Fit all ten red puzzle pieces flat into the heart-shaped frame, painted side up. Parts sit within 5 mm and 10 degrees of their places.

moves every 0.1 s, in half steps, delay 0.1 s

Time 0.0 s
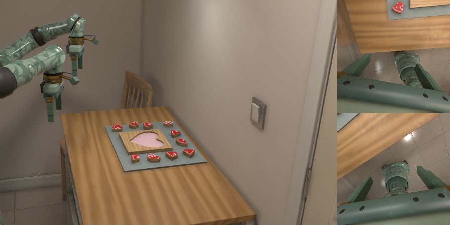C522 R398655621500600500500500400110e376601552 L399643722499600500500500400110e345612763

hold
B501500497
B504501491
R500500500 B507502482
R501500499 L501500499 B511504472
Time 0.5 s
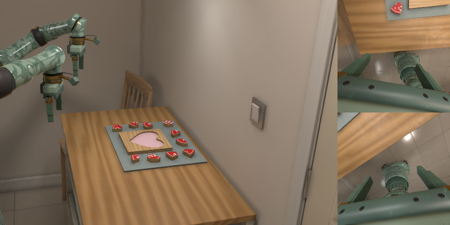C522 R399655619500600500498500400110e375601550 L403643720499600500497500400110e349612761

B514504462
B518505455
B520506449
B522506443
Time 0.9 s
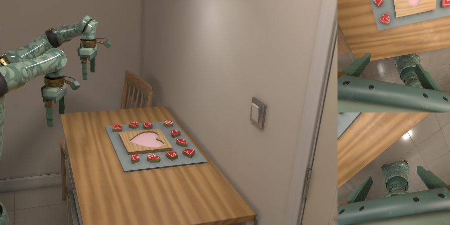C522 R403655606500600500485500401110e371601542 L419643706499600500485500401110e371612754

B524506439
B525506437
B525507436
B524507437
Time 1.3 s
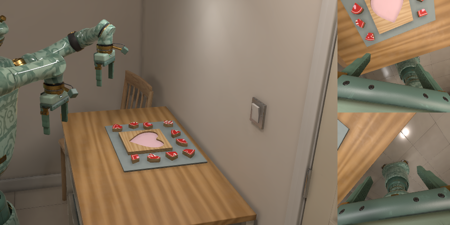C522 R406655588500600500468500405110e363601530 L440643684499600500467500405110e401612739

B524507439
B523506442
B521505447
B518505454
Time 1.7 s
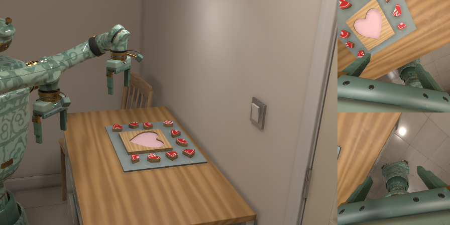C522 R406655571500600500452500412110e353601521 L455643659499600501452500412110e427611721

B514504462
B511503470
B508502480
B504502490
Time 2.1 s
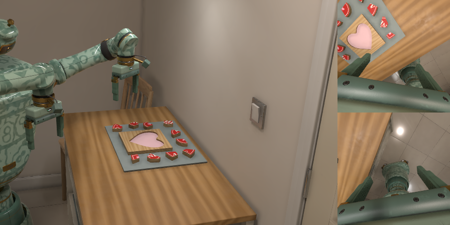C522 R405655561500600500445500417110e348601517 L461643645499600501444500417110e439611709

hold
hold
hold
hold
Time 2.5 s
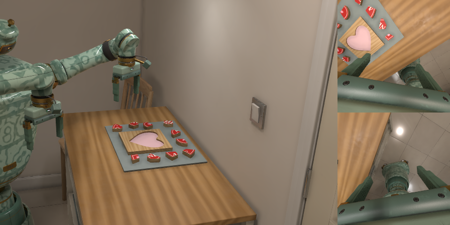C522 R404655561500600500444500417110e347601517 L462643645499600501444500417110e439611709

R500500500
hold
hold
hold
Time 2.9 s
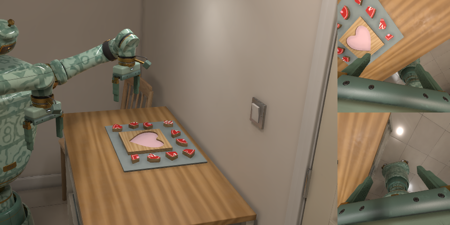C522 R405655561500600500444500417110e347601517 L462643645499600501444500417110e439612709

hold
R500504500 L500504500
R500518500e504516496 L500518500e500510500
R501536499e509534492 L501536499e503526500
R501550499501500501500e513548487 L503550497501500501500e506540500
R501556499e513552484 L503556497e506542503
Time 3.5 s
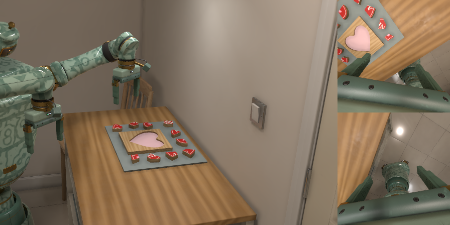C522 R405661561500600500444500417110e349608515 L462648645499600501444500417110e440616709

R499554499e513550484 L500556500e503538506
R497546500e513546487 L497546503e500534506
R499542501e513544487 L499540501e501532504
R500538500e511540489 L500536500e500526503
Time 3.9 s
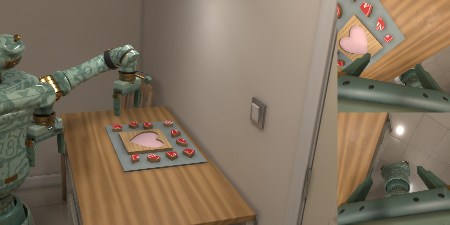C522 R405672561499600501444500417110e352618512 L462659644499600501444500417110e441624710

R500534500e511538489 L499534501e497524503
R496536501e511540489 L497534503e496524504
R496530501e511538489 L496530501e496524504
R496516501499500499500e507524493 L496516501499500499500e496518504
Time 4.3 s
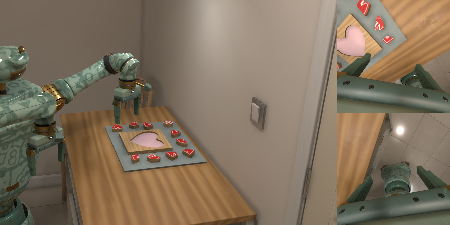C522 R405680561499600501444500417110e354626510 L462667645499600501444500417110e440629711

R496502501
hold
hold
L499502501
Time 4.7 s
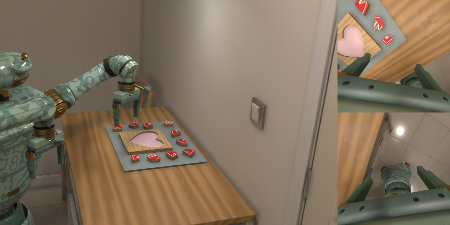C522 R404680561500600500444500417110e354627509 L462668645500600500444500417110e439630711

hold
R499500501 L500500500
L510500499499496499500
L528500497494490500500
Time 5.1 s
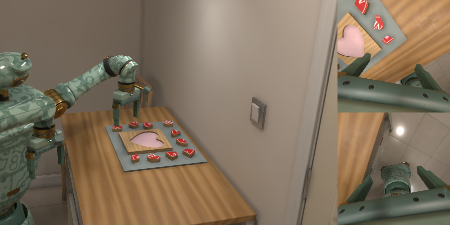C522 R405681561500600500444500417110e354627509 L462668645499600500444500417110e440630711

L550502499490482499500e511520497
L569504504487474499500e517532497
L590510514486464500500e520544500
L606520530486456500500e518548501
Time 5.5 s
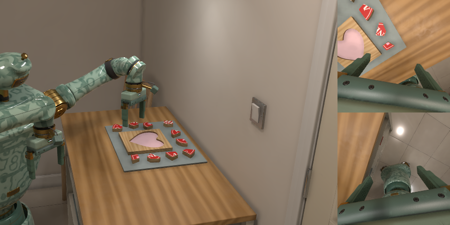C522 R405681561500600500444500417110e354627509 L474669645500600493457494410110e443636710

L614532550486448500500e517552503
L619544574489440500500e513558510
Re501498501 L617556601493434501500e507558513
Re499498499 L606568629499432504500e501554516
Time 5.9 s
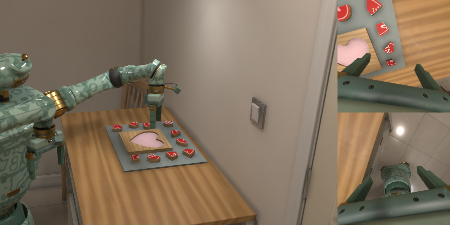C522 R405681561500600500444500417110e354627509 L497677657503599486494486401110e446647712

Re500498500 L587576647503430506500e496550518
L565578659507432507500e487544521
L541574663510436507500e487538521
L519568658513442507500e484534521
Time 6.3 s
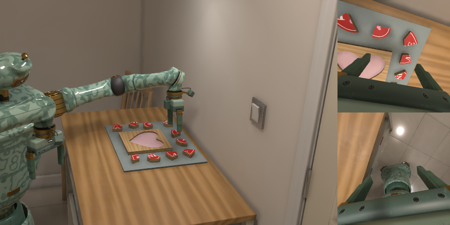C522 R405681561500600500444500417110e354627509 L513692687504599490541489410110e444656715

L504556640513450507500e487524518
L494542616511460506500e487516516
L491528585508472503500e490512513
L493516549507484501500
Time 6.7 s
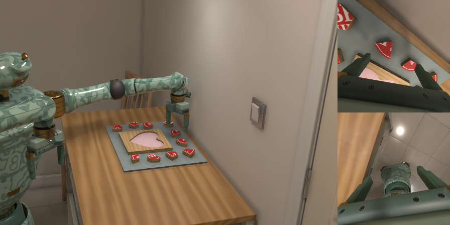C522 R405681561500600500444500417110e354627509 L514703714500600498569498427110e442660718

L497506520
hold
L499498501500500500500
hold
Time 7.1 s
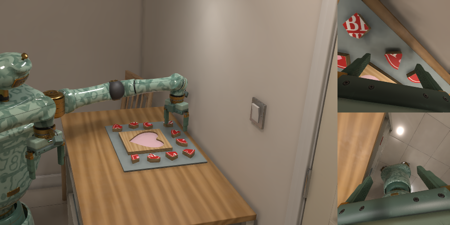C522 R405681561500600500444500417110e354627509 L513704718500600500572500431110e442660718

L497498500500500500460
L497498500500500500460
L496500501499498501460
L496506501499498501489
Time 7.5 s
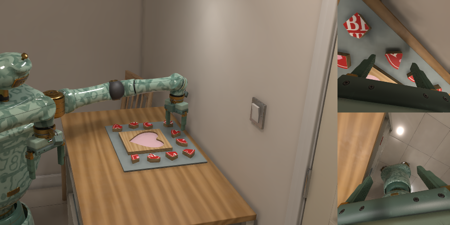C522 R405681561500600500444500417110e354627509 L513704718500600500572500431070e442660719

L496514501
L497524500
L499528501
L499526501
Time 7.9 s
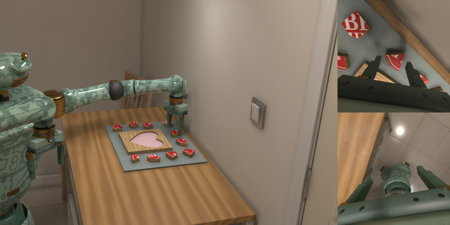C522 R405681561500600500444500417110e354627509 L513708718499600500573500431060e441661719

L499520501
hold
L499502499500500500460
L499498499500500500460
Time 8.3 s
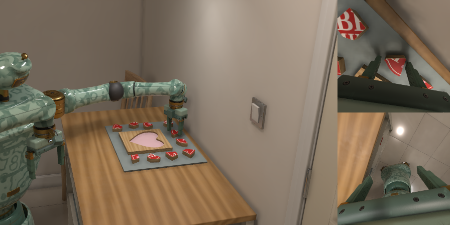C522 R405681561500600500444500417110e354627509 L512712718499600500573501431058e441662720

L500498500500500500460
L500498500500500500490
L500498500500500500490
L497488500500500500490
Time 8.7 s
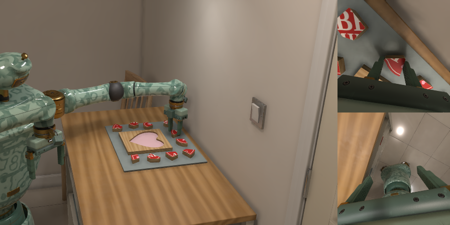C522 R405681561500600500444500417110e354627509 L513711718499600500573501431046e441662719

L499476501
L499464501500502500500
L497460500500508500500
L493466496500528500500
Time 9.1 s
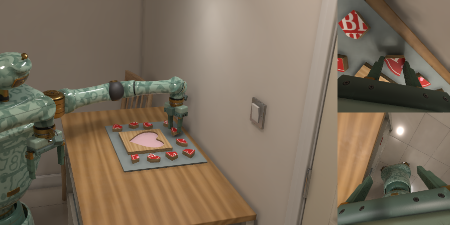C522 R405681561500600500444500417110e354627509 L513706718499600500572501430046e441661719

L487476493501552499500
L483488489501576499500
L479494487500594500500
L477498486500604500500
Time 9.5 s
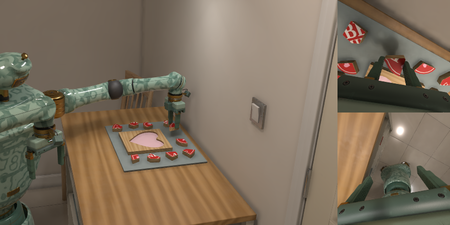C522 R405681561500600500444500417110e354627509 L510702716500600500537501407046e439660722

L477500483500608500500
L476500482501608499500
L475498480501608499500
L472498480501608499500
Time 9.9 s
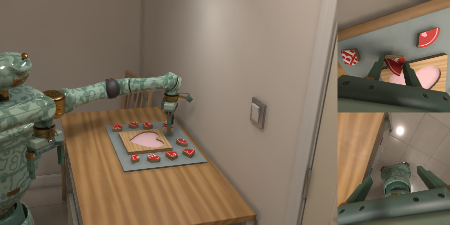C522 R405681561500600500444500417110e354627509 L505702713500600501462501407046e435660726

L472498480500608500500
L470498479500608500500
L469498480500608500500
L468500482501608499500
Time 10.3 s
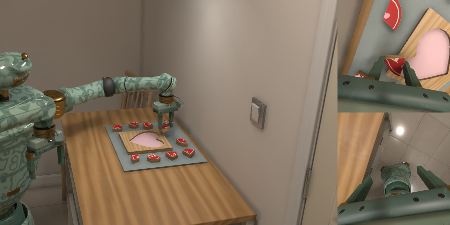C522 R405681561500600500444500417110e354627509 L500702708501600501408501461046e430660729

L466500483501608499500
L465500482501608499500e480502517
L466500483500606500500e483504514
L469502486500598500500e482506516
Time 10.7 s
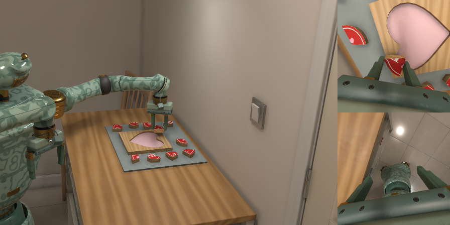C522 R405681561500600500444500417110e354627509 L493702705502600500407502536046e426660733

L470502490500586500500
L479504493500558500500
L489504494501532501500
L496502499500514500500
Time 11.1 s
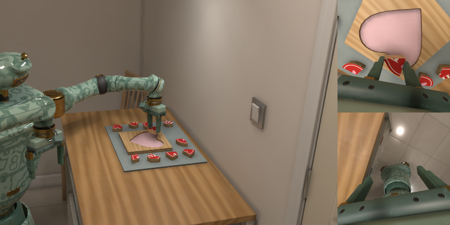C522 R405681561500600500444500417110e354627509 L488703702501600499437502578046e423660734

hold
hold
hold
L500500500504498501500
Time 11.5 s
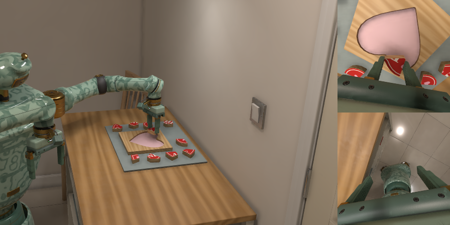C522 R405681561500600500444500417110e354627509 L488704702501600499441502580046e423660735

L497502500506498503500
L497508500
L499514499
L500518500
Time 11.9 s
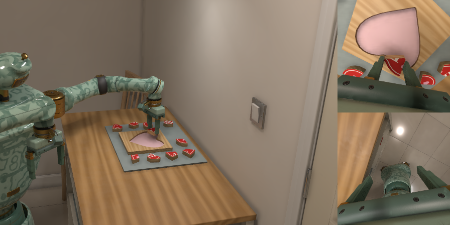C522 R405681561500600500444500417110e354627509 L487705702500600501440499580046e424660734

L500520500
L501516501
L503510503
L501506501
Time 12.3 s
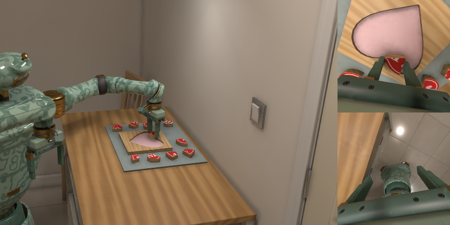C522 R405681561500600500444500417110e354627509 L488709702500600501440499580046e424660734

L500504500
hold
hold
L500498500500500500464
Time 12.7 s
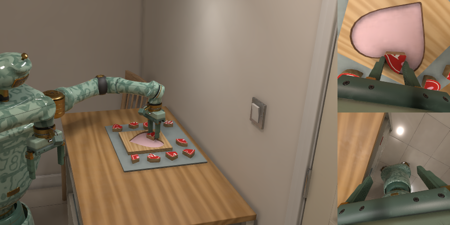C522 R405681561500600500444500417110e354627509 L488710702500600501440499580036e424660734

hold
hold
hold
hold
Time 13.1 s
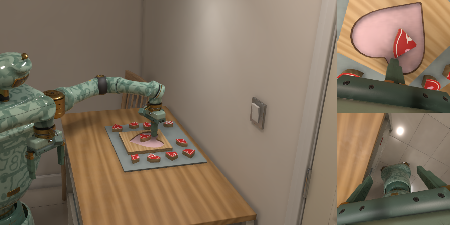C522 R405681561500600500444500417110e354627509 L488709702500600501440499580000e424660734

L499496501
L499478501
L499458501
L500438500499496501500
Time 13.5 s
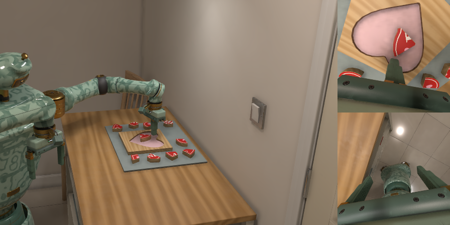C522 R405681561500600500444500417110e354627509 L488705703500600501440499580000e424660734

L501430501499490501540
L507446504500468500540
L513472510500444500540
L520490514500420503540
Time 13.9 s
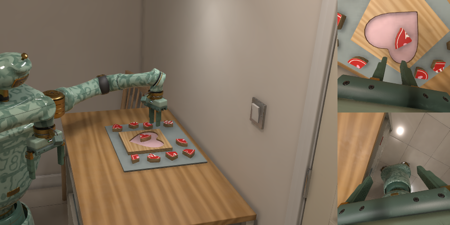C522 R405681561500600500444500417110e354627509 L490695704500600501424499565042e427659732

L524496516499404501540
L525498517500396500519
L525500517500394500500
L527500518499392501500
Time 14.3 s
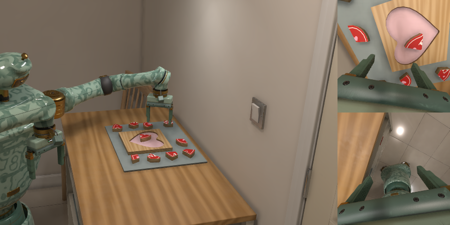C522 R405681561500600500444500417110e354627509 L495694707499600500400499499090e430659730

L527500518499392501500
L525498517501394501500
L525498517501394501500
L525498517499394501500
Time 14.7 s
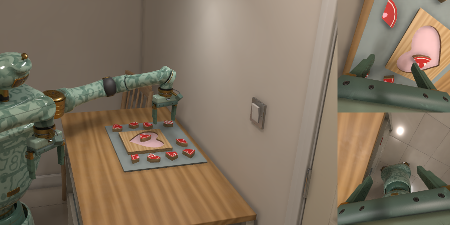C522 R405681561500600500444500417110e354627509 L501694711498600499429498430090e434660726

L527498518499394501500
L527498518500394500500
L527498516501394501500e520494483
L525498517501394501500
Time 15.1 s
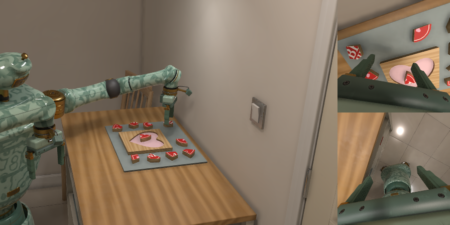C522 R405681561500600500444500417110e354627509 L506694714498600498497498400090e438660722

L527498518500396500500
L524500516500404500500
L520498514500416500500
L513498510501442501500
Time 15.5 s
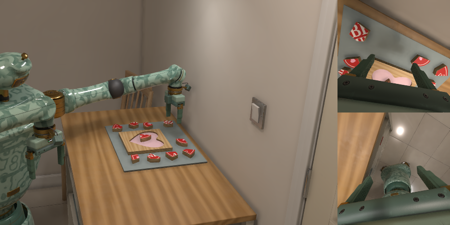C522 R405681561500600500444500417110e354627509 L512694718499600498561499421090e442659718

L507498504500468500500
L503498503
L500498503500496500500
hold
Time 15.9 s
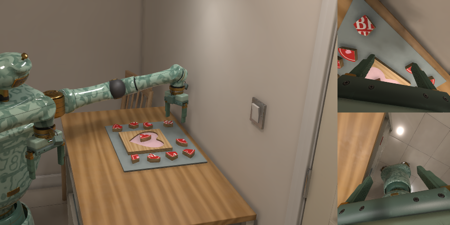C522 R405681561500600500444500417110e354627509 L513694718499600498573499431090e443658717

hold
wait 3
L497498500
hold
hold
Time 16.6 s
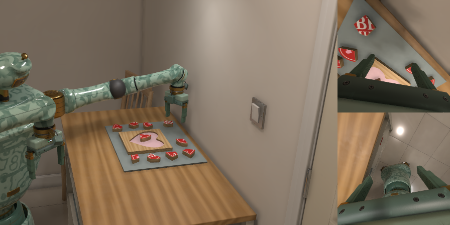C522 R405681561500600500444500417110e354627509 L512694718499600498573499431090e443658717

hold
L490498496503506500470
L477498489506516500500
L449496472504536499500
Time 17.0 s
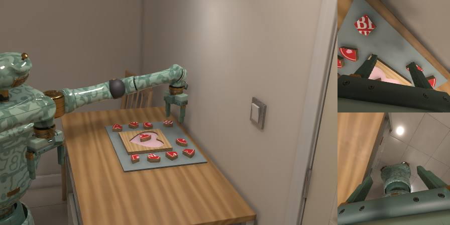C522 R405681561500600500444500417110e354627509 L511694717499600500569501428060e441659719

L419498453501558499500
L394506436500576500500
L383516428500584503500
L386528430500582503500e436502547
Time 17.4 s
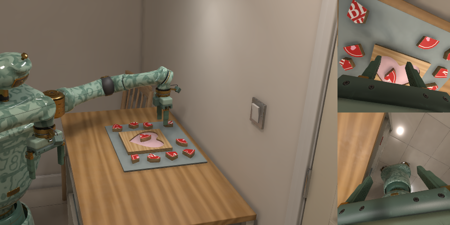C522 R405681561500600500444500417110e354627509 L492695705500600502527502404060e427659732

L400532439499572501500e445506535
L432530457499550501500
L462522476499528501500
L484512490
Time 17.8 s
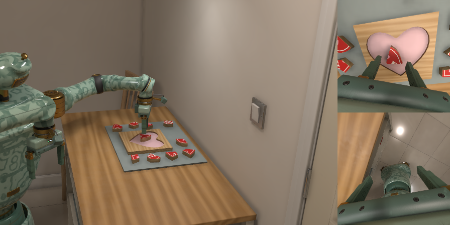C522 R405681561500600500444500417110e354627509 L477702696501600502490502401060e419660737

hold
L497500500499500501500
hold
L500500500
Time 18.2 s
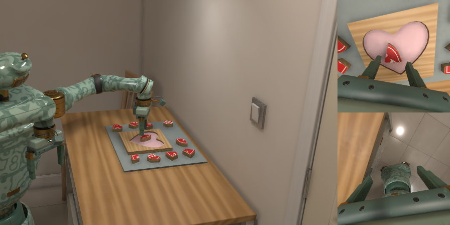C522 R405681561500600500444500417110e354627509 L476702695500600501488501401060e418660737

L500504500500500503500
L499514499
L499524499499502501500
L500528500
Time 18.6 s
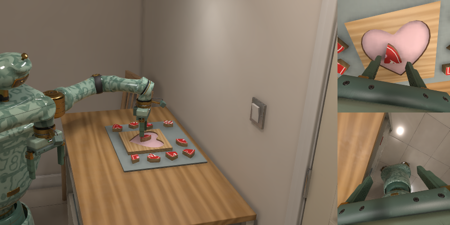C522 R405681561500600500444500417110e354627509 L476705695499600501488500401060e419660737

L499526501
L499520501
hold
L500502500500500500460
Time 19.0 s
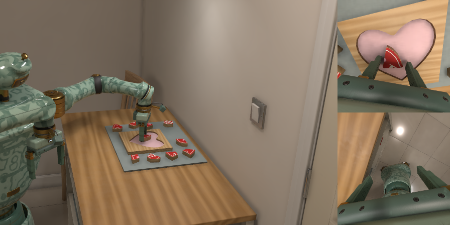C522 R405681561500600500444500417110e354627509 L476709695499600500488500401060e418660737

L499498499500500500460
L499498499500500500460
L500498500500500500490
L500498500500500500490
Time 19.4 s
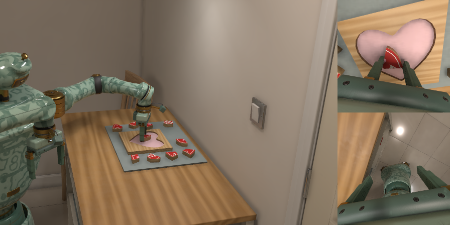C522 R405681561500600500444500417110e354627509 L476709695498600500488500401046e418660737

L499492501500500500490
L499482501
L500472503500496500500
L503468503500490500500
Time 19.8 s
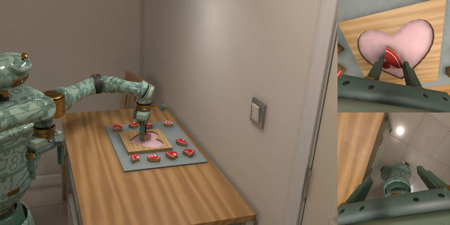C522 R405681561500600500444500417110e354627509 L476706695499600500489500401046e418660737

L518476510500464500500
L532486518500438500500
L544496527500416500500
L547500530500410500500e523506489
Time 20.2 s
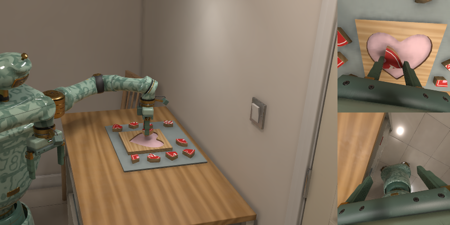C522 R405681561500600500444500417110e354627509 L482703699498600500527500404046e421659735

L535502524500430500500
L521502513499458499500
L508500506500482497500
hold
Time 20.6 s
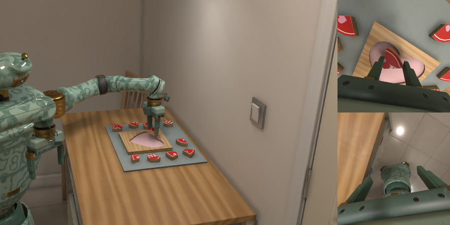C522 R405681561500600500444500417110e354627509 L487704702499600499559500420046e424660734

L499500501500500500500
L499500501
hold
hold
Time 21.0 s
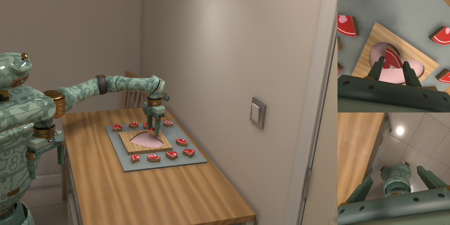C522 R405681561500600500444500417110e354627509 L487704702499600499560500420046e424660734

hold
L499502501
L499508501
L499514501
L499518501
L500520500
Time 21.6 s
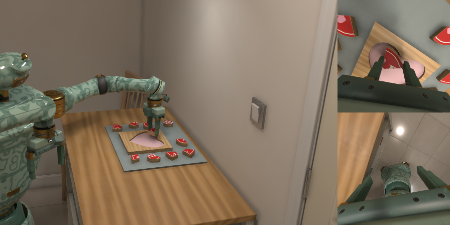C522 R405681561500600500444500417110e354627509 L487706703499600499559500420046e423660734

L501516501501502499500
L503510500
L501506499
L500504500
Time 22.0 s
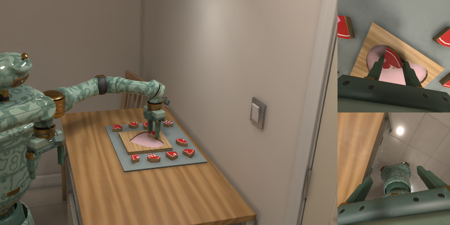C522 R405681561500600500444500417110e354627509 L488709703499600500559500419046e424660734

hold
hold
L499500501500500500510
L499500501500500500506
hold
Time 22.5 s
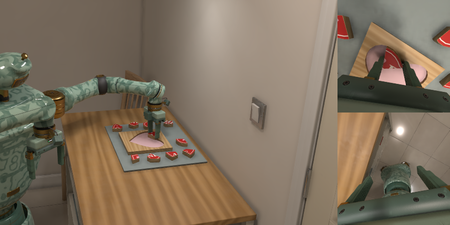C522 R405681561500600500444500417110e354627509 L488710703499600500559500419056e423660734

hold
L500494500
L499484499
L499474501
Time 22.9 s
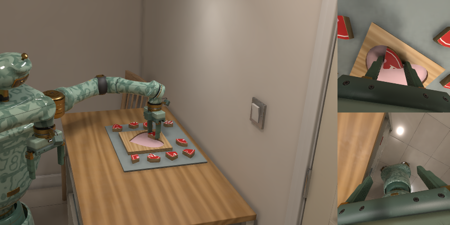C522 R405681561500600500444500417110e354627509 L488709703499600500559500419052e424660734

L497468506
L493472524501496501511
L487480552501490501500
L480492585500484500500
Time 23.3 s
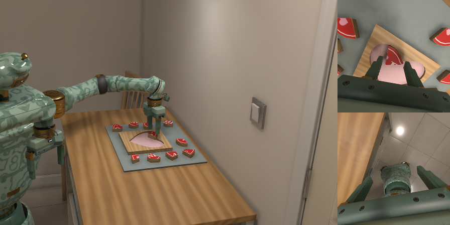C522 R405681561500600500444500417110e354627509 L487703706499600500560501420063e422659735

L474498610500480500500e446500528
L471502619500478500500e446504525
L473506612500478500500e455502520
L479506586500484500500e470502513
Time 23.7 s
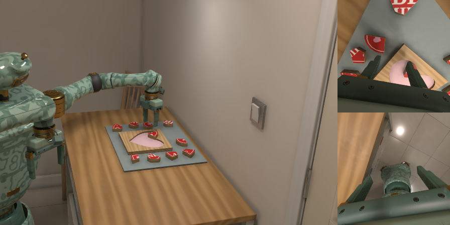C522 R405681561500600500444500417110e354627509 L482703728499600499571500430063e411659740

L486504554501490499500
L494502525
hold
L499500501501500501500
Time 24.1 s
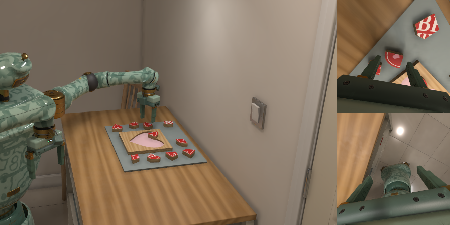C522 R405681561500600500444500417110e354627509 L479704738499600500575500434063e408659741

hold
hold
L499506499
L499514499
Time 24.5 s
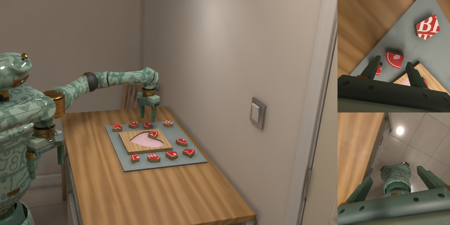C522 R405681561500600500444500417110e354627509 L479704738499600500575501434063e408659741

L499522499
L499528499
L499526501
L499520501
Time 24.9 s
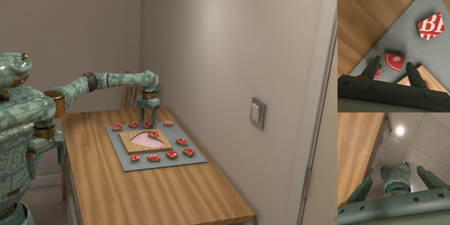C522 R405681561500600500444500417110e354627509 L479710737498600500575501434063e408660741

hold
L500502500500500500460
L500498500500500500460
L500500500500500500460
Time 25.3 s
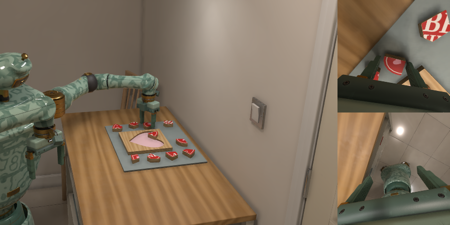C522 R405681561500600500444500417110e354627509 L479712738498600500576501434050e408660741

L497500500500500500490
L497498500500500500490
L499488501500500500490
L500476500
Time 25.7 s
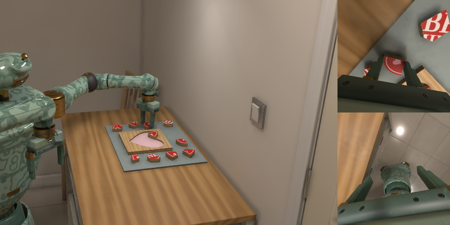C522 R405681561500600500444500417110e354627509 L479711737498600500575501434049e408660741

L499464499500502500500
L499460496500508500500e504500499
L503466486500528500500e508504497
L506476475500552500500e517506494
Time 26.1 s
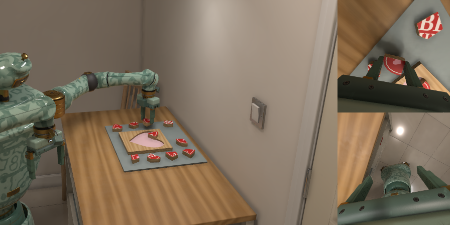C522 R405681561500600500444500417110e354627509 L479704737499600500573501431049e409660741

L509488460500578500500e518508493
L511496452500594500500e516510493
L511498446501604499500e523510492
L509498446501608499500e520510492
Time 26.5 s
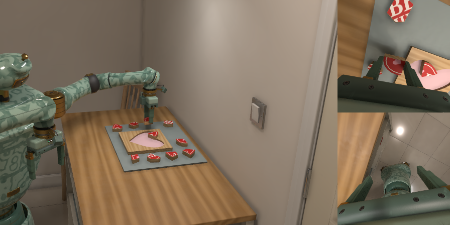C522 R405681561500600500444500417110e354627509 L481702729499600501523501403049e413661740

L509500443500608500500e520510492
L509502443501606501500e521508490
L506502449501598499500e521504490
L504504456501586499500e516504493
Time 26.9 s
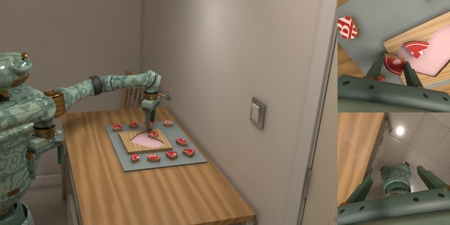C522 R405681561500600500444500417110e354627509 L483703717500600502449501414049e417663738

L503504469500560500500e511504494
L500502483500532500500
L499502493500512500500
hold
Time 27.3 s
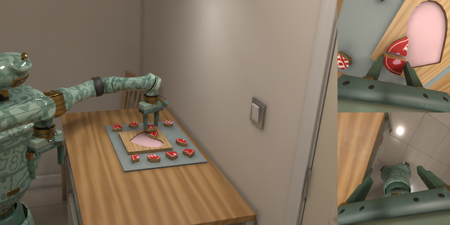C522 R405681561500600500444500417110e354627509 L484704711501600502421502439049e418663737

hold
L499498501
hold
L499500501499500501500
L497502500497500503500
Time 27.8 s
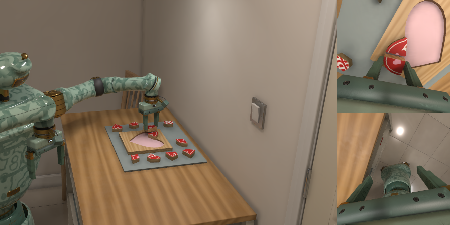C522 R405681561500600500444500417110e354627509 L484704711500600502421501439049e418663737

L499508499
L500512500
L500518500
L499520501
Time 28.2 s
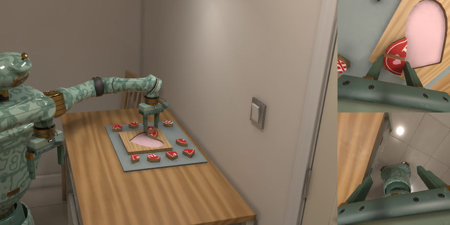C522 R405681561500600500444500417110e354627509 L484706711499600501421500439049e418664737

L499516501
L499510501
L499506501
hold
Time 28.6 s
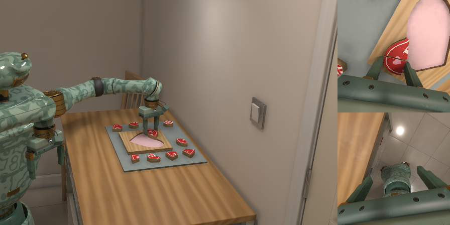C522 R405681561500600500444500417110e354627509 L484709711499600501421500439049e418664737

L500500500
hold
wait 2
L499500501500500500510
L499500501500500500506
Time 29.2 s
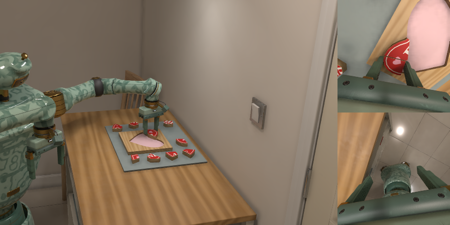C522 R405681561500600500444500417110e354627509 L484709711499600501421500439060e418664737

hold
L499498499
L499492499
L499484499
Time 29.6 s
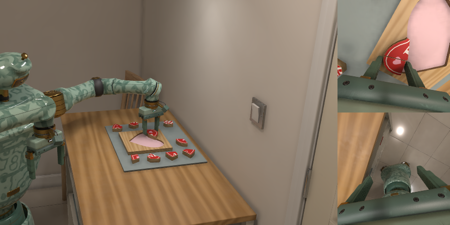C522 R405681561500600500444500417110e354627509 L484709711499600501421500439055e418664737

L500476503
L501470507500502500500
L513472524500512500505
L530482550500526500500
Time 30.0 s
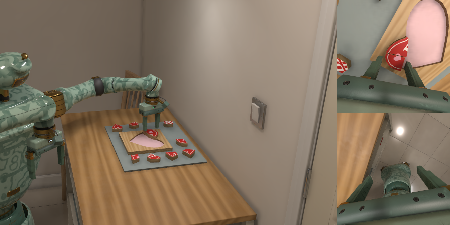C522 R405681561500600500444500417110e354627509 L485704713499600501419500442060e419663737

L551492579500540500500
L565498602501552499500
L569502612501556499500
L566506606501554499500
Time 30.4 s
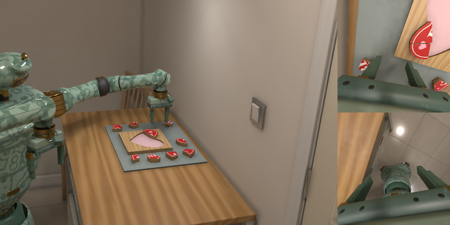C522 R405681561500600500444500417110e354627509 L497703732499600500404499472060e427661732

L552506584503542497500
L532504552504526499500
L514502525504512499500
L504500510503504497500
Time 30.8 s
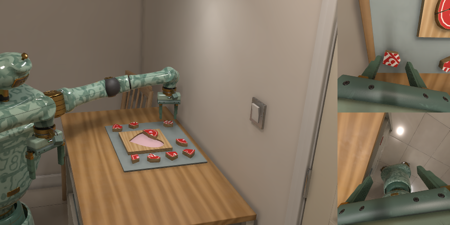C522 R405681561500600500444500417110e354627509 L505704744499600500400499492060e436659724

hold
hold
hold
hold
L499506501
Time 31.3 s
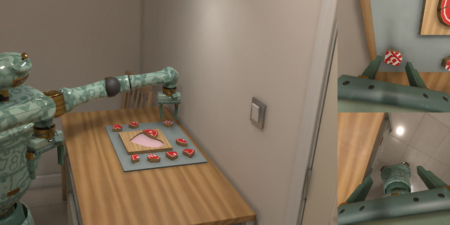C522 R405681561500600500444500417110e354627509 L505704745500600501400500493060e436659725

L499514501499500501500
L499524501
L500530500
L500526500
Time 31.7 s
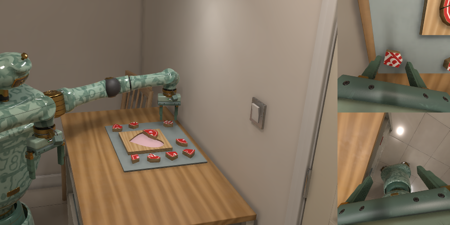C522 R405681561500600500444500417110e354627509 L505708745499600501400499493060e436660725

L500520500
hold
L497502500500500500460
L497498500500500500460
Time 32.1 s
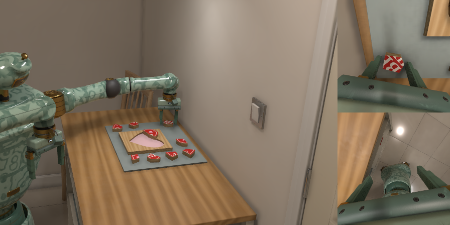C522 R405681561500600500444500417110e354627509 L505712745499600501400499493060e436660725

L499498501500500500460
L500498500500500500490
L500498500500500500490
L499488499500500500490
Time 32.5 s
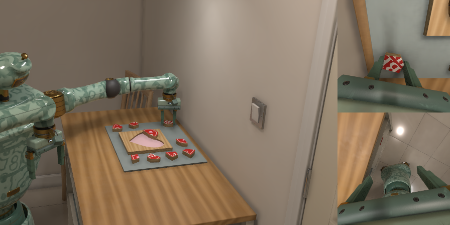C522 R405681561500600500444500417110e354627509 L505712745499600501400499493046e436660725

L497476500
L497464497
L494458492500504500500
L483464466500516500500
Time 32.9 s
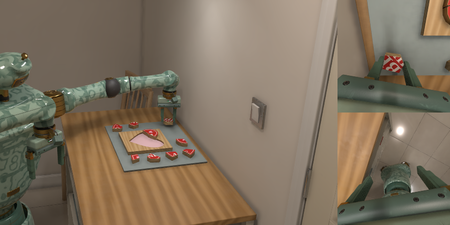C522 R405681561500600500444500417110e354627509 L504706744499600501400499493046e436659725

L469476438500526500500
L451488405500538500500e445516544
Re501502499 L438496381500548500500e449522537
L434502368499554501500e460518528
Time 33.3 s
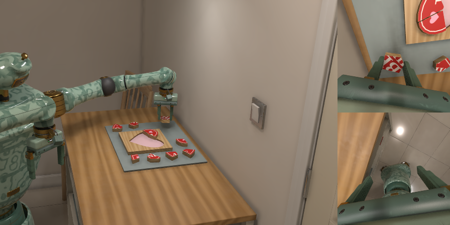C522 R405681561500600500444500417110e354627509 L497702730500600502401500514046e425662733

L434504368497556503500e477510517
L437504377497552503500e489502508
L444506392499544501500e499502501
L462506425499530501500
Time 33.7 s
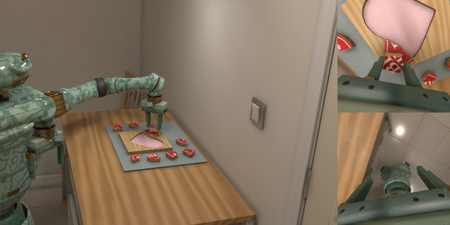C522 R405681561500600500444500417110e354627509 L485703704501600502413500549046e422663735

L479504459499518501500
L490502482
hold
hold
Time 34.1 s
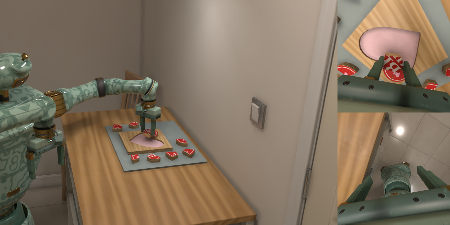C522 R405681561500600500444500417110e354627509 L481704696501600502419500559046e422663735

hold
hold
L499500501499500501500
L500502500
L500508500
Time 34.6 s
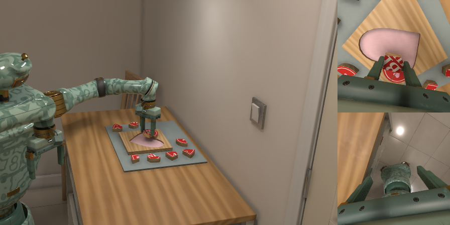C522 R405681561500600500444500417110e354627509 L481704696500600501419499559046e422663735

L500512500
L499518501
L499520501
L499516501
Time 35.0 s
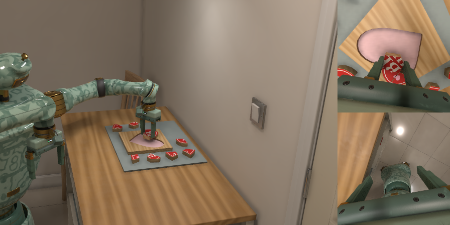C522 R405681561500600500444500417110e354627509 L481708696500600501419499559046e422664735

L501510501500500500500
L501506501
L500504503
hold
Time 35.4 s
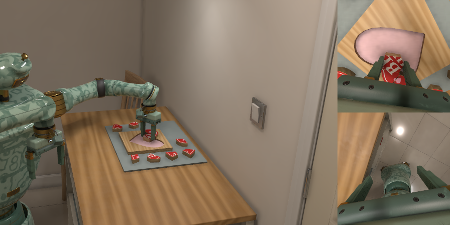C522 R405681561500600500444500417110e354627509 L482710696500600501419499559046e422664735

hold
hold
L500500500500500500510
L500500500500500500506
hold
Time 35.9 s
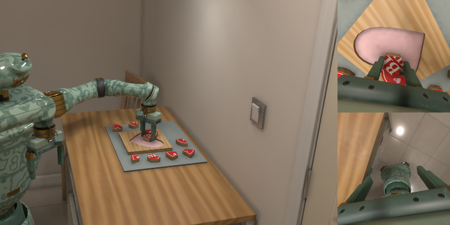C522 R405681561500600500444500417110e354627509 L482710696499600501419499559056e422664735

hold
L497492500
L497484500
L497476503
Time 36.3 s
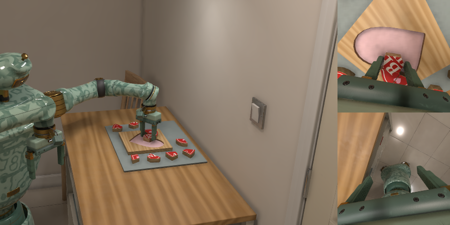C522 R405681561500600500444500417110e354627509 L482709696500600501419499559052e422664735

L497468506500496500500
L490470521500486500508
L479482544500468500500
L464492569499450501500e452516525
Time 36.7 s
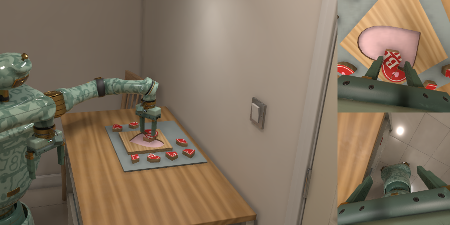C522 R405681561500600500444500417110e354627509 L480703699500600501415499553060e419664737

L455496590500436503500
L449500602501428501500
L446502605501424501500
L450504600500428500500e425508521
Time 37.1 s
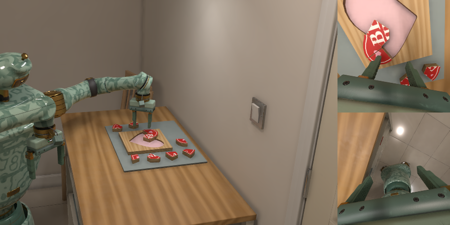C522 R405681561500600500444500417110e354627509 L471703718499600501400499509060e404666743

L456504592500434500500e433506515
L464506572500448503500e450502510
L476504544501468501500
L489502520501486501500
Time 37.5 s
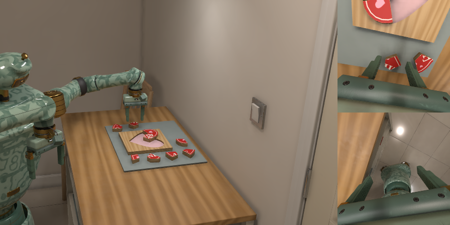C522 R404681561500600500444500417110e354627509 L462704735498600499406498467060e393667745

L497500506
L500500503500500500500
L500500500
hold
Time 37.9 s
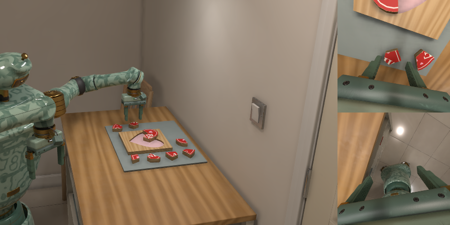C522 R405681561500600500444500417110e354627509 L462704736498600500407498463060e393666745

L499502499
L500510500501500499500
L501518501
L501526501
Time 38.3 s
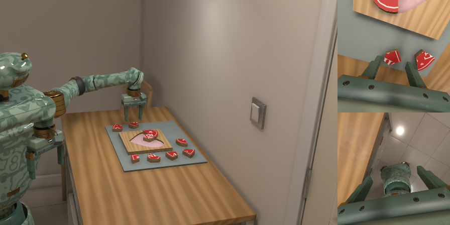C522 R405681561500600500444500417110e354627509 L462706736499600501407499463060e393667745

L500528500
L499524499
L499516501
L500506500e501512499
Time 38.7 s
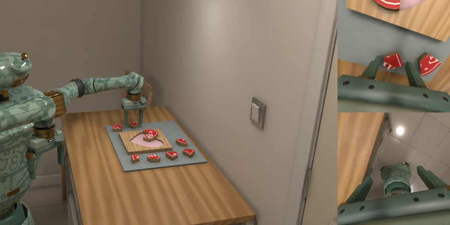C522 R405681561500600500444500417110e354627509 L462711736499600500407499463060e392670745

L500500500501500499460
L499498499501500499460
L499498501500500500460
L499498501500500500490
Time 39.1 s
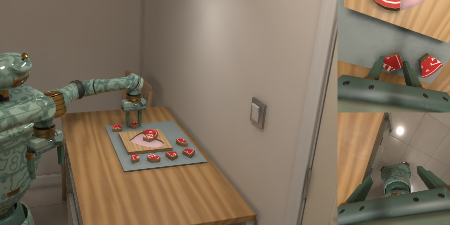C522 R405681561500600500444500417110e354627509 L462712736499600501407500463046e392671745

L500494500500500500490
L499482499500500500490
L499470499500502500500
L500460497500504500500
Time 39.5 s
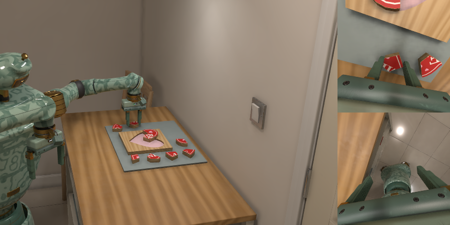C522 R405681561500600500444500417110e354627509 L462709736499600501407499463046e392669745

L503462483500516500500
L506472460500538500500e520496497
L511484435500564500500e531506494
L516492414500586500500e540512492
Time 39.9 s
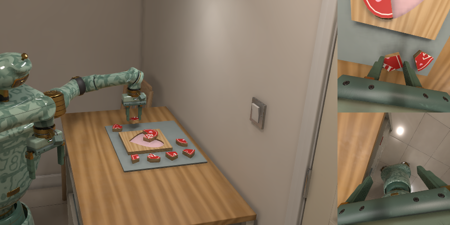C522 R405681561500600500444500417110e354627509 L463703731499600501402500481046e396667744

L517498398500600500500e548508489
L520502393501604499500e559510483
L519502397500600500500e561510482
L517502407499592499500
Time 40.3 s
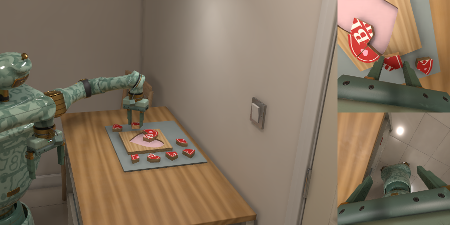C522 R405681561500600500444500417110e354627509 L467703710500600502413499550046e408669741

L514504426499572499500
L509504455499544499500
L503502480500520500500
hold
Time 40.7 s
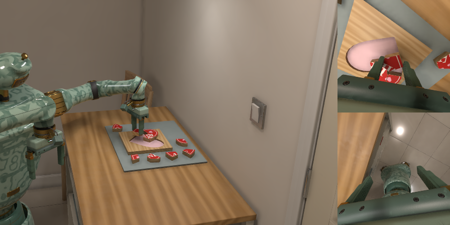C522 R405681561500600500444500417110e354627509 L470704697501600501443500582046e414668739

hold
hold
L499500499499500501500
L499502499499500504500
L499508499
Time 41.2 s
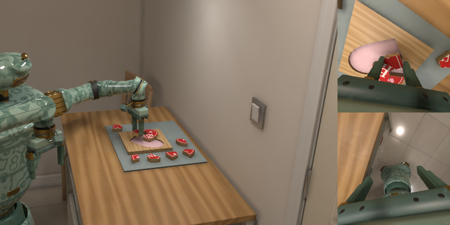C522 R405681561500600500444500417110e354627509 L470704696500600501445500583046e415668738

L500512500
L499518501
L499518501
L499516504
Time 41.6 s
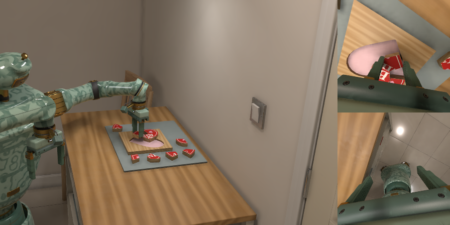C522 R405681561500600500444500417110e354627509 L470707696499600501444499583046e414669739

L500510506
L499506504
L499504501
hold
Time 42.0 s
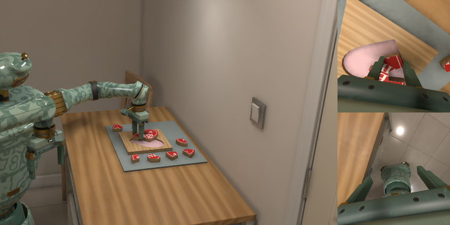C522 R405681561500600500444500417110e354627509 L470709697499600501444499583046e414669739

hold
hold
L499498501500500500510
L499498501500500500506
hold
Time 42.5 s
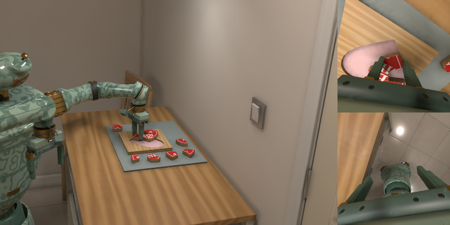C522 R405681561500600500444500417110e354627509 L470709697499600501444499583056e414669739

hold
L500494500
L499486499
L500476497500498500500
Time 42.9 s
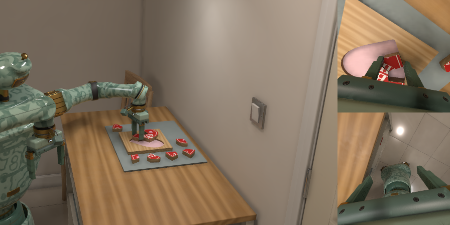C522 R405681561500600500444500417110e354627509 L470709697499600501444499583052e414669739

L504470496500496500500
L523472489500482500509
L550480476500458500500
L579490461500434500500
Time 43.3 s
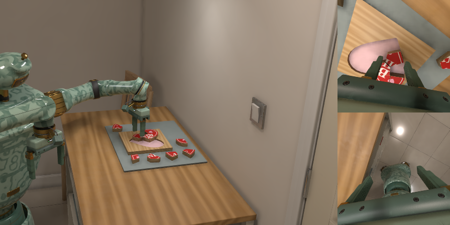C522 R404681561500600500444500417110e354627509 L473703695499600501437499578061e419665736

L605496447500416500500
L619498438500404500500
L622498435500400500500e596462413
L623500437499398499500
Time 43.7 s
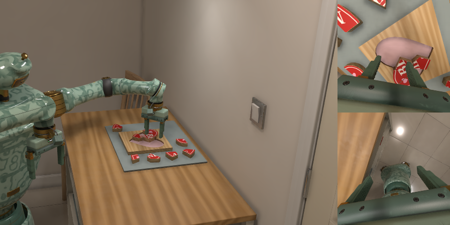C522 R405681561500600500444500417110e354627509 L495703685497600500404497528061e439658721

L625498438500398497500
L613502444501406499500
L598502451501418499500
L581504459500434497500
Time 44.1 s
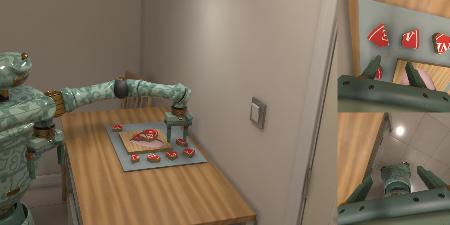C522 R405681561500600500444500417110e354627509 L519703673497600500408497460061e455653696

L555504473500454497500
L533502485500474497500
hold
hold
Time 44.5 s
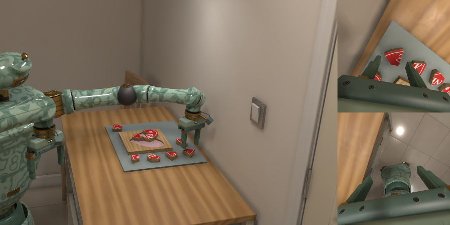C522 R405681561500600500444500417110e354627509 L529704668497600499423497436061e459653681

L501500501501500499500
hold
hold
L499504501501500499500
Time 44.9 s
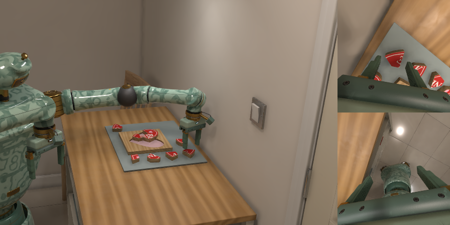C522 R405681561500600500444500417110e354627509 L529705668498600499424498436061e459653680

L497514503503500497500
L499524501
L499528501
L500526500
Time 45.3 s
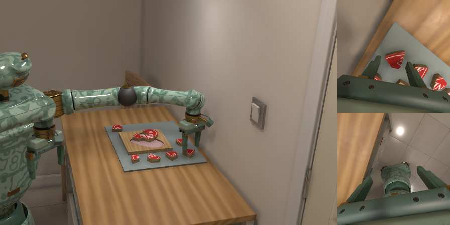C522 R405681561500600500444500417110e354627509 L529708668499600501424500435061e459655683

L499520501
L500510500
L499502501500500500460
L497498500500500500460
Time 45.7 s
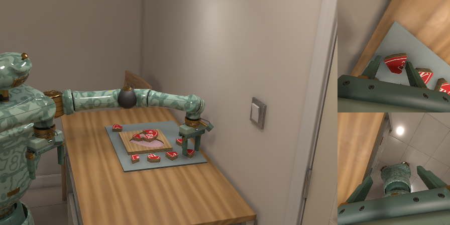C522 R405681561500600500444500417110e354627509 L529712668499600501424500436060e459657683

L497498500500500500460
L500498500500498500490
L500496500500500500490
L499488501500500500490
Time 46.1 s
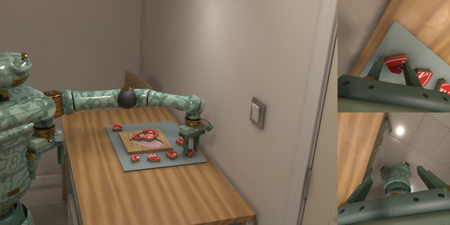C522 R405681561500600500444500417110e354627509 L529712668499600501424500435047e459657683

L499476501
L496464501500502500500
L490458501501510499500e497472514
L467464510501530499500
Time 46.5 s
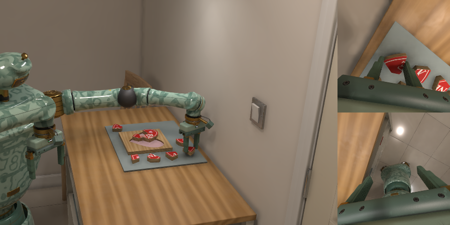C522 R405681561500600500444500417110e354627509 L529707668499600501423500436047e459653684

L441474517500556500500
L412488525500584500500
L392496531501604501500
L378500534501614501500
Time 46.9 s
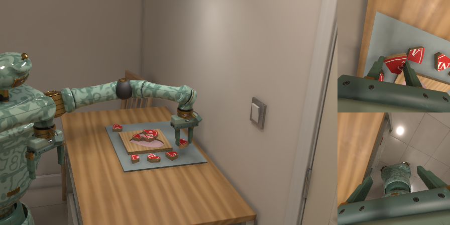C522 R405681561500600500444500417110e354627509 L516703671501600502403501477047e450653707

L375500534501618501500
L383502532501612501500
L394504529501600501500
L425504521501570501500
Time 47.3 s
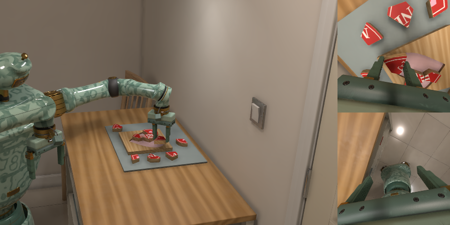C522 R405681561500600500444500417110e354627509 L492703678502600501416501554047e435659726

L456502513500540503500
L480502506500518503500
hold
hold
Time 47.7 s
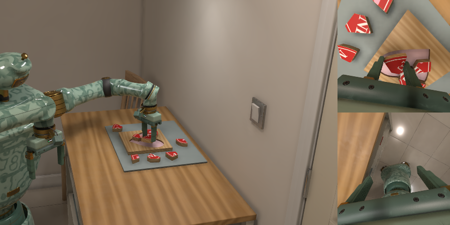C522 R405681561500600500444500417110e354627509 L483704680501600501433500574047e431661729

hold
hold
L499502501500498503500
L499508501
L500514500500500503500
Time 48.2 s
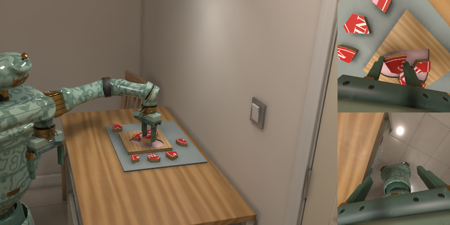C522 R405681561500600500444500417110e354627509 L483705680500600501432499573047e431661729

L500518500
L499518499
L497514497
L497510497
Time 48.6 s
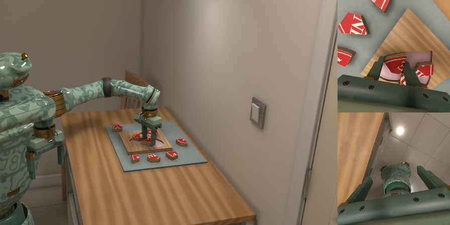C522 R405681561500600500444500417110e354627509 L483708680499600501432499574047e431661729

L499506499
L497504500
L499502501
hold
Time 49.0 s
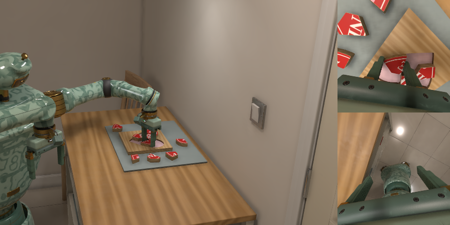C522 R405681561500600500444500417110e354627509 L483710679499600501432499574047e431661729

hold
hold
L500498500500500500510
L500498500500500500506
hold
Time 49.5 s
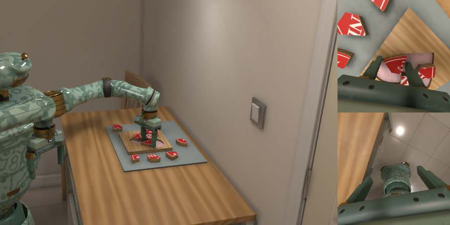C522 R405681561500600500444500417110e354627509 L483710679499600501432499574054e431661729

hold
L497494500
L499486501
L499476499
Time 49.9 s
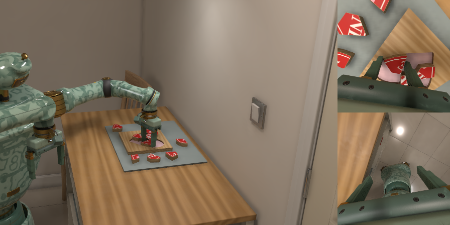C522 R405681561500600500444500417110e354627509 L483708679499600501432499574053e431661729

L497468494
L489470480
L476480456
L465492428
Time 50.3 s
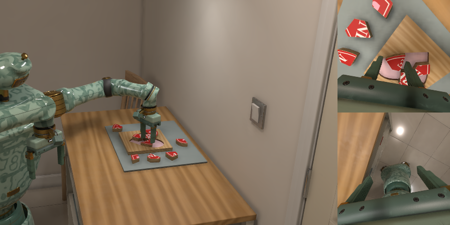C522 R405681561500600500444500417110e354627509 L481703675500600501432499574053e433660727

L456500408
L454504399e543480461
L454504405
L463504426
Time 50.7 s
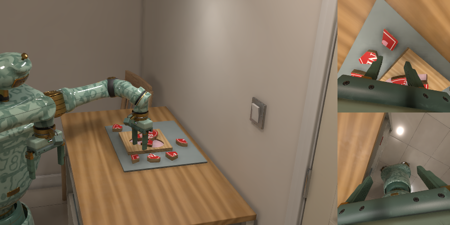C522 R405681561500600500444500417110e354627509 L472704655500600501432499574053e441657719

L477504455
L490502479
hold
hold
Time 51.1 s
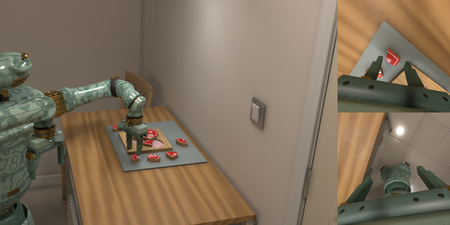C522 R405681561500600500444500417110e354627509 L469704649499600501432499574053e444656716

hold
hold
L499506501
L499514501500498500500
L500524500
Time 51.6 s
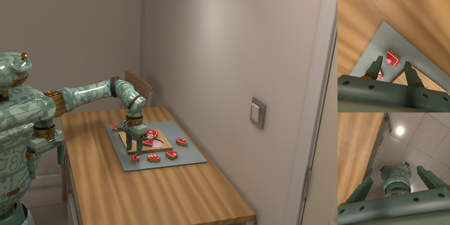C522 R405681561500600500444500417110e354627509 L469706649499600501432499573053e444656716

L500528500
L499526501
L499520501
hold
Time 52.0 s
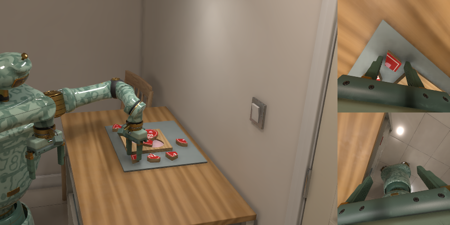C522 R405681561500600500444500417110e354627509 L469711649499600501432499573053e444658716

L500502500499500499460
L500500500499500499460
L499500501500500500460
L499500501500500500490
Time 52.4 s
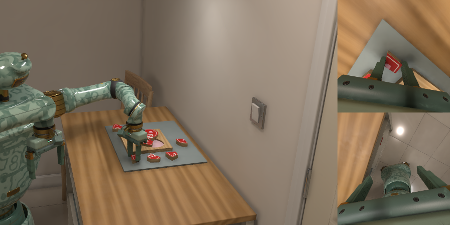C522 R405681561500600500444500417110e354627509 L469712649500600501432499573039e443658716

L500498500500500500490
L500488500500500500490
L499476501
L497464503
L497458511500494500500
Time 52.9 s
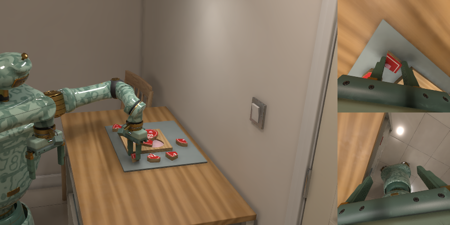C522 R405681561500600500444500417110e354627509 L469709650500600501432499573039e443657716

L496466538500478500500
L494478571500460500500
L491490605501442501500
L488498627501428501500
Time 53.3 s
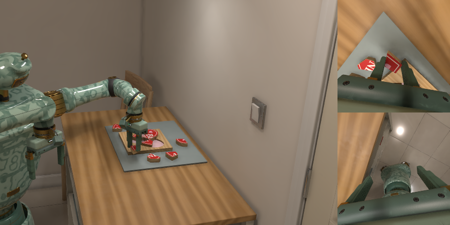C522 R405681561500600500444500417110e354627509 L468703659500600500419500558039e435659726

L488504630501426501500
L490506617501434501500e422536552
L493504581501454501500e448526532
L496504544501474501500e473514515
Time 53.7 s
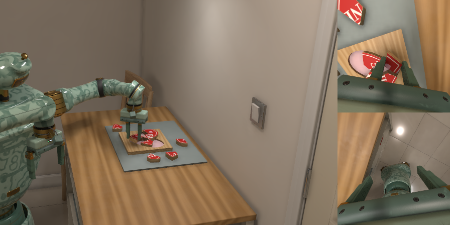C522 R404681561500600500444500417110e354627509 L466703684499600500401499513039e419666737

L499500518e492502506
Le497500503
hold
hold
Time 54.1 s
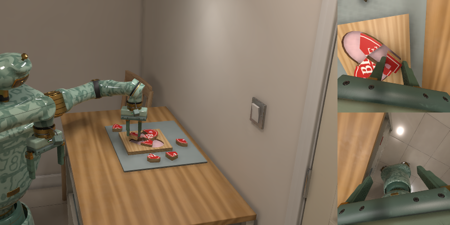C522 R405681561500600500444500417110e354627509 L466704688498600500400498506039e418666737

L500500500
L501502499500500497500
L501508499
L500514500
L499518501
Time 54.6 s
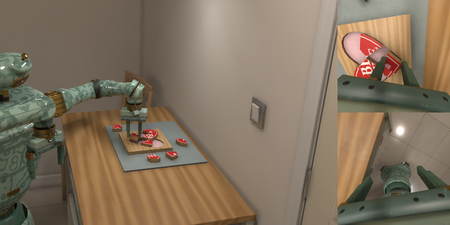C522 R405681561500600500444500417110e354627509 L466705687500600501400499506039e417667737

L499520501
L497516500
L496510501
L496506501
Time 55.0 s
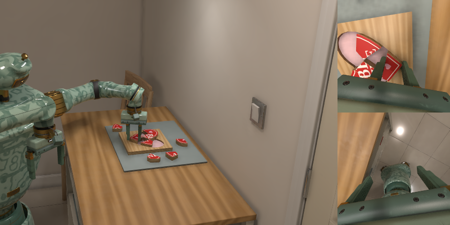C522 R405681561500600500444500417110e354627509 L466709688500600501400499506039e416667738

L497504500
hold
hold
L500500500500500500510
L500500500500500500506
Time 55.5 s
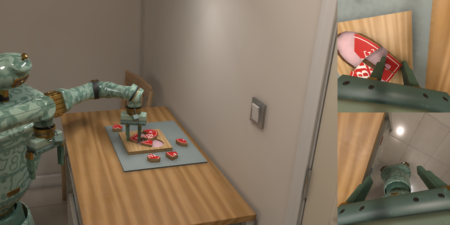C522 R405681561500600500444500417110e354627509 L466709688499600501400499506039e416667738

hold
hold
L497494500
L497484500
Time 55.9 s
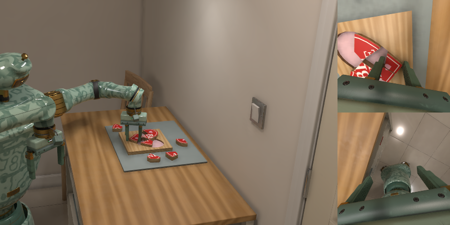C522 R405681561500600500444500417110e354627509 L466709688499600501400499506045e416667738

L499476499500498500500
L501468496500496500500
L510472482501486501507
L524482459501470501500
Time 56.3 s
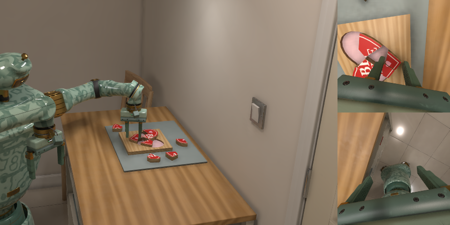C522 R405681561500600500444500417110e354627509 L467704686499600501400499502045e419665737

L540492435500452500500
L550496417497438500500
L558498405497428500500
L560500401499426501500e582470427
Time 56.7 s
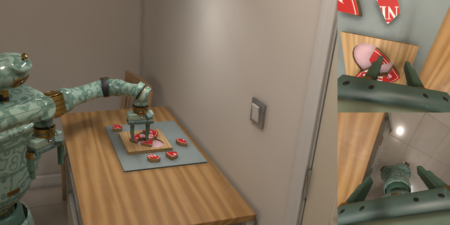C522 R405681561500600500444500417110e354627509 L477703670498600500408499462052e434660726

L558502405500428500500e572470422
L553502414499434499500e560472427
L540506432499448499500
L526504460499468499500
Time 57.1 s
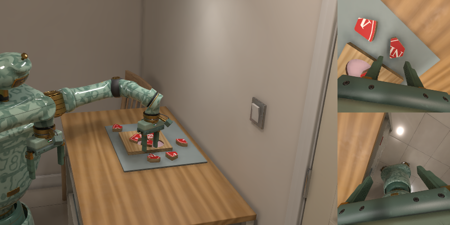C522 R405681561500600500444500417110e354627509 L487704653498600500434499425052e447655712

L511502483499486499500
hold
hold
hold
L499504501501500499500
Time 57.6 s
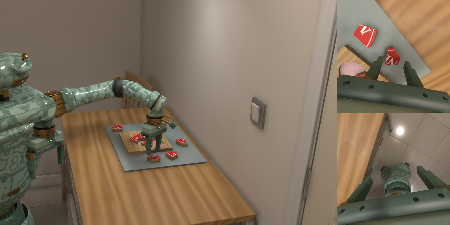C522 R405681561500600500444500417110e354627509 L489705651498600499439498421052e448654710

L499512501
L500520500501500499500
L500524500
L500522500
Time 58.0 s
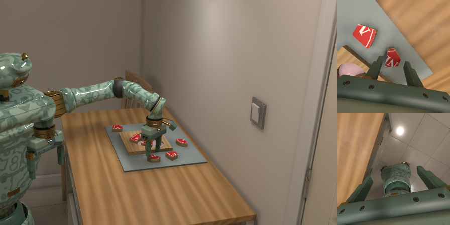C522 R405681561500600500444500417110e354627509 L489708651499600500439500421052e448655709

L499516501
L499508501
L499502501500500500460
L499498499500500500460
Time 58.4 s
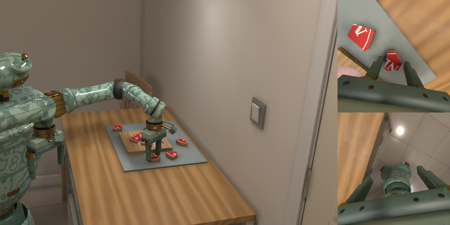C522 R405681561500600500444500417110e354627509 L489711651499600500439500421052e448656710

L499498499500500500460
L500498500500500500490
L499498501500500500490
L499488501500500500490
L499476501
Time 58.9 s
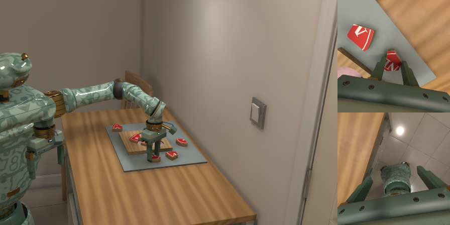C522 R405681561500600500444500417110e354627509 L489711651499600501439500421038e448656710

L499464501500502500500
L497458506500508500500
L491464520501526499500
L484476538501550499500
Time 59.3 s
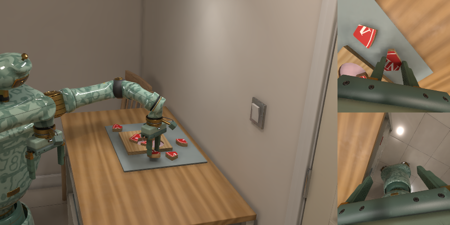C522 R405681561500600500444500417110e354627509 L489703651499600500436500423038e447654711

L476488558501576499500
L473496572503594500500
L472500579503604500500
L472500579503606500500
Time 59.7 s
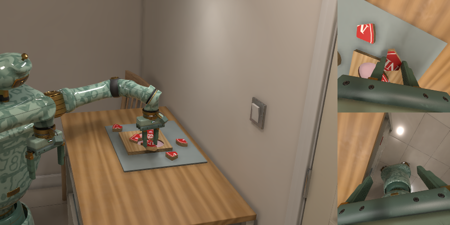C522 R405681561500600500444500417110e354627509 L484701664500600501405501470038e439658721

L472502579501606499500
L472502576501606499500
L473504572503598500500
L479504564503586500500
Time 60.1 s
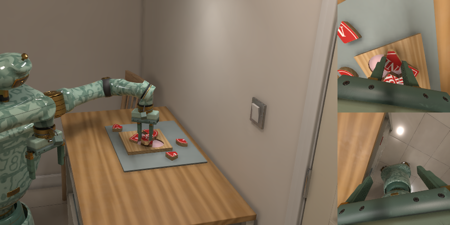C522 R405681561500600500444500417110e354627509 L478702680502600501410501544038e427662732

Re501500499 L486504542501560501500e467516521
L491502523500532500500
L497500508500512500500
hold
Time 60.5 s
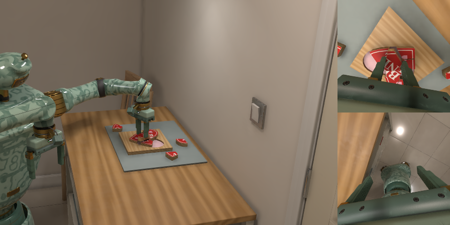C522 R405681561500600500444500417110e354627509 L475703687502600500432501573038e423664735

hold
hold
L497500500501500501500
L497502500500500503500
L499506499500500503500
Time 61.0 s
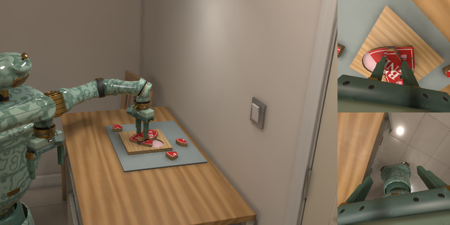C522 R405681561500600500444500417110e354627509 L475703688501600501432500573038e423664734

L500510500
L500516500
L499520501
L497516500
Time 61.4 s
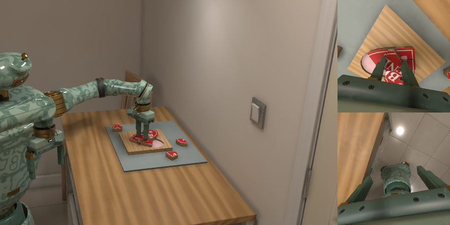C522 R405681561500600500444500417110e354627509 L475706687500600501432499573038e423664735

L496508499
L497502500
hold
L499500501
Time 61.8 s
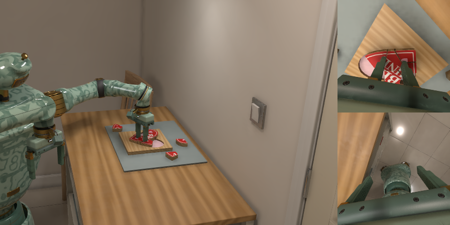C522 R405681561500600500444500417110e354627509 L475708687500600501432499573038e422664735

hold
L499500499500502500510
L500500500500502500506
L499498501
L499492501500498500500
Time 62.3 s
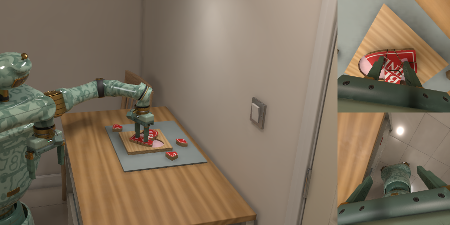C522 R405681561500600500444500417110e354627509 L475708687500600501433499574044e422664735

L500486500
L503480500500496500500
L510478501500492500507
L535482504500474500500
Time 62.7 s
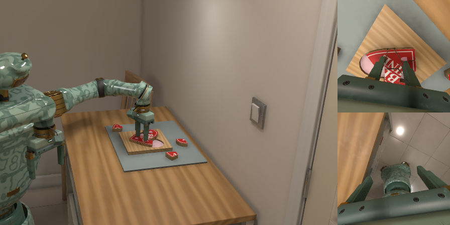C522 R405681561500600500444500417110e354627509 L475705687500600501431499572044e423663734

L561490507500452500500
L589496510500432500500
L607498512500420500500
L617500513499414499500
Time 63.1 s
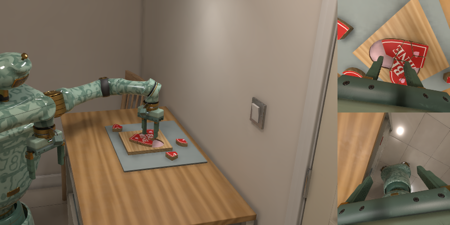C522 R405681561500600500444500417110e354627509 L490703689499600501410498543051e433660727

L617502513499412499500
L607502514501418499500e562476427
L593504512501428499500
L566502510501450496500
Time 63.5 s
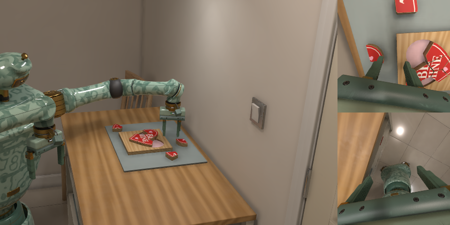C522 R405681561500600500444500417110e354627509 L513704692497600500401497484051e447656712

L537504506500472497500
L514500503501488499500
hold
hold
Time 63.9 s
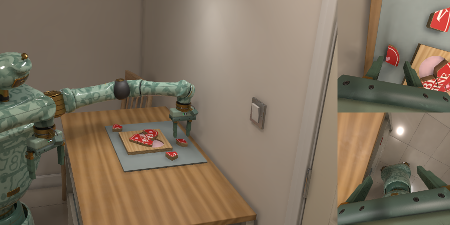C522 R405681561500600500444500417110e354627509 L520704693498600500406498466051e450655707

hold
L500506503500500497500
L500514503
L499524501501500499500
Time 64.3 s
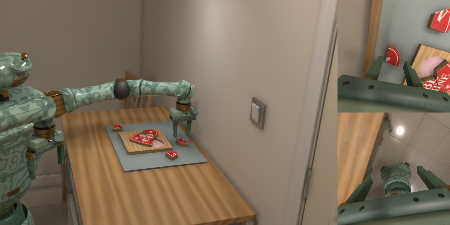C522 R405681561500600500444500417110e354627509 L520705693499600500406499466051e449656708

L500530500
L500526500
L500520500
hold
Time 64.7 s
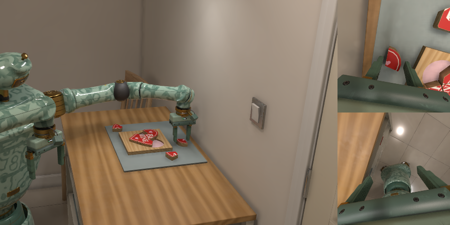C522 R405681561500600500444500417110e354627509 L520711693499600501406500466051e449658708

L499502501500500500460
L499498501500500500460
L497498500500500500460
L499498499500500500490
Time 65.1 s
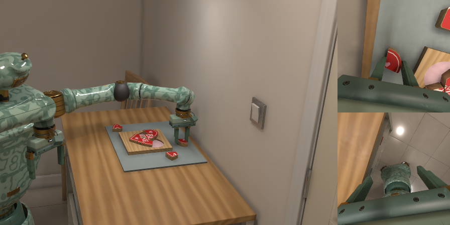C522 R405681561500600500444500417110e354627509 L520712693499600501406500466037e449658708

L500498500500500500490
L500488500500500500490
L499476501
L497464500500498500500
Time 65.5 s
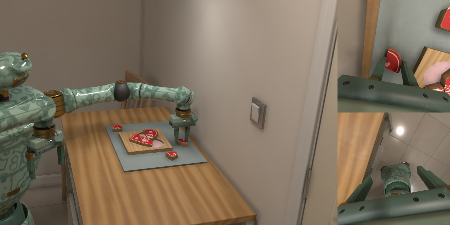C522 R405681561500600500444500417110e354627509 L520710693499600501406500466037e449657708

L492458497500492500500
L479464490500472500500
L462476484500448500500
L443488477499422501500
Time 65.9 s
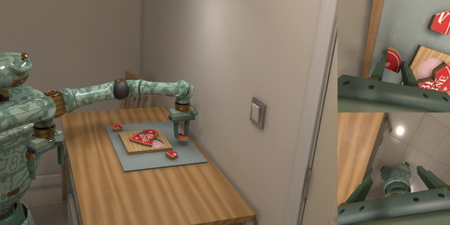C522 R405681561500600500444500417110e354627509 L517703692500600501411500454037e447655711

L431496470497402503500
L425500464497394503500
L425502464497392503500
L431504467497398503500
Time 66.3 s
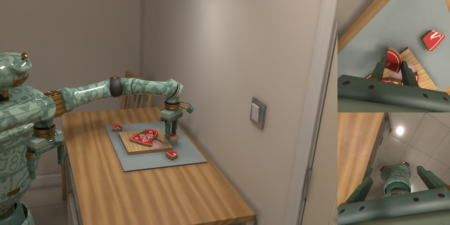C522 R405681561500600500444500417110e354627509 L504703685500600500460500408037e440657720

L438506472497412503500
L458504480497440503500
L476502490499466501500
L490502496499484501500
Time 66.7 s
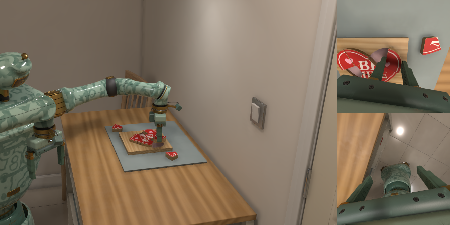C522 R405681561500600500444500417110e354627509 L493704680499600499513499401037e436658724

hold
hold
hold
L500498500503500500500
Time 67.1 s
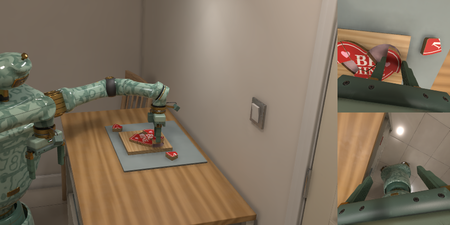C522 R405681561500600500444500417110e354627509 L493704680499600498517499402037e436659724

L500502500504500499500
L500508500
L499512501
L497516500
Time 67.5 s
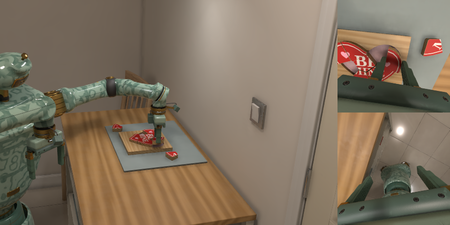C522 R405681561500600500444500417110e354627509 L493705680499600500517500402037e437659724

L497520500
L500518500
L500512500
L500506500
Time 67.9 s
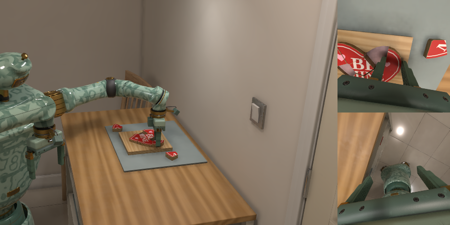C522 R405681561500600500444500417110e354627509 L493709680499600500517500402037e436659724

hold
L499500499
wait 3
L499500501500500500510
L499500501500500500506
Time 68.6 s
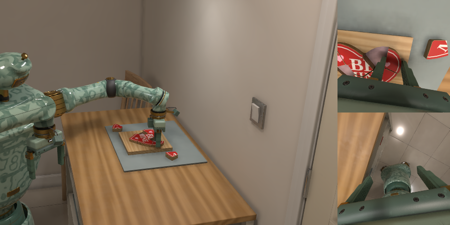C522 R405681561500600500444500417110e354627509 L493710680499600500517501402037e437659724

hold
hold
L500492500
L500484500
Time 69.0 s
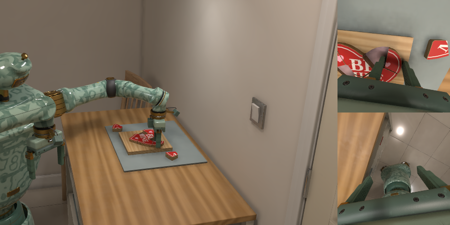C522 R405681561500600500444500417110e354627509 L493710680499600501517501402043e437659724

L500474497
L503468494500498500500
L516472476500496500518e521480479
L537484446500490500500e541472453
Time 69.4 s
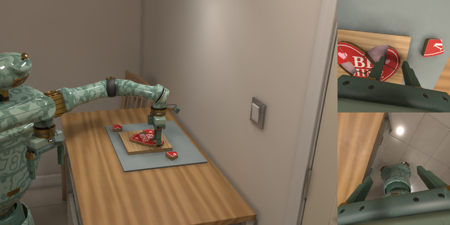C522 R405681561500600500444500417110e354627509 L493705679499600500518500402043e438657722

L553494422500486500500e557464429
L562502410500484500500e561470411
L557504421500486500500
L535504448499492499500
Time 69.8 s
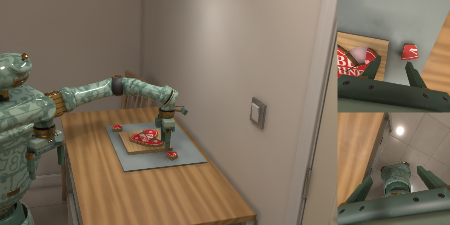C522 R405681561500600500444500417110e354627509 L505704663498600501527501404061e450651706

L517502475499496499500
L507500490
hold
hold
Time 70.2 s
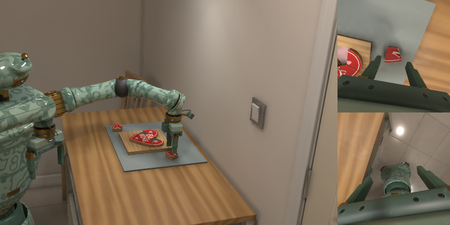C522 R405681561500600500444500417110e354627509 L508704658498600500530501405061e452651702

hold
L499506501
L499512501
L499520501
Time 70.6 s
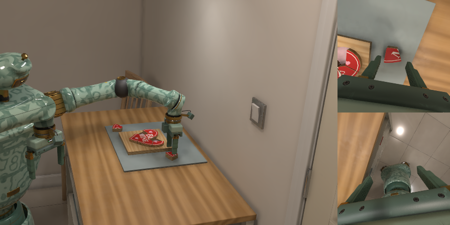C522 R405681561500600500444500417110e354627509 L508706658498600500530501405061e452651702

L497524500
L497522500
L499516501
L500508500
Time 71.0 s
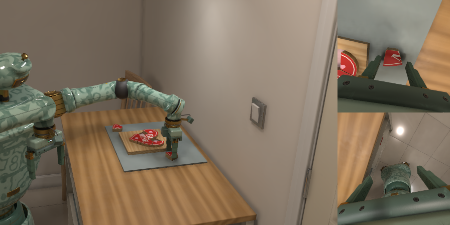C522 R405681561500600500444500417110e354627509 L508710658498600500530501405061e452653702

L500502500501500499460
L500500500501500499460
L497498500500500500460
L499498501500500500490
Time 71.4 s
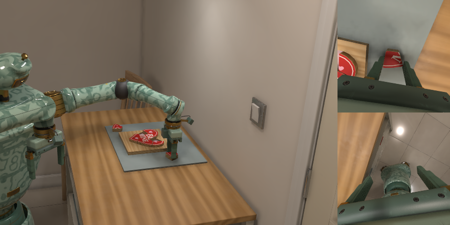C522 R405681561500600500444500417110e354627509 L508711658499600501530501405046e452653702

L499496501499500499490
L499488501499500499490
L499476501
L497464503500502500500
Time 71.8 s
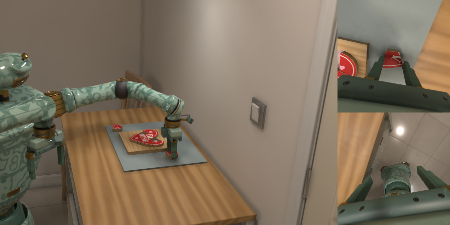C522 R405681561500600500444500417110e354627509 L508709658500600500530500405046e452653703

L493458507501506501500
L479464527501518501500
L462476549500534500500
L445488575500554500500
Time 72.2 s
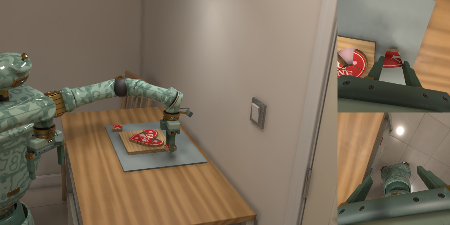C522 R405681561500600500444500417110e354627509 L504702663499600500518500402046e448652708

L430496592501566501500
L423500602501572501500
L422500603503574500500
L423502604503576500500
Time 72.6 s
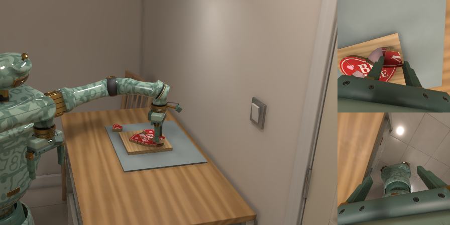C522 R405681561500600500444500417110e354627509 L490701683500600501469501405046e434659727

L425502603501574501500
L430504597503570503500e418548548
L439506583504560501500e429542537
L457506556501542501500e448528524
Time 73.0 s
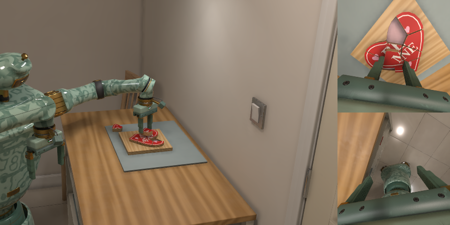C522 R405681561500600500444500417110e354627509 L475702702501600501428501431046e417669737

L476502532501524501500e469508514
L490502513
hold
hold
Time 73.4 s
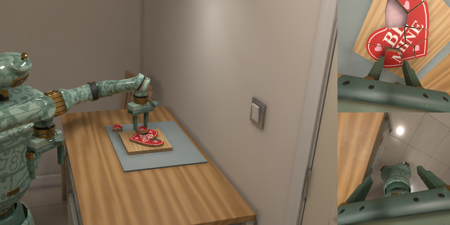C522 R405681561500600500444500417110e354627509 L472703706500600502421501439046e413670739

hold
L500500500499502501500
L500502500497502503500
L500506500
L500510500
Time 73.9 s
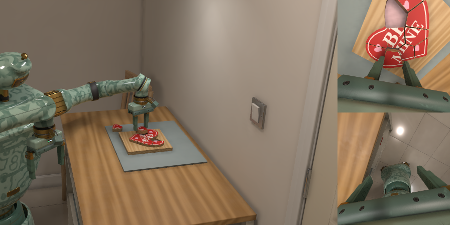C522 R405681561500600500444500417110e354627509 L473703706499600501420499439046e413670739

L500516500
L499518501
L499514501
L499508501
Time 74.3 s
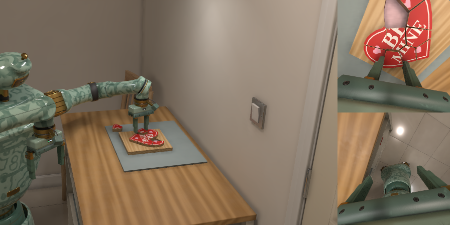C522 R405681561500600500444500417110e354627509 L473707706499600501420499439046e412671739

L500504500
hold
hold
hold
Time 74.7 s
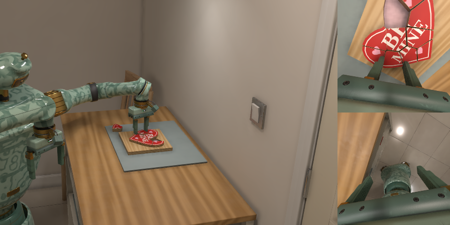C522 R405681561500600500444500417110e354627509 L473708706499600501420499439046e412671739

L499498501500500500510
L499498501500500500506
hold
hold
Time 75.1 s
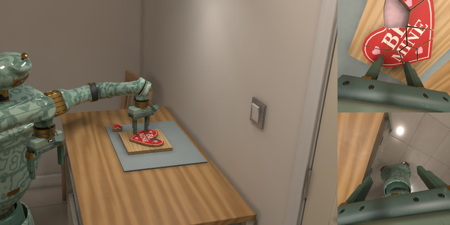C522 R405681561500600500444500417110e354627509 L473708706499600501420499439052e412671739

L499496499
L499490499
L499484501
L494478506
L477480514500496500509
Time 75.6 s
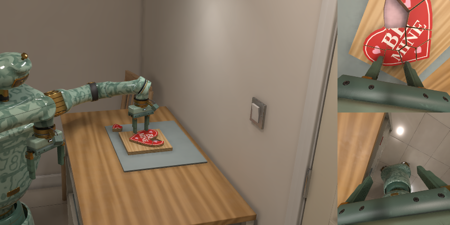C522 R405681561500600500444500417110e354627509 L473705706499600501420499439052e412670739

L452488528500490500500
L426496545500484500500e415490528
L407500562500480500500e388482529
L398502565500480500500e374482524
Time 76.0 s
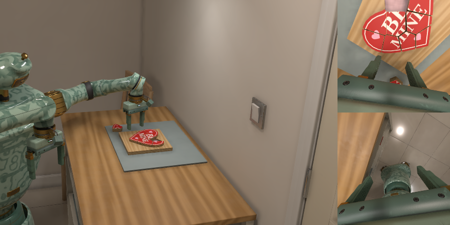C522 R405681561500600500444500417110e354627509 L461703713499600500426500433061e397669744

L404504562499482501500e380488512
L424504548499486501500e402494504
L452506531500490503500e441500500
L477504514
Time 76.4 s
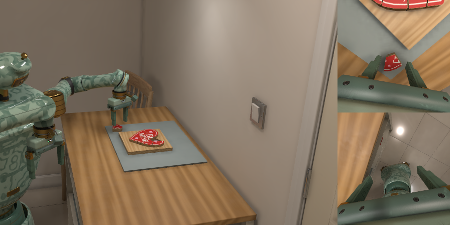C522 R404681561500600500444500417110e354627509 L444704724500600500434499425061e377668745

hold
L497500503500500500500
hold
L500500500
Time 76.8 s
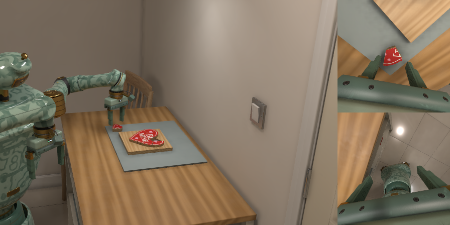C522 R405681561500600500444500417110e354627509 L442704725499600500435499424061e376668745

L500502500
L500508500
L500516500
L500522500
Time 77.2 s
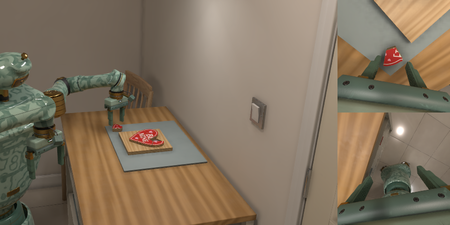C522 R405681561500600500444500417110e354627509 L442706725499600500435499424061e376669745

L500522500501500499500
L499520499
L500512500
hold
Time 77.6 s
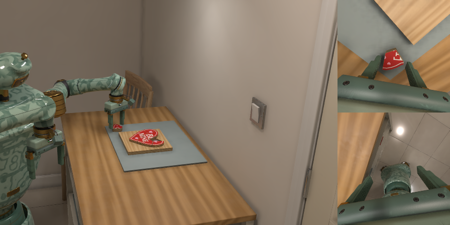C522 R405681561500600500444500417110e354627509 L442710725499600501435500424061e375672745

L499500501500500500460
L497500500500500500460
L497500500500500500460
L500500500500500500490
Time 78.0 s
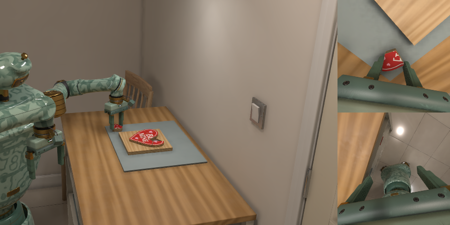C522 R405681561500600500444500417110e354627509 L442711725499600501435500424048e375672745

L500494500500500500490e503502500
L500484500500500500490e501496501
L500470500e503484503
L501460499500502500500
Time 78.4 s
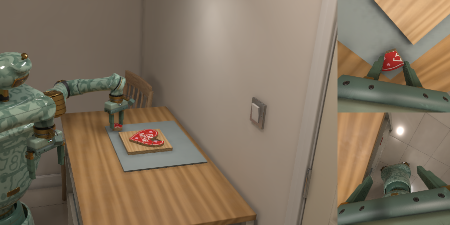C522 R405681561500600500444500417110e354627509 L442708725499600501435500424048e376670745

L511460492500518500500
L528470477500542500500
L550484462500568500500
L568494452501592499500e582490497
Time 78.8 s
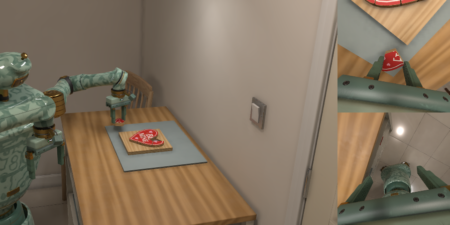C522 R404681561500600500444500417110e354627509 L448701721499600501417500445048e384666746

L578498445501606499500e595498490
L581500442501612499500e605512480
L584498439501614499500e606518473
L586498439501614496500e600508468
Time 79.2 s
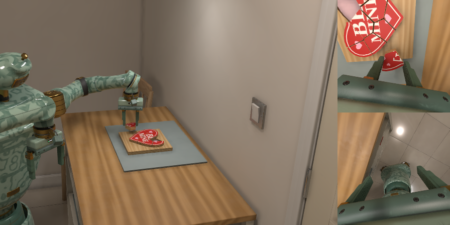C522 R405681561500600500444500417110e354627509 L465702709499600501402499520048e405667742

L586498439501614496500e592496465
Re501502499 L586500439500614497500e586490459
L584502442501608499500
L575500448501598496500
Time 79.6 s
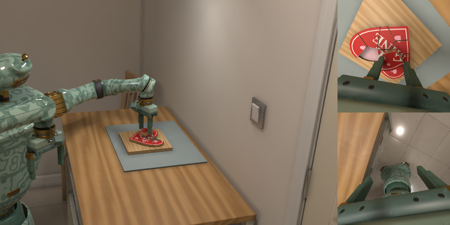C522 R405681561500600500444500417110e354627509 L483702697500600501446499584048e424665734

L558504459500576497500
L537504475500548497500
L517502489500524497500
hold
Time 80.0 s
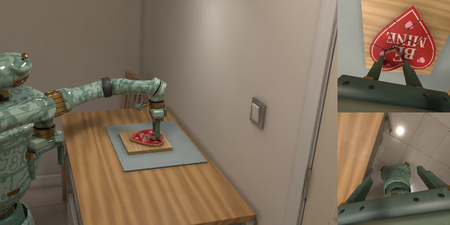C522 R405681561500600500444500417110e354627509 L491703691502600501483499599048e431661729

L500498500
hold
hold
L499500501500500503500
L499504501499500504500
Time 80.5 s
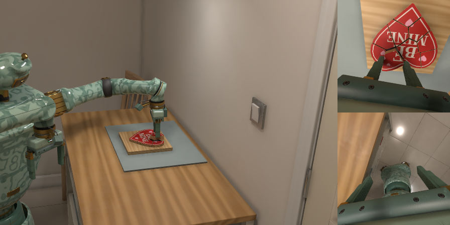C522 R405681561500600500444500417110e354627509 L492703691502600501484500599048e431661729

L500508500499500504500
L500512500
L497516500
L497518500
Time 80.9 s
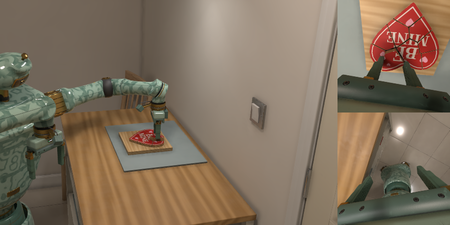C522 R405681561500600500444500417110e354627509 L492705691500600500484500599048e431661729

L499514501
L500510500
hold
hold
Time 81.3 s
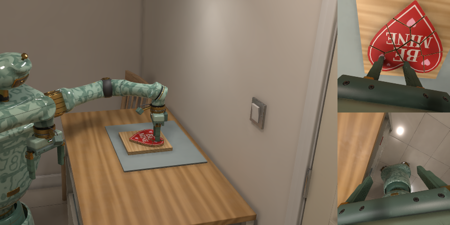C522 R405681561500600500444500417110e354627509 L492708691500600500483500599048e431661729

hold
hold
L499498501500500500510
L499498501500500500506
hold
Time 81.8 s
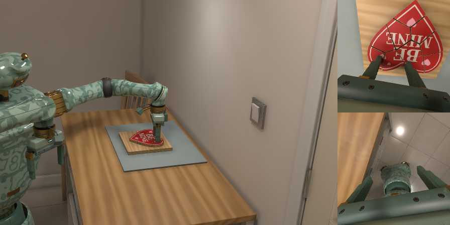C522 R405681561500600500444500417110e354627509 L492708691500600500483500599053e431661729

hold
L500496500
L500486500
L500470500
L497448503
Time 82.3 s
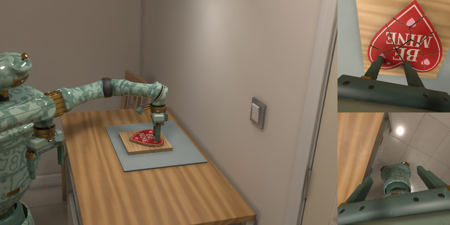C522 R405681561500600500444500417110e354627509 L492706691500600500484500599054e431661729

L494434506
L494452506
hold
hold
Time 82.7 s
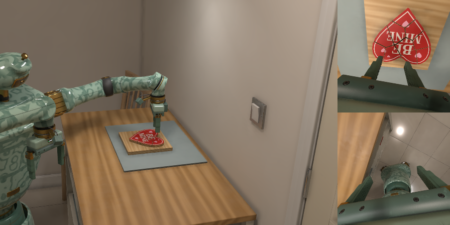C522 R404681561500600500444500417110e354627509 L491696692500600500483500599054e432660728

L499500499
hold
hold
L500500500
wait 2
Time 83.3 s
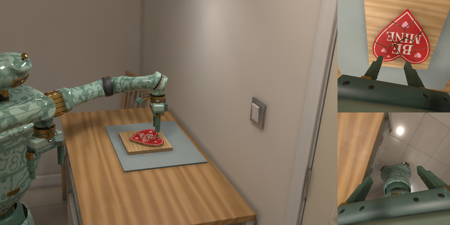C522 R405681561500600500444500417110e354627509 L491696691500600500483500599054e432660728

hold
L497500500
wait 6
Le500494500
L497498503500500500540e499500501
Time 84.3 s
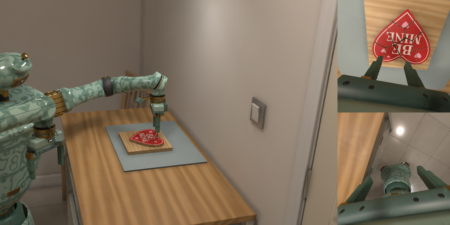C522 R405681561500600500444500417110e354627509 L491696691500600500483500599054e432660728

L482470524500500500540e489502511
L463438548500500500539
L445422575
L428430595
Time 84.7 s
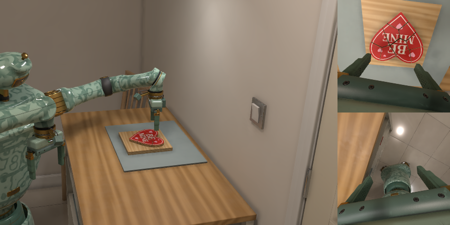C522 R405681561500600500444500417110e354627509 L486688698500600500484500599110e427661732

Re501502499 L422454603e384412556
L419474606e330298536
L418474613e326302526
L421436624e327308517
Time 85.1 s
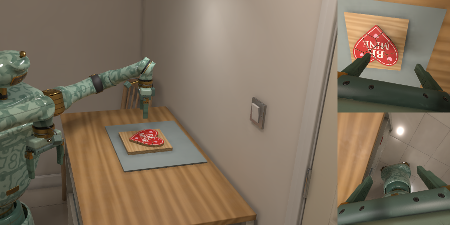C522 R405681561500600500444500417110e354628509 L472689713492600495480503598110e408655741

L436426609e370348500
L465454561
L491498517
hold
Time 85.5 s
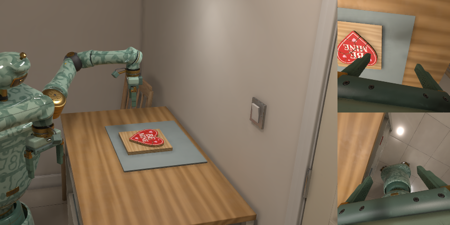C522 R404681561500600500444500417110e354628509 L461679729500600500484500599110e391636741

hold
hold
hold
L500502500
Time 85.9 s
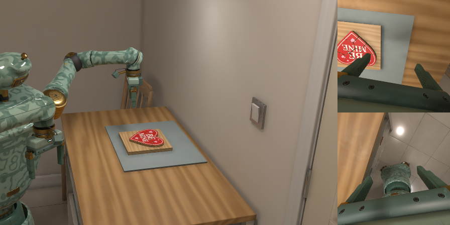C522 R404681561500600500444500417110e354627509 L461679730500600500483500599110e391636741

hold
hold
hold
hold
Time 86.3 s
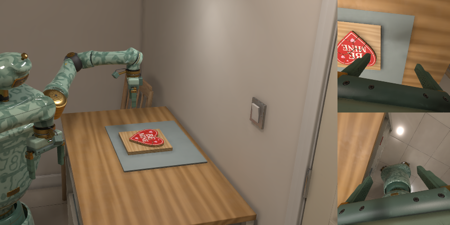C522 R405681561500600500444500417110e354627509 L461680730500600500483500599110e391636741

hold
hold
hold
hold
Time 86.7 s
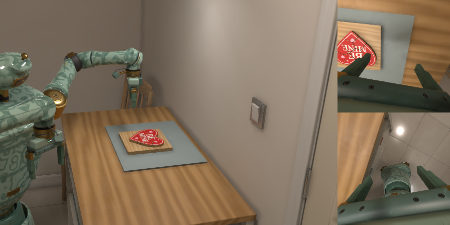C522 R405681561500600500444500417110e354627509 L461680730500600500483500599110e391636741

done
